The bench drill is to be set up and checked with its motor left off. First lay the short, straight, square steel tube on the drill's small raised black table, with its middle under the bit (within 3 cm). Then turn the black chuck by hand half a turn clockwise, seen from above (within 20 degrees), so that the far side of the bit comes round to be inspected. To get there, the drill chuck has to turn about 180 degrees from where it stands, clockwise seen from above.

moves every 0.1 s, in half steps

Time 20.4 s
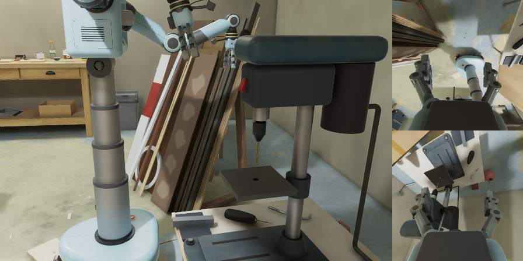C517 R497521512528596491514505599104e431469455 L543547679500600500513500401104e469515669

hold
R503506500503502500500 L502500499
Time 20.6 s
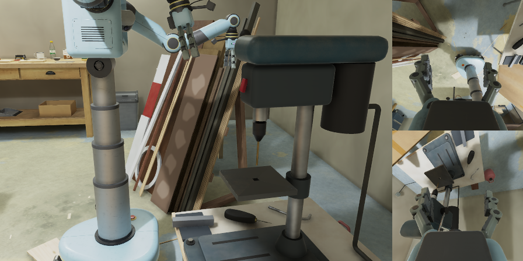C517 R498521511528596492514505599104e431470455 L543547678500600500513500401104e469515668

R502516503507504502500 L500500500
R503534510512510506500e502552506 L498498504
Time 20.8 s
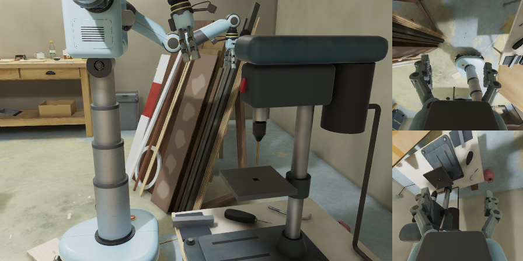C517 R498524512526596494516502599104e432471455 L543547678500600500514500401104e469515668

R507552512520516507500e500562503
R508564511524520509500e496530501 L498500501
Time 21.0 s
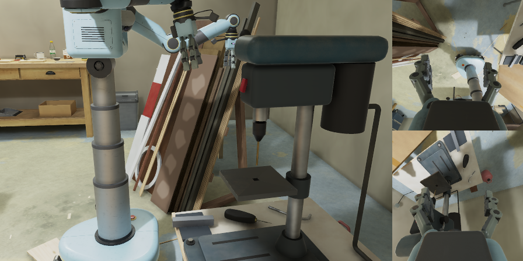C517 R499530514523597501523494597104e432478456 L543547679500600500514500401104e469516669

R509568508526524511500e489500498 L500500500
R506568508527524509500e493496498
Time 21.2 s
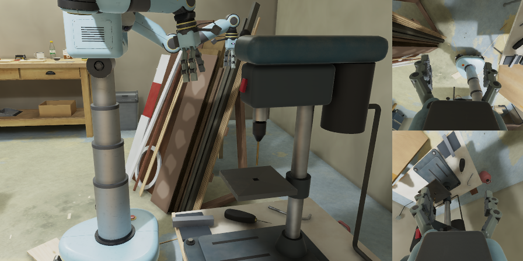C517 R500538514519598509532485594104e431479455 L543547679500600500514500401104e469516669

R506568505527524509500e492502499 L502500499
R505568504526526508500e488522501
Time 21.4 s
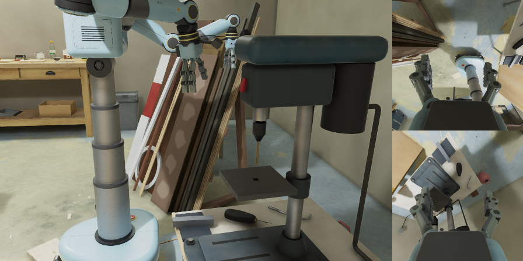C517 R501546515517597517541477588104e430479455 L543547679500600500514500401104e469515668

R502568503526526508500e487540502 L499500498
R501566502526526508500e484544505 L498498501
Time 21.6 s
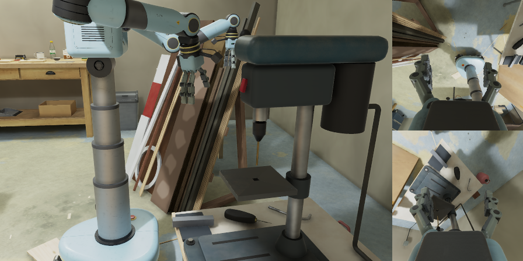C517 R501553515516595525551470581104e428484456 L543547678500600500514500401104e469515668

R500564500523526507500
R499564498523528507500
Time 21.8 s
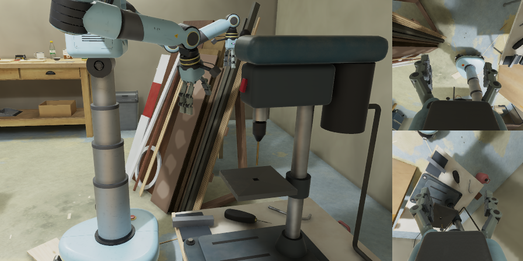C517 R501560515516593532560465572104e425490456 L543547679500600500514500401104e469515668

R498564497524528505500
R495562496524528505500
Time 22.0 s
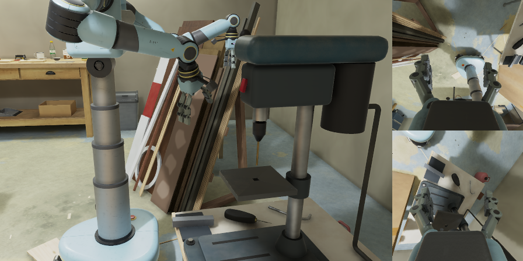C517 R501568514518590539568460562104e422494457 L543547679500600500514500401104e469515668

R492560496522530506500
R492560496521530504500
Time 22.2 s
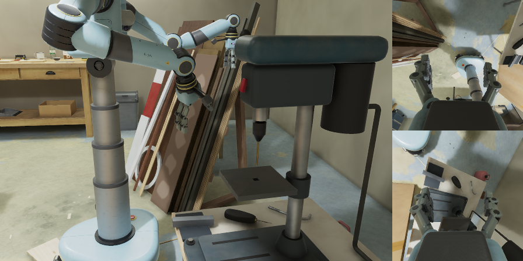C517 R500574514521587545575457550104e419499459 L543547679500600500514500401104e469515668

R491558494521530504500
R491556494521530504500
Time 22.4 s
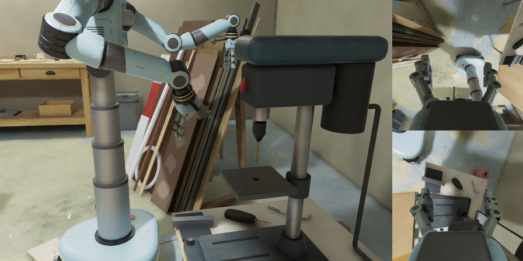C517 R499581513525584549581454537104e415504460 L543547679500600500514500401104e469515668

R491556494520530503500
R488554494520530503500
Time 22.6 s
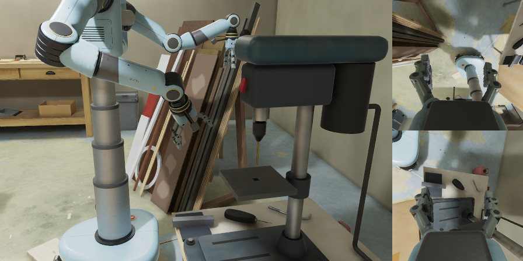C517 R498587513530580553585453524104e411509463 L543547679500600500514500401104e469515668

R488552494520532503500
R488550494518532501500
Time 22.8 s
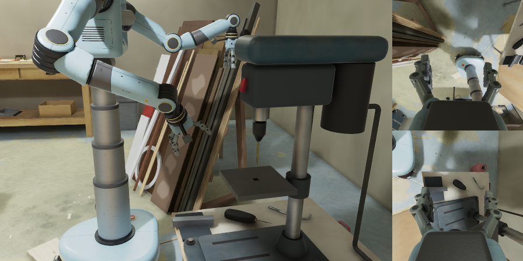C517 R497593512535576555588453509104e408513465 L543547679500600500514500401104e469515668

R486548495518532501500
R485548494518532501500
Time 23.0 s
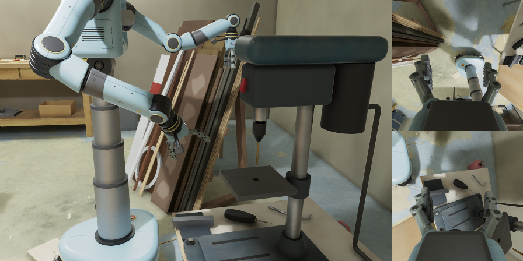C517 R495598511542572555588453495104e404517468 L543547679500600500514500401104e469515668

R487548492516534501500
R488544494516534501500
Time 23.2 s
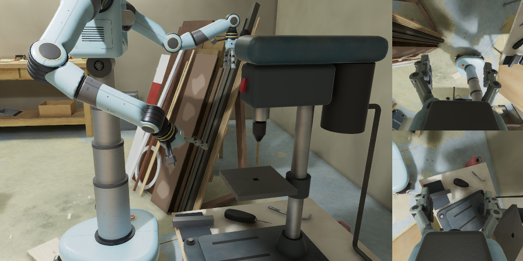C517 R494604510549569554586454481104e400521471 L543547679500600500514500401104e469515668

R486542495516534501500
R485542494514534502500
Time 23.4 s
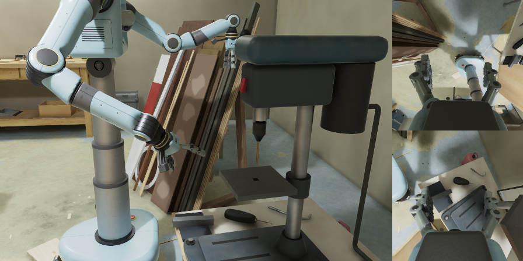C517 R493608510555566551583456467104e396524475 L543547679500600500514500401104e469515668

R484542495514534502500
R485542496514534502500
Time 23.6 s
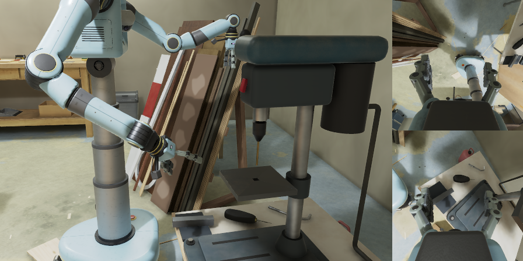C517 R491613509561563547579459454104e393528479 L543547679500600500514500401104e469515668

R486540495514536502468
R486538495512536503500
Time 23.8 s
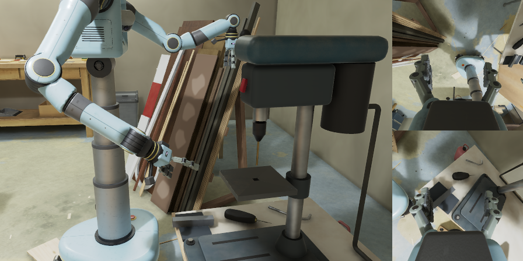C517 R489618508567562542572462441102e390531483 L543547679500600500514500401104e469515668

R482540496512534503500
R482540496512534503500
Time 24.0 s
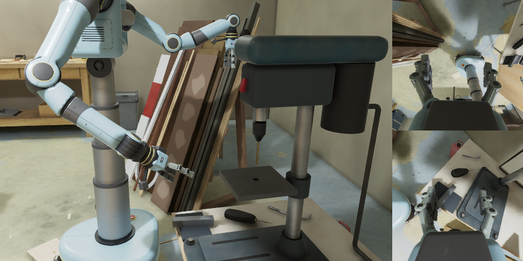C517 R487622508571560536564466431080e388534487 L543547679500600500514500401104e469515668

R483538498512536506500
R483538501512536506500
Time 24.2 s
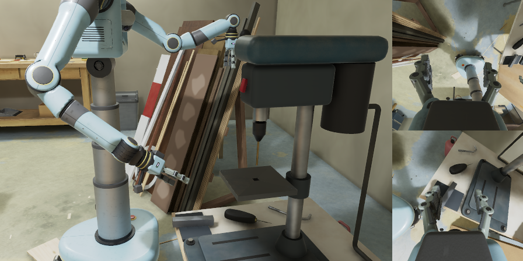C517 R486626508574561529554471421072e386536492 L543547679500600500514500401104e469515668

R483540501512534506500
R481540502512534509500
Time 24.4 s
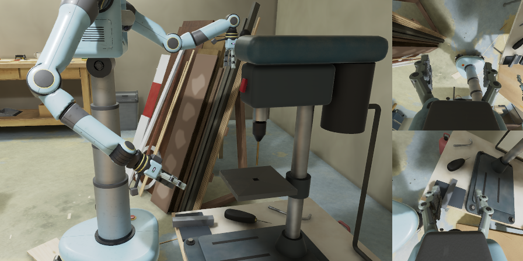C517 R484631508576561522544476413072e385539496 L543547679500600500514500401104e469515668

R480540503512534509500
R482542506512534509500
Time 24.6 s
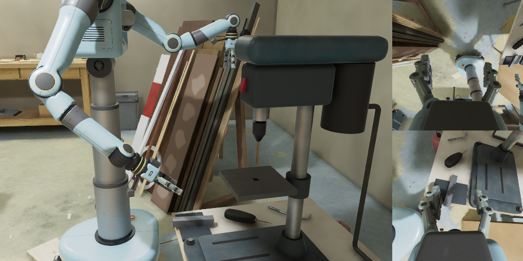C517 R482635508576563515533482407072e384541501 L543547679500600500514500401104e469515668

R482544509513534510500
R486546511514532512500
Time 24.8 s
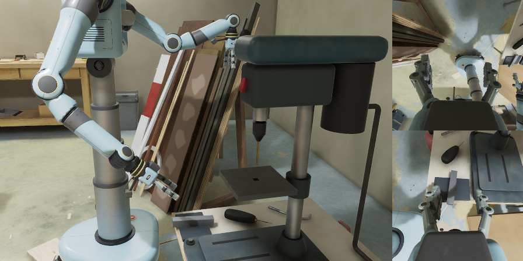C517 R480640510575565509522488403072e384543505 L543547679500600500514500401104e469515668

R490548513513528510500
R495544514512520509500
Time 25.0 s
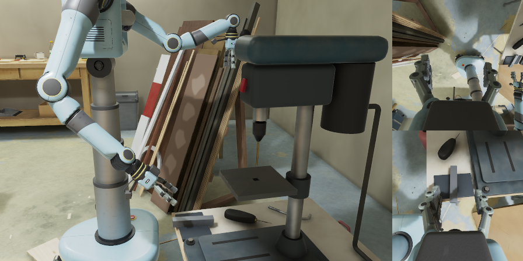C517 R480645511573568505512494401072e385546510 L543547679500600500514500401104e469515668

R501536512506512505500
R502522506502506503500
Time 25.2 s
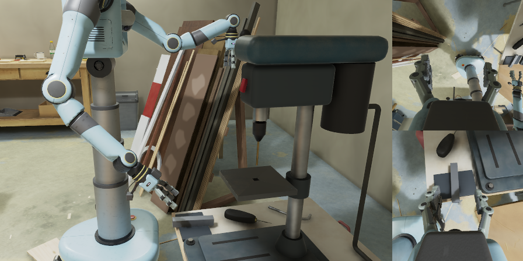C517 R480649512572569504509496400072e388547512 L543547679500600500514500401104e469515668

R500510503
hold
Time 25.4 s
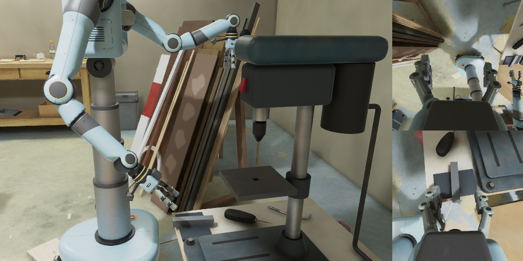C517 R480649512572569503509496400072e388548513 L543547679500600500514500401104e469515668

hold
R500504500
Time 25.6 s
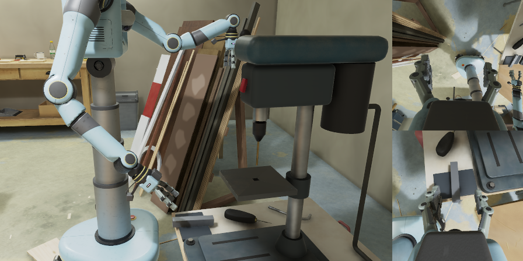C517 R480649512572569504509496400072e389548513 L543547679500600500514500401104e469515668

R507520502501498502500
R516538505502496506486
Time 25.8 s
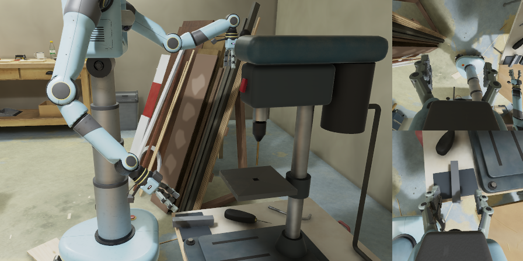C517 R481652513571570505510497401072e391549514 L543547679500600500514500401104e469515668

R523558507504496512500
R524572509504496515500
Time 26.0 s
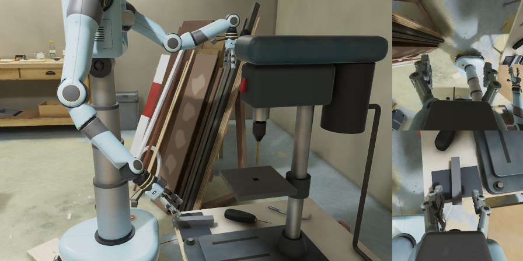C517 R484659514568573507511499401058e398551516 L543547679500600500514500401104e469515668

R520562507504496512500
R512544503
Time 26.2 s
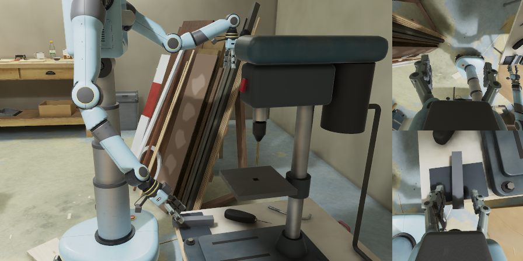C517 R486665514566575509513501401058e408553518 L543547679500600500514500401104e469515668

R506528501500500503500
R504518502
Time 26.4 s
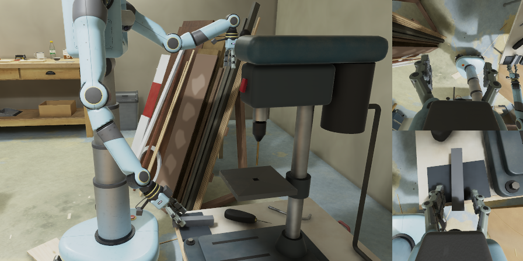C517 R487668514565575509513500401058e415553520 L543547679500600500514500401104e469515668

R503508500498500501500
R500502500
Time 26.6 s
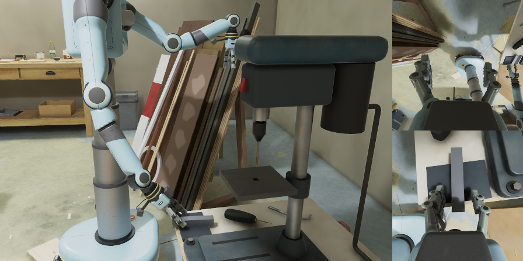C517 R487668514565575509513500401058e417553521 L543547679500600500514500401104e469515668

hold
R498500501500500500460
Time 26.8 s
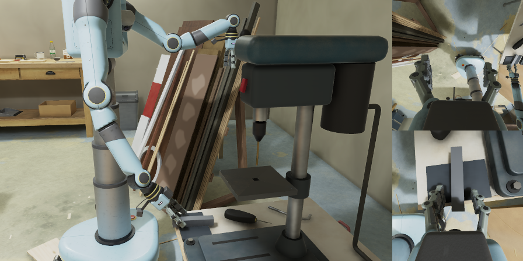C517 R487669514565575508513500401058e417553521 L543547679500600500514500401104e469515668

R500500500500500500460
R500500500500500500460
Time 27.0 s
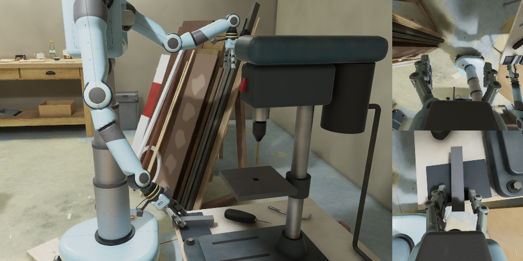C517 R487669514565575509513500401043e418553521 L543547679500600500514500401104e469515668

R500498500500500500460
R500498500500500500464
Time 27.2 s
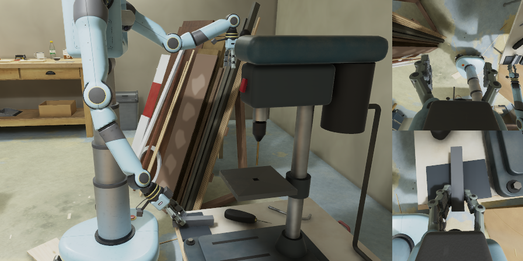C517 R487669514565575509513500401028e417553521 L543547679500600500514500401104e469515668

hold
hold
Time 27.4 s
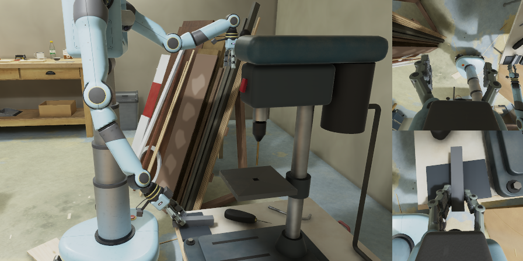C517 R487669514565575509513500401028e418553521 L543547679500600500514500401104e469515668

hold
R502492499499500498500
R503484498499500496500
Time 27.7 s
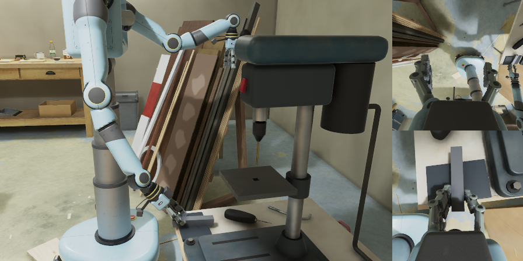C517 R487668514565575508513500401028e417553520 L543547679500600500514500401104e469515668

R504466495501500492500
R507448492502498489500
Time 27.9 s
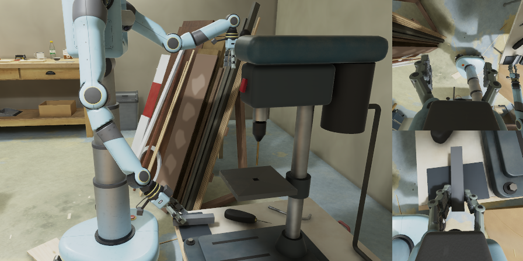C517 R488665514567574508513500401028e412553519 L543547679500600500514500401104e469515668

R512424486505494486500
R521406481508492484500
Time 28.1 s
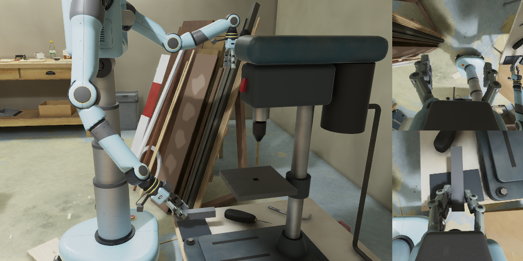C517 R489658512570571510514500401028e405552515 L543547679500600500514500401104e469515668

R527400479508490484500
R531396479509490486500
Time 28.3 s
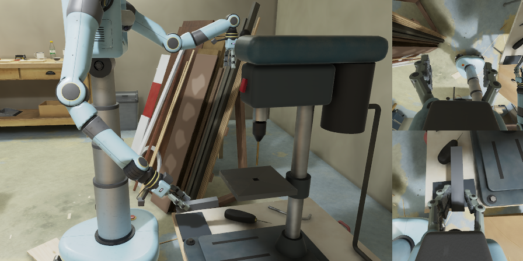C517 R491648509573567515518502402028e399549509 L543547679500600500514500401104e469515668

R534396479509488488500
R538396481508488491500
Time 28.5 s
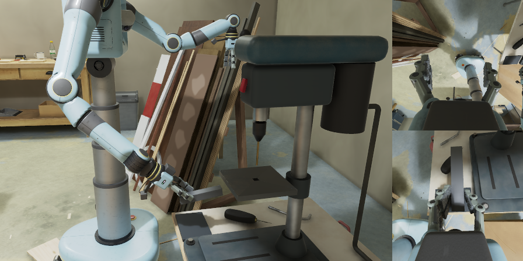C517 R495637507575563520523504403028e395545501 L543547679500600500514500401104e469515668

R539398483505488494500
R539398485505488496500
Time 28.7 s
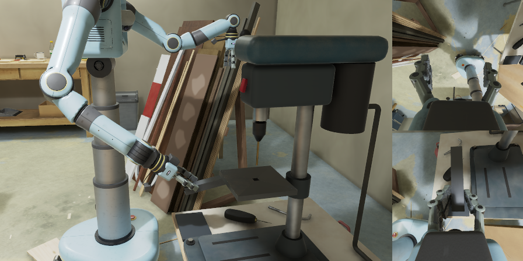C517 R499626504575562525527506404028e394540493 L543547679500600500514500401104e469515668

R539398488506490498500
R542400489504490499500
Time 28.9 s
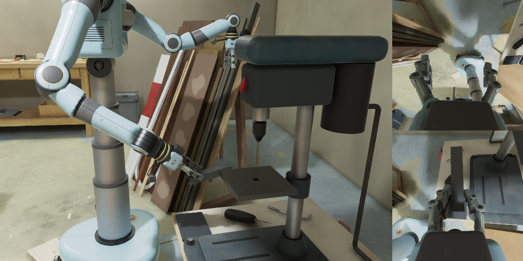C517 R503615503574561529531507405028e395534485 L543547679500600500514500401104e469515668

R543402487501492502500
R544404482498494504500
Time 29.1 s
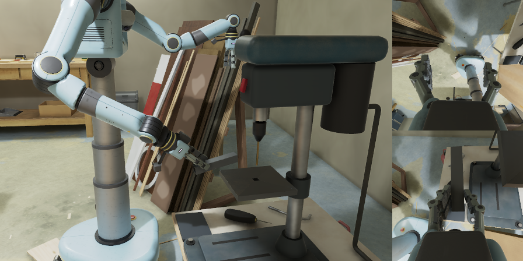C517 R508604501572562532535508407028e398528478 L543547679500600500514500401104e469515668

R549414468495500506500
R551428448492506509500
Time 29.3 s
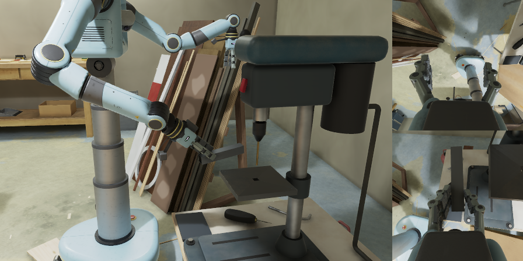C517 R513595498569565531535507407028e403520470 L543547679500600500514500401104e469515668

R550454427488512511500
R542478413487516510500
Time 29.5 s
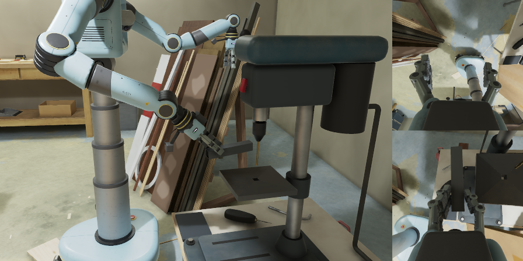C517 R518590490567570525531505405028e409515466 L543547679500600500514500401104e469515668

R533498417489516508500
R524510432492512506500
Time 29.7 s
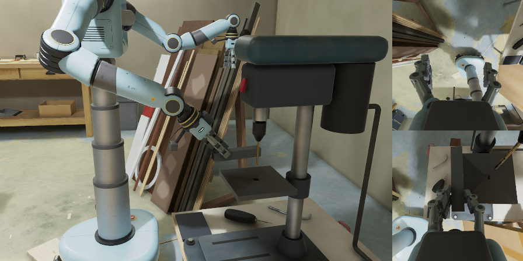C517 R522589481565573519526501403028e412514465 L543547679500600500514500401104e469515668

R517512457494508502500
R510510477
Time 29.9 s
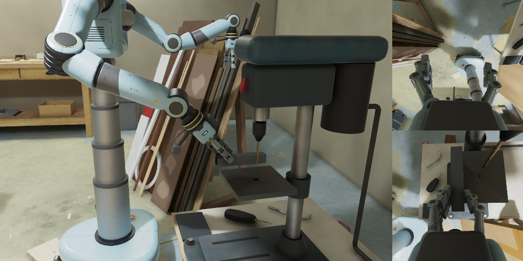C517 R524591475565575515523500403028e414516466 L543547679500600500514500401104e469515668

R504506492
hold
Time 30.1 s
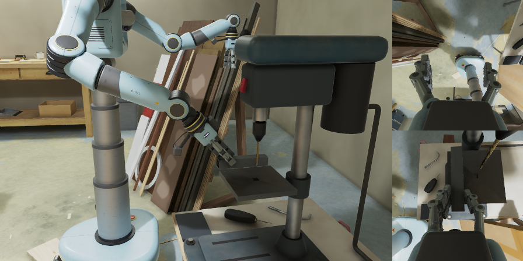C517 R525592474565575515523499403028e415517467 L543547679500600500514500401104e469515668

hold
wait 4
R500496503
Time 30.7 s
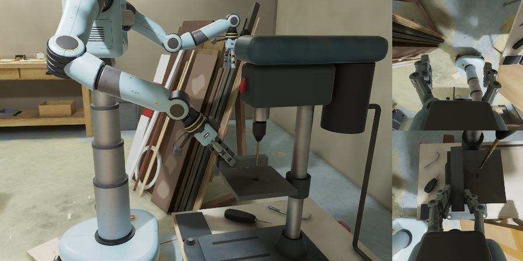C517 R525592474565575514523499403028e414517467 L543547679500600500514500401104e469515668

hold
R498496501
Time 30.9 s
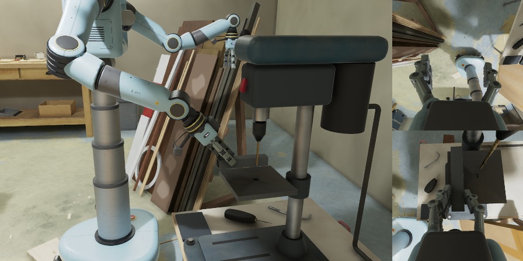C517 R525592474565575514523499403028e414517467 L543547679500600500514500401104e469515668

hold
R502500496502500499500
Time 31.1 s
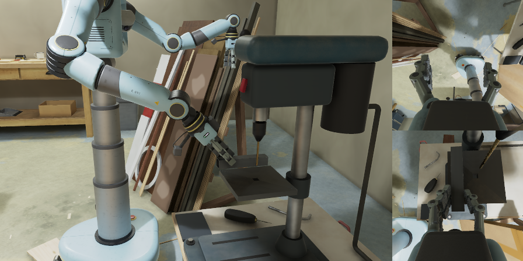C517 R525592474565575514523499403028e414517467 L543547679500600500514500401104e469515668

R507506490
R514510479
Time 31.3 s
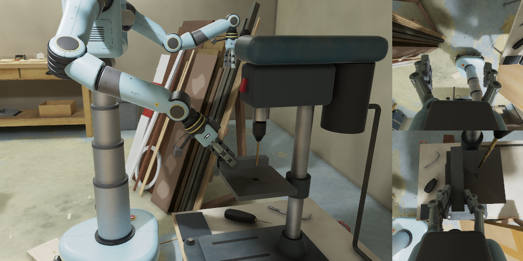C517 R525593473565575515523500403028e415518468 L543547679500600500514500401104e469515668

R523512470502502499500
R526510465
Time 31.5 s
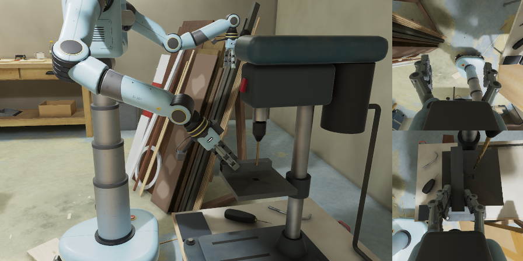C517 R528594470565574515522501403028e418520470 L543547679500600500514500401104e469515668

R525504463502500499500
R521502469
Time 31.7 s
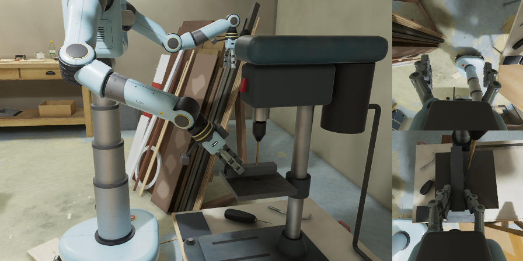C517 R531595466565574516523501403028e421522472 L543547679500600500514500401104e469515668

R515506476
R508508487
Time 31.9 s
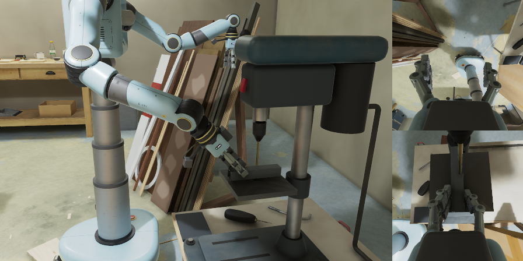C517 R533596463565574516523501403028e424523473 L543547679500600500514500401104e469515668

R504508495
R502504499
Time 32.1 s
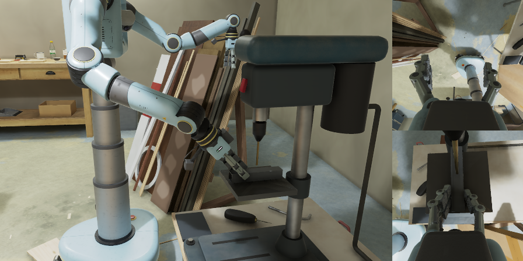C517 R533597462565574516523501403028e425524474 L543547679500600500514500401104e469515668

R498502501
hold
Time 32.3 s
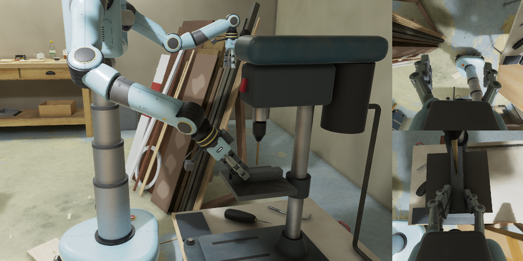C517 R533597462566574516522501403028e425525474 L543547679500600500514500401104e469515668

hold
hold
R500502500500500500519
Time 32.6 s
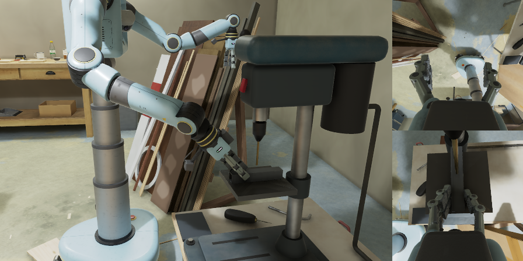C517 R533597462566574516522501403028e425525474 L543547679500600500514500401104e469515668

hold
hold
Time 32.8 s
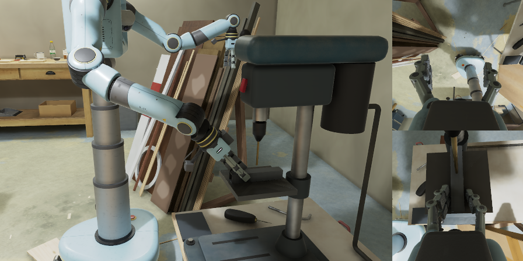C517 R533598462565574516522501403044e425525474 L543547679500600500514500401104e469515668

hold
hold
hold
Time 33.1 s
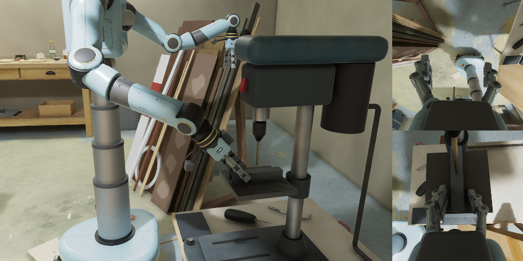C517 R533598462566574516522501403048e425525474 L543547679500600500514500401104e469515668

R498494501500500497524
R498486501501500494500
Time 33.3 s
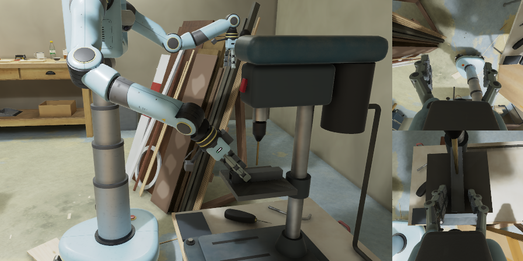C517 R533597462566573516522501403050e425525474 L543547679500600500514500401104e469515668

R500472500502500486500
R501458502505500476500
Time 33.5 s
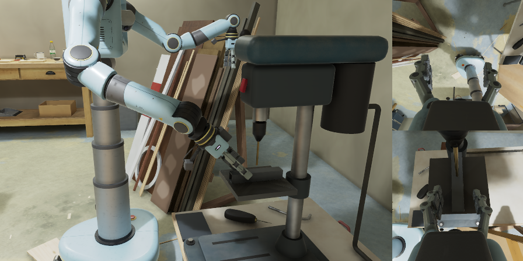C517 R533593462571568517522501403071e423523473 L543547679500600500514500401104e469515668

R502448503504508472500
R507440502499518473500
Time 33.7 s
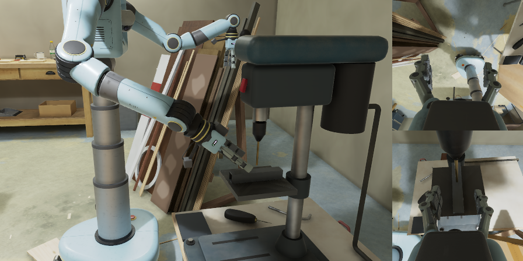C517 R534588462578561514518499402072e419520470 L543547679500600500514500401104e469515668

R509440506497520472500
R511446504498518471500
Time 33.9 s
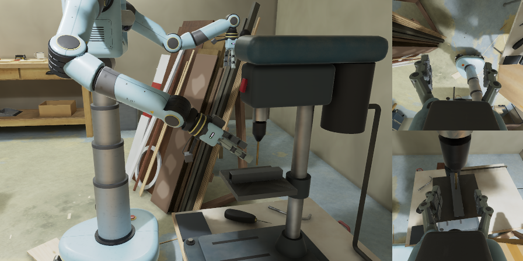C517 R535581462585552507510497401072e416517467 L543547679500600500514500401104e469515668

R511452504500516470500
R513458508502512466500
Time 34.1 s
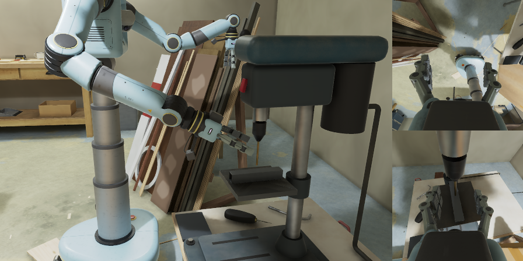C517 R536577462591542502504496400072e414516467 L543547679500600500514500401104e469515668

R516462508503508465500
R516466505506502465500e499530521 Le501502502
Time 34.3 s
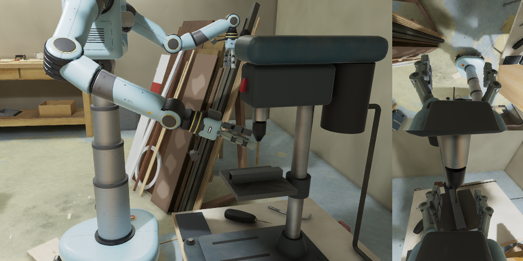C517 R538573463595531500501497400072e413518467 L543547679500600500514500401104e469516668

R521468504506494465500
R528468511507488462500
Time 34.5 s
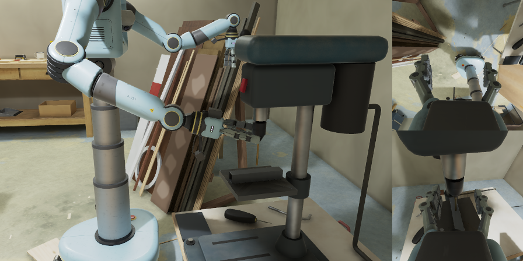C517 R540569463598518502503498400072e413520470 L543547679500600500514500401104e469515668

R526484515507488470500
R523488510503496480500
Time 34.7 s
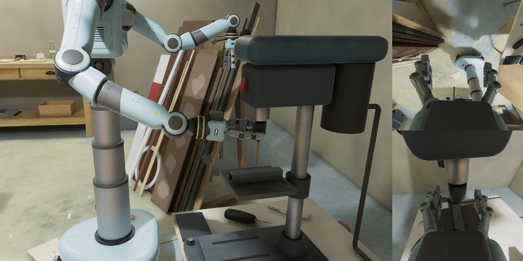C517 R543567464599508507507500400072e416526474 L543547679500600500514500401104e469516668

R514494502500504487500
hold
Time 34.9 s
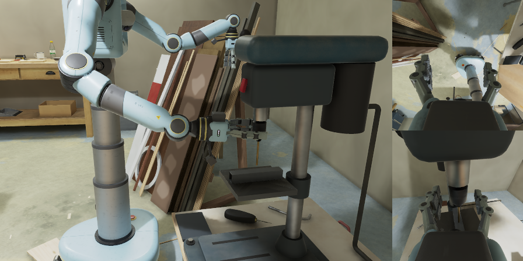C517 R544567464600504505505500400072e418528476 L543547679500600500514500401104e469516668

hold
hold
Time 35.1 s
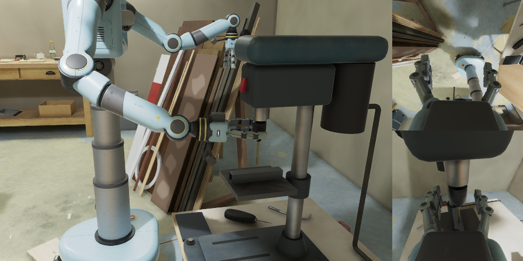C517 R544567464600504505505500400072e418529477 L543547679500600500514500401104e469516668

R497496500500498500481
R494496499499498498460
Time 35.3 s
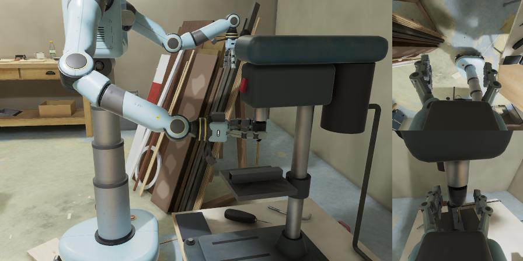C517 R544566464600504506506500400065e418528476 L543547679500600500514500401104e469516668

R497496500499500498460
R498500501500500500460
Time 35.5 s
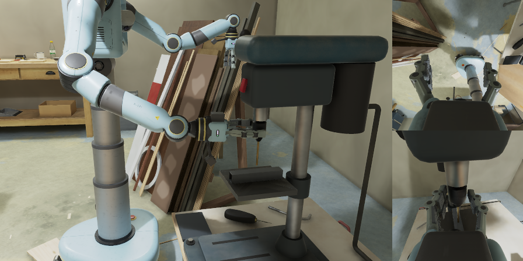C517 R544566464600503505505500400039e417528476 L543547679500600500514500401104e469516668

R500500500500500500460
R498500501500500500490
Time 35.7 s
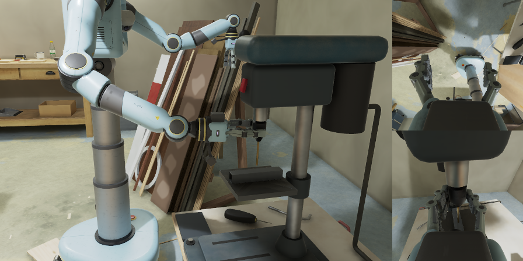C517 R544566464600503505505500400037e417528476 L543547679500600500514500401104e469516668

R498498501500500500490
R500498500500502500490
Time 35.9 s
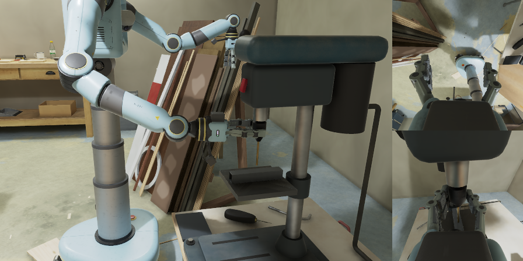C517 R544566464600503505505500400036e417528476 L543547679500600500514500401104e469516668

R500498500500506500500
R500498500500514500500
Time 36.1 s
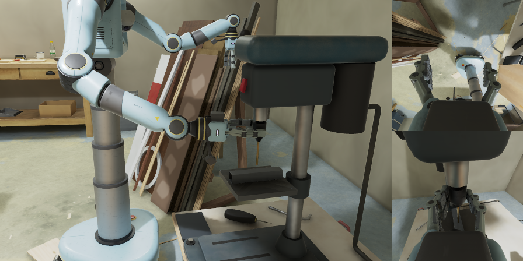C517 R544566464600503502502500400036e417528476 L543547679500600500514500401104e469516668

R500498500500522500500
R500498500500528500500
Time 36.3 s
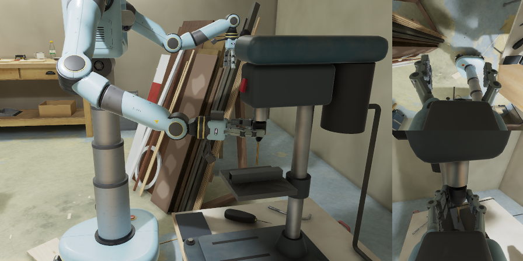C517 R544566464600504491491500400036e416530477 L543547679500600500514500401104e469516668

R500496500500532497500
R499496498500534497500
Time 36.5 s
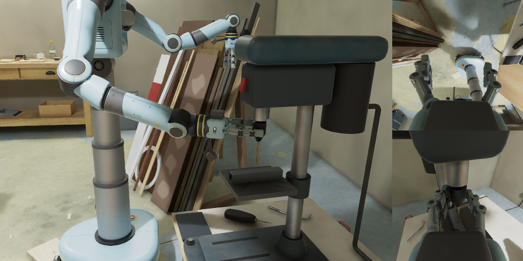C517 R544566464598503478478500402036e415532480 L543547679500600500514500401104e469515668

R499496498499534498500
R500496497499536498500
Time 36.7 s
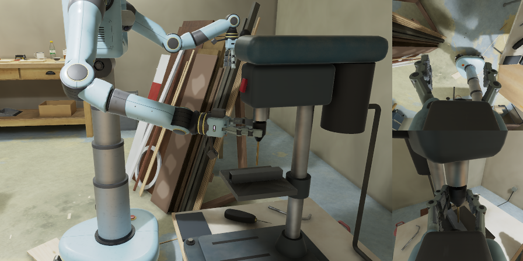C517 R544566464594504465465500406036e415535484 L543547679500600500514500401104e469515668

R500496497499538498500
R499496496499538498500
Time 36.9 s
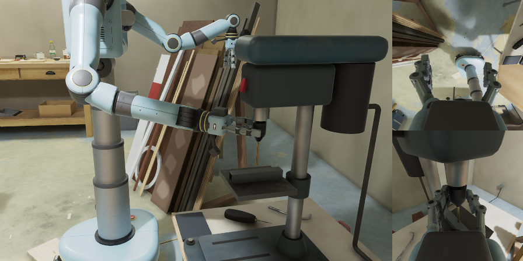C517 R544567464588504452452500412036e417539489 L543547679500600500514500401104e469515668

R499496496499538498500
R499496496499538498500
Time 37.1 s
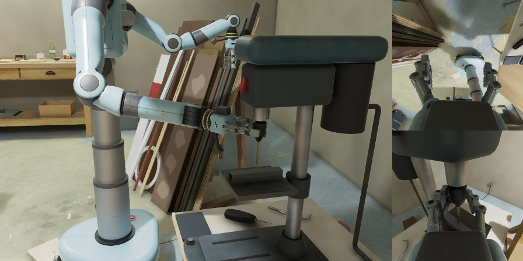C517 R544567464580504440440500420036e420543495 L543547679500600500514500401104e469516668

R498496494500538497500
R498496494500538497500
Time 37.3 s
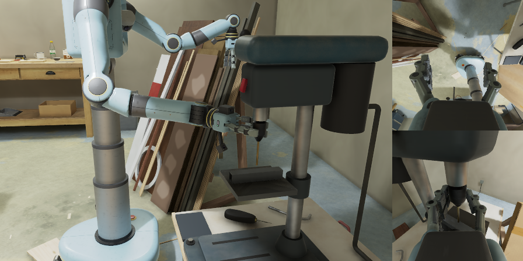C517 R544567464570504429429500430036e425546501 L543547679500600500514500401104e469516668

R497496492499540498500
R497496492499540498500
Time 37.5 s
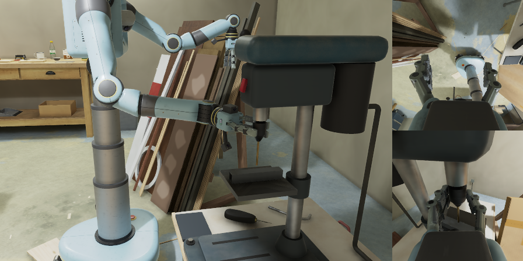C517 R544567464559504419419500441036e430548507 L543547679500600500514500401104e469516668

R497496492499538498500
R495496494499538498500
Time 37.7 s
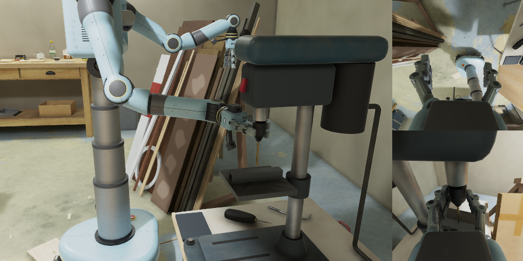C517 R543567464546504412411500453036e437548513 L543547679500600500514500401104e469516668

R494496492499540498500
R494496492499540498500
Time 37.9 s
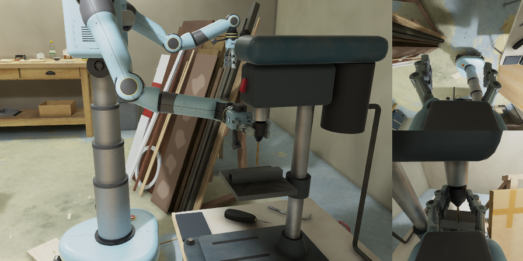C517 R543567464532503405405500467036e445547518 L544547679500600500514500401104e469516668

R494496492499538498500
R494496492500536497500
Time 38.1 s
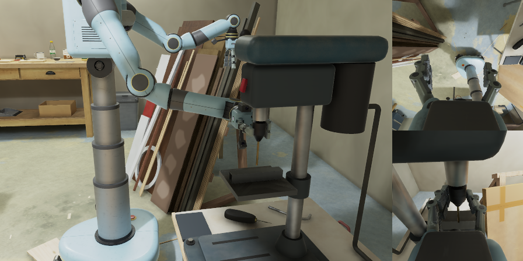C517 R543567464519503402402500481036e454543522 L544547679500600500514500401104e469516668

R493496490502530499500
R493496490500520500500
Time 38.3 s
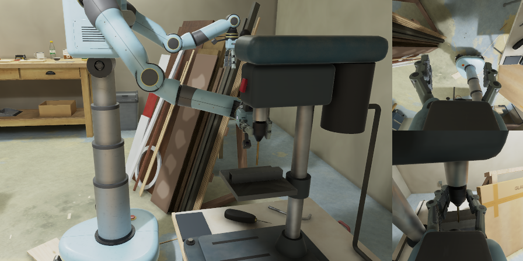C517 R543567464509504401400500491036e461539524 L544547679500600500513500401104e469516668

R493496490499512498500
hold
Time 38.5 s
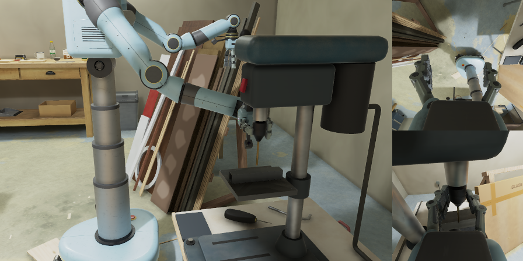C517 R543567464506504400400500494036e465537525 L544547679500600500514500401104e469516668

hold
R494496492
R495496496
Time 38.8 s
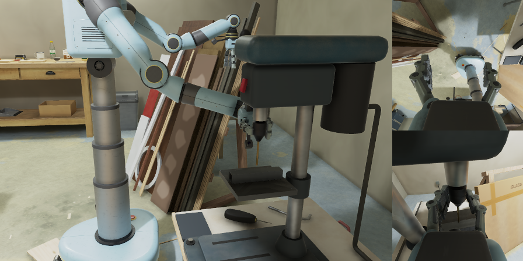C517 R543567464506504400400500494036e465537526 L543547679500600500514500401104e469516668

R498498501499502498517
hold
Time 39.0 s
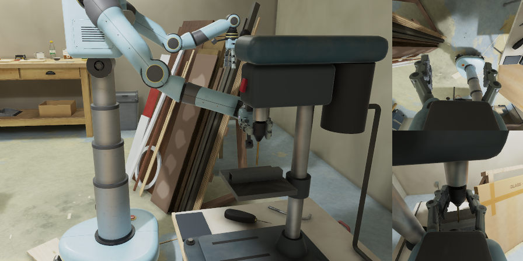C517 R543567464505504400400500495040e466536526 L543547678500600500513500401104e469516668

hold
hold
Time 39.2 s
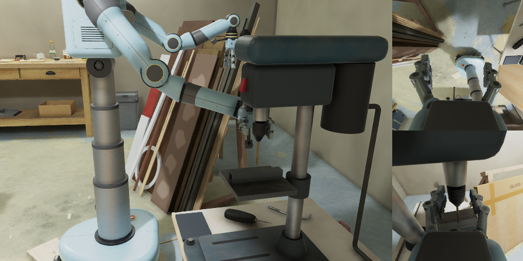C517 R543567464505504400400500495054e466536526 L543547678500600500513500401104e469516668

R501498502500498500505
R501498502500492500500
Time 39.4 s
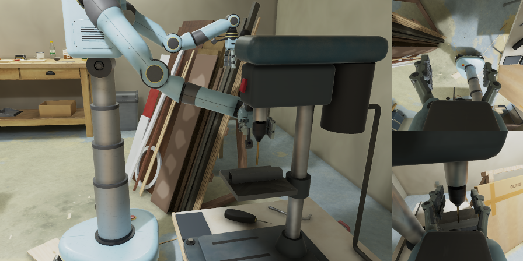C517 R543567464506504400400500494059e466536526 L543547679500600500514500401104e469516668

R500498500500486500500
R498500497497478500500 L499498498
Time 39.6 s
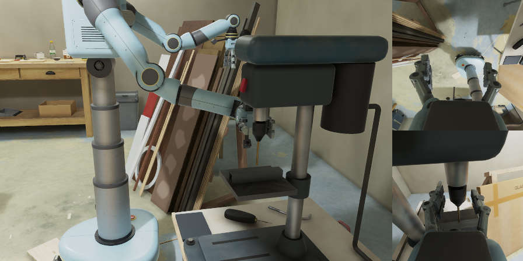C517 R543566464513504401401500487059e462539525 L543547679500600500514500401104e469516669

R500500497497470500500
R500500500500464500500
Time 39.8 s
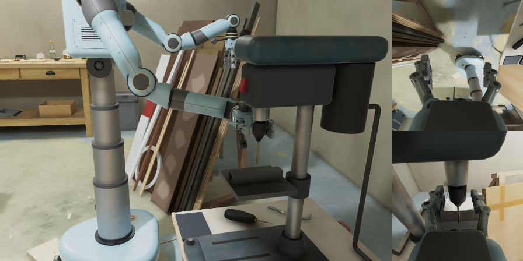C517 R544567463525504403403500475059e455543522 L543547679500600500514500401104e469515668

R500496500500462500500
R500498500498462501500
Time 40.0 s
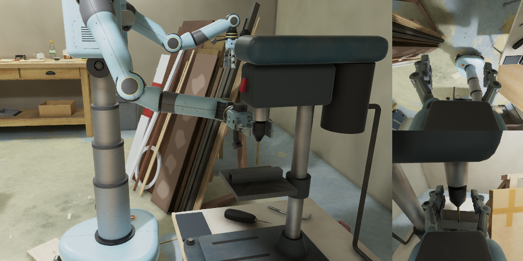C517 R544566463538504408408500462059e446546518 L543547679500600500514500401104e469515668

R500498500498464501500
R501500502500464500500
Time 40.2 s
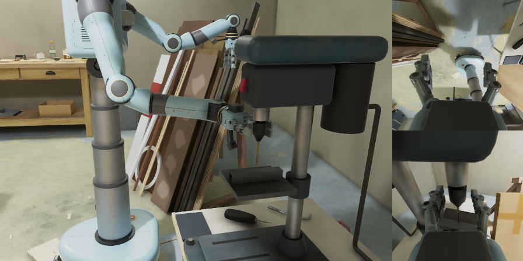C517 R544566463550504414414500450059e439548514 L543547679500600500514500401104e469515668

R501498502499464498500
R500498500499464498500
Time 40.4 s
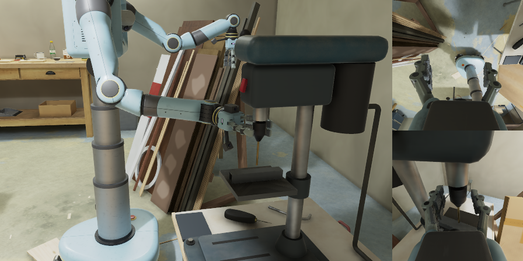C517 R544566464562503421421500438059e432548509 L543547679500600500514500401104e469515668

R500500500500464500500
R500500500500462500500
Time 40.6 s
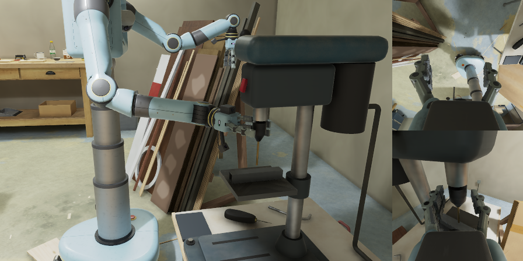C517 R544566464572503431431500428059e427547503 L543547679500600500514500401104e469515668

R500498500500462500500
R500498500500464500500
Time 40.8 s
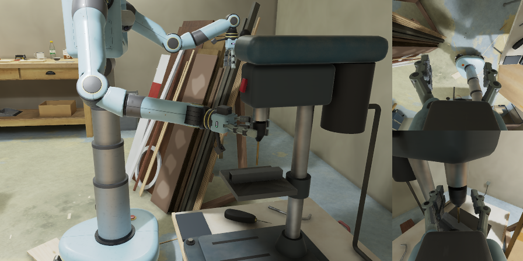C517 R544566464581503441441500419059e422544497 L543547679500600500514500401104e469515668

R500498500500464500500
R501498502498464501500
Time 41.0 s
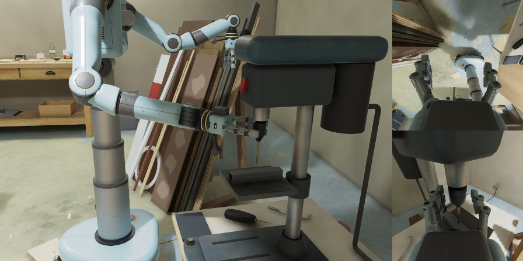C517 R544566464588503453453500412059e418541491 L543547679500600500514500401104e469515668

R501498502498464501495
R498500501500464500500
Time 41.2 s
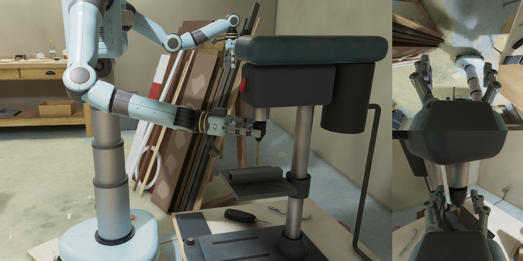C517 R544566464594503465465500406055e416538486 L543547679500600500514500401104e469515668

R498500501500464500500
R498500501500464500500
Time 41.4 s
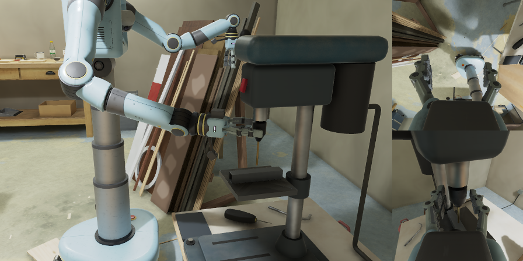C517 R544566464598503478478500402054e415534482 L543547679500600500514500401104e469515668

R500498500500466500500
R500498500500468500500
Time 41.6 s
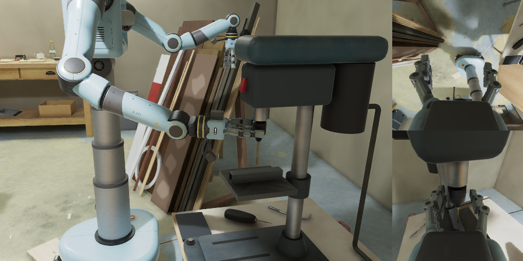C517 R544566464600503491491499400054e415531479 L543547679500600500514500401104e469515668

R500498503500468500500
R498500504501472502500
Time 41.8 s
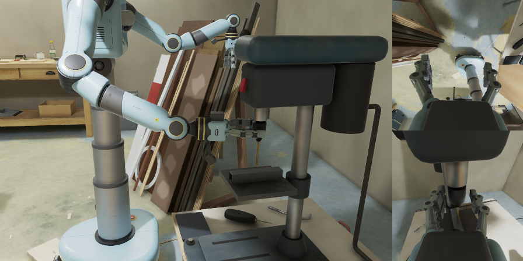C517 R544566464600503502502499400054e417529477 L543547679500600500514500401104e469515668

R498500504501480502500
R500500503
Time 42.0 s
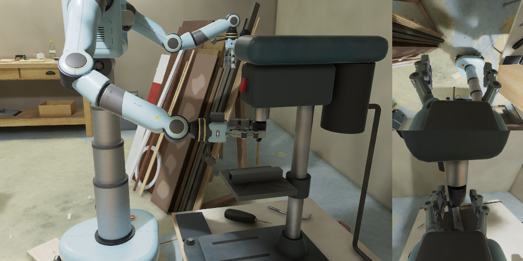C517 R544566464600503508508500400054e418528476 L543547679500600500514500401104e469515668

hold
hold
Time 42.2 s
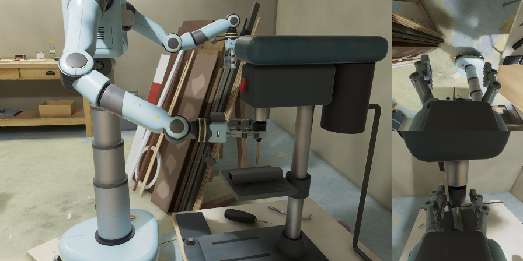C517 R544566464600503508508500400054e418528476 L543547679500600500514500401104e469516668

R498498501500500500460
R498498501500500500460
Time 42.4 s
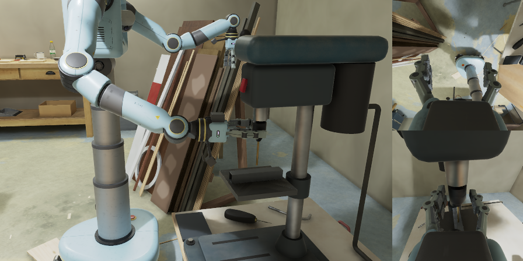C517 R544566464600503508508500400049e418528476 L543547679500600500514500401104e469516668

R500498500500500500460
R501498502500500500460
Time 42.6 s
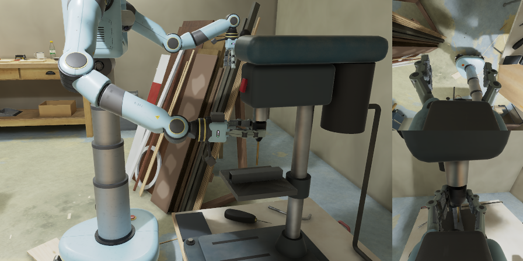C517 R544566464600503508508500400037e418528476 L543547679500600500514500401104e469515668

R500498500500500500490
R500498500500500500490
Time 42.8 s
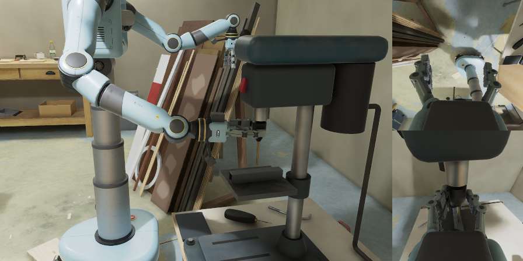C517 R544566464600503508508500400037e418528476 L543547679500600500514500401104e469515668

R500498500500500500490
R500498500500504500500
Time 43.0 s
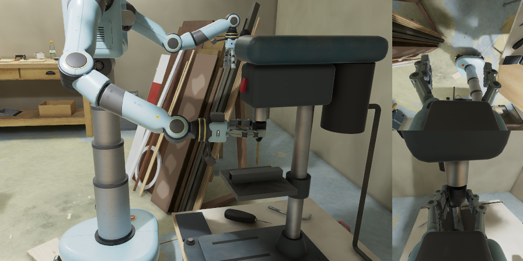C517 R544566464600503508508500400037e418528476 L543547679500600500514500401104e469515668

R500498500500512500500
R502496499499520498500
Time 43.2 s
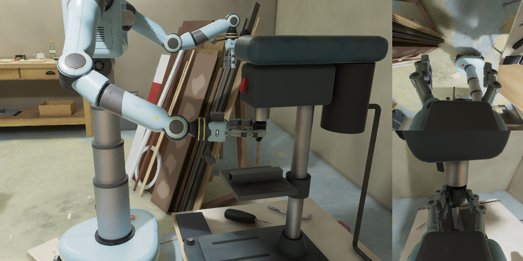C517 R544566464600503502502500400037e417528476 L543547679500600500514500401104e469515668

R503496500499526498500
R503496500499530498500 L500500500
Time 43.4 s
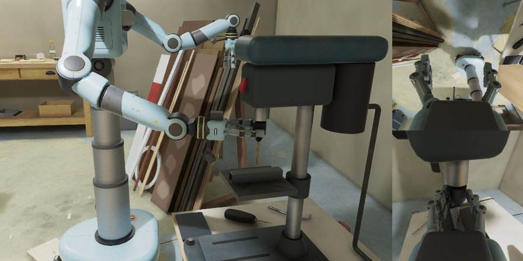C517 R544566464599503490490500400037e416530478 L543547679500600500514500401104e469515668

R503496500500532497500
R503496500500532497500
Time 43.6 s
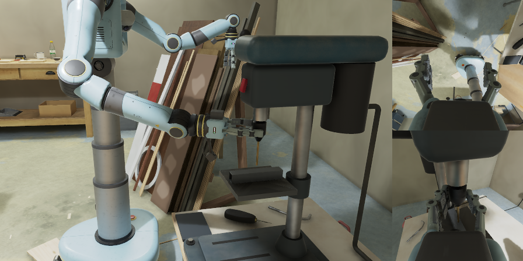C517 R544566464597503478478500402037e415533480 L543547679500600500513500401104e469515668

R503496500500534500500
R503496500500536500500
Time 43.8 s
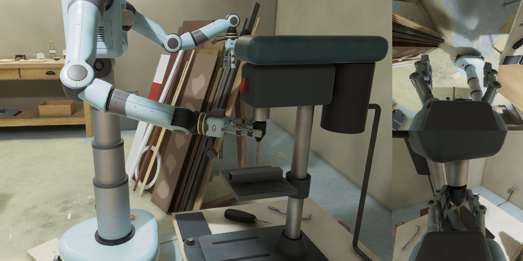C517 R544567464594504465465500406037e415536484 L543547679500600500514500401104e469516668

R502496499499536498500
R502496499499534498500
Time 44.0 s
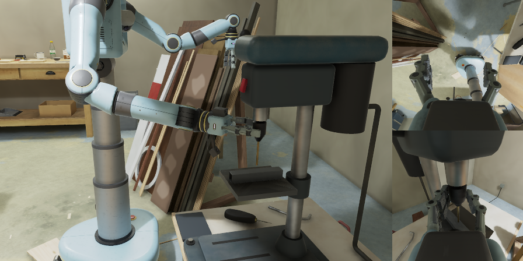C517 R544567464588504452452500412037e417539489 L543547679500600500514500401104e469516668

R502496499499534498500 L500500500
R502496499499536498500
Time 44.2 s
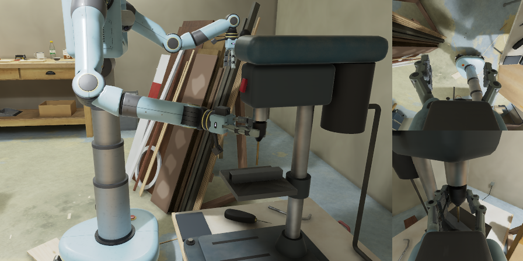C517 R544567464581504441441500419037e420543494 L543547679500600500514500401104e469516668

R502496499500536497500
R502496499500536497500
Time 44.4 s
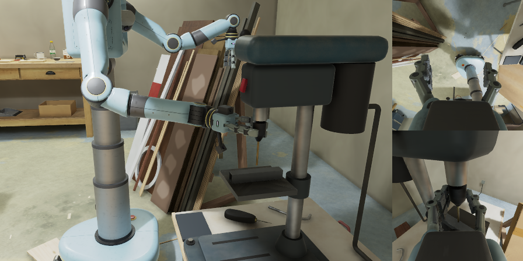C517 R543567464572504430430500428037e424546500 L543547679500600500514500401104e469516668

R502496499499536498500
R502496499499536498500
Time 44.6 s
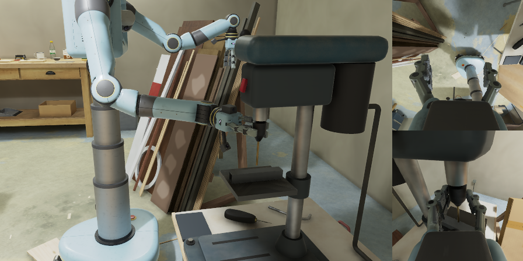C517 R543567464561504421421500439037e429548506 L543547679500600500514500401104e469516668

R502496499499536498500
R502496499500536500500
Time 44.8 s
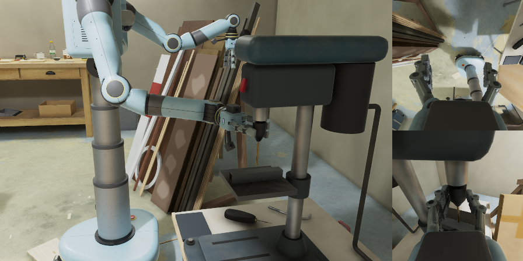C517 R543567464550503413413500450037e436548512 L543547679500600500514500401104e469516668

R500496497502534499500
R500496497499534498500
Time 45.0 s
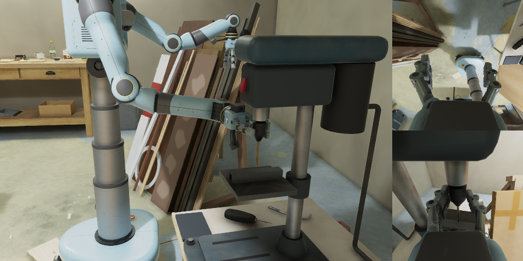C517 R543567464538504408408500462037e442547516 L543547679500600500514500401104e469516668

R499498498499536498500
R500498500499536498500
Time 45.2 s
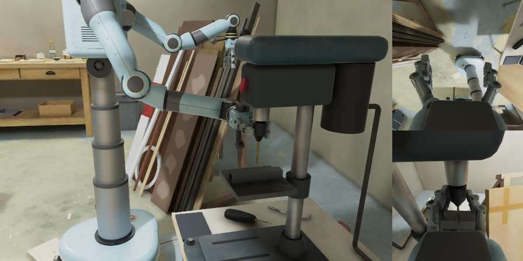C517 R543567464524503403403500476037e450545521 L543547679500600500514500401104e469516668

R500498500502534499500
R500498500502528499500
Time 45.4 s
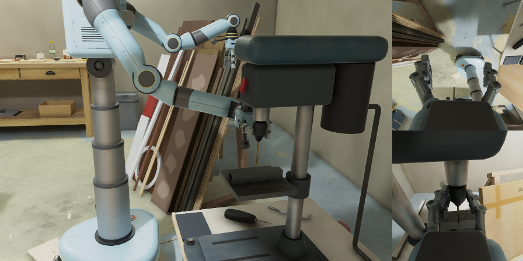C517 R543567464512503401401500488037e459540524 L543547679500600500513500401104e469516668

R500498500502518499500
R500498500500510500500
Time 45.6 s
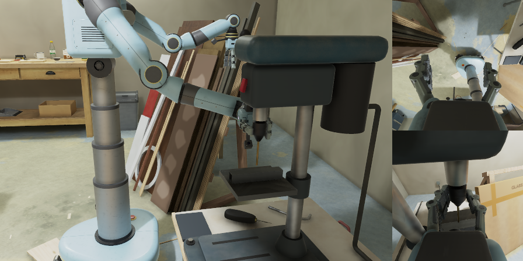C517 R543567464506503400400500494037e465537526 L543547679500600500513500401104e469516668

hold
hold
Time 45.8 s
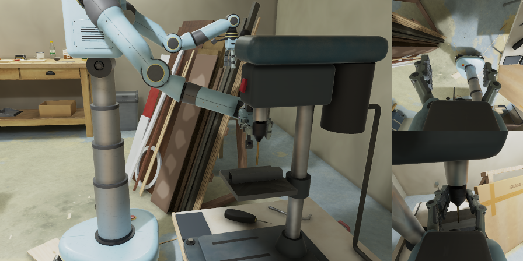C517 R543567464505503400400500495037e466536526 L543547679500600500514500401104e469516668

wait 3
R500496500
hold
hold
R500496500500500500517
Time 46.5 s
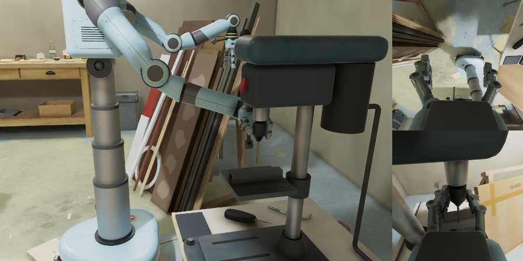C517 R543567464505503400400500495037e466536526 L543547679500600500514500401104e469516668

hold
R500498500
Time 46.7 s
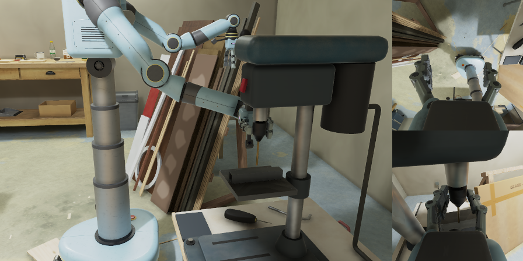C517 R543566464505503400400500495047e466536526 L543547679500600500514500401104e469516668

hold
hold
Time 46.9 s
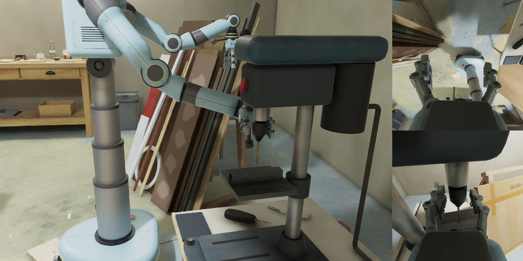C517 R543566464505503400400500495054e466536526 L543547679500600500514500401104e469516668

hold
R499500508500500500536
R499500518
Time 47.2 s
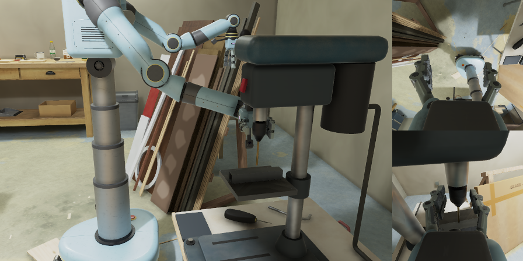C517 R543566464505503400400500495054e466536526 L543547679500600500514500401104e469516668

R496498538
R493496560
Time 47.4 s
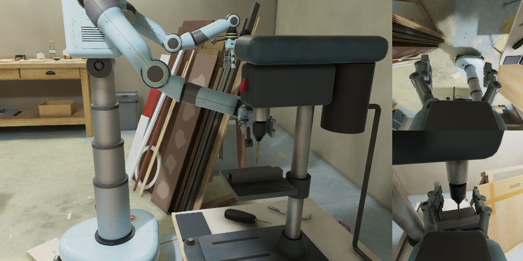C517 R543566468505503400400500495072e466537528 L543547679500600500514500401104e469516668

R487496575
R476496578499500498500
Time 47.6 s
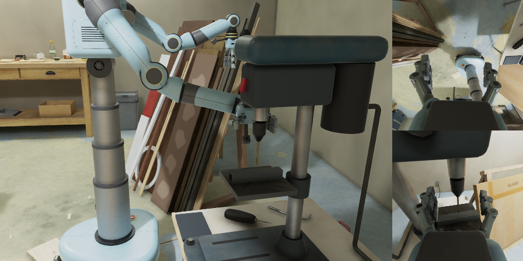C517 R542566476506504400400500494090e463539532 L543547679500600500514500401104e469516668

R466496571
R460498563
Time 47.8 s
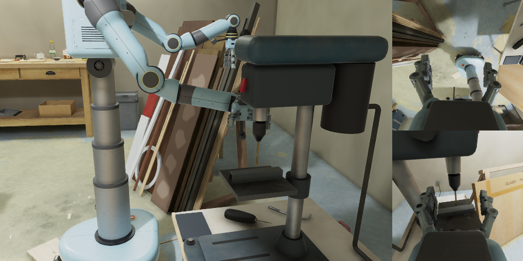C517 R539566484506504400400500494090e459542536 L543547679500600500514500401104e469516668

R465498549
R475498534
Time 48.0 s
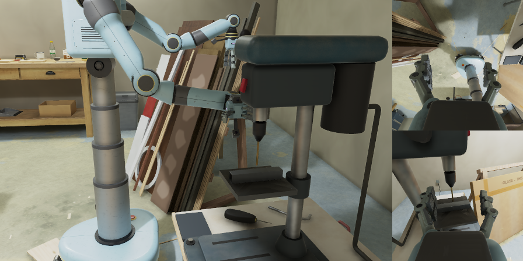C517 R535566490506504400400500494090e454545539 L543547679500600500514500401104e469515668

R488498517
R494500505
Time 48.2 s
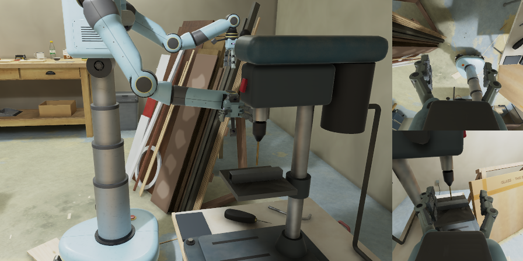C517 R533566492506504400400500494090e453546541 L543547679500600500514500401104e469515668

hold
hold
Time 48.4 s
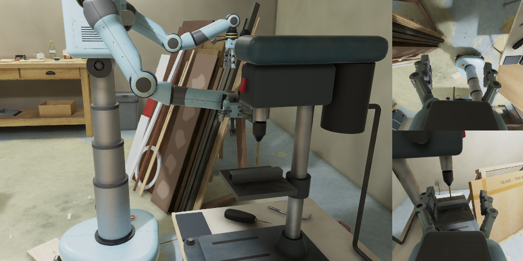C517 R533566492506503400400500494090e453546541 L543547679500600500514500401104e469516668

hold
hold
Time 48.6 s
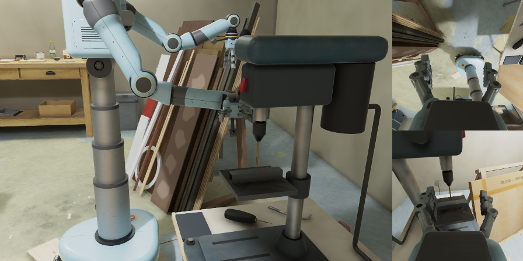C517 R533566492506503400400500494090e453546540 L543547679500600500514500401104e469516668

hold
hold
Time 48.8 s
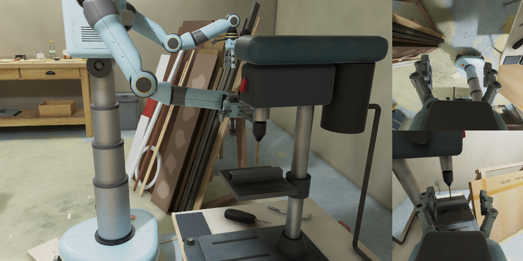C517 R533566492506503400400500494090e453546540 L543547679500600500514500401104e469516668

hold
hold
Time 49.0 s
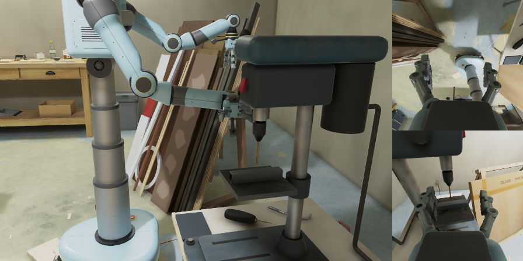C517 R533566492506503400400500494090e453546540 L543547679500600500514500401104e469516668

done
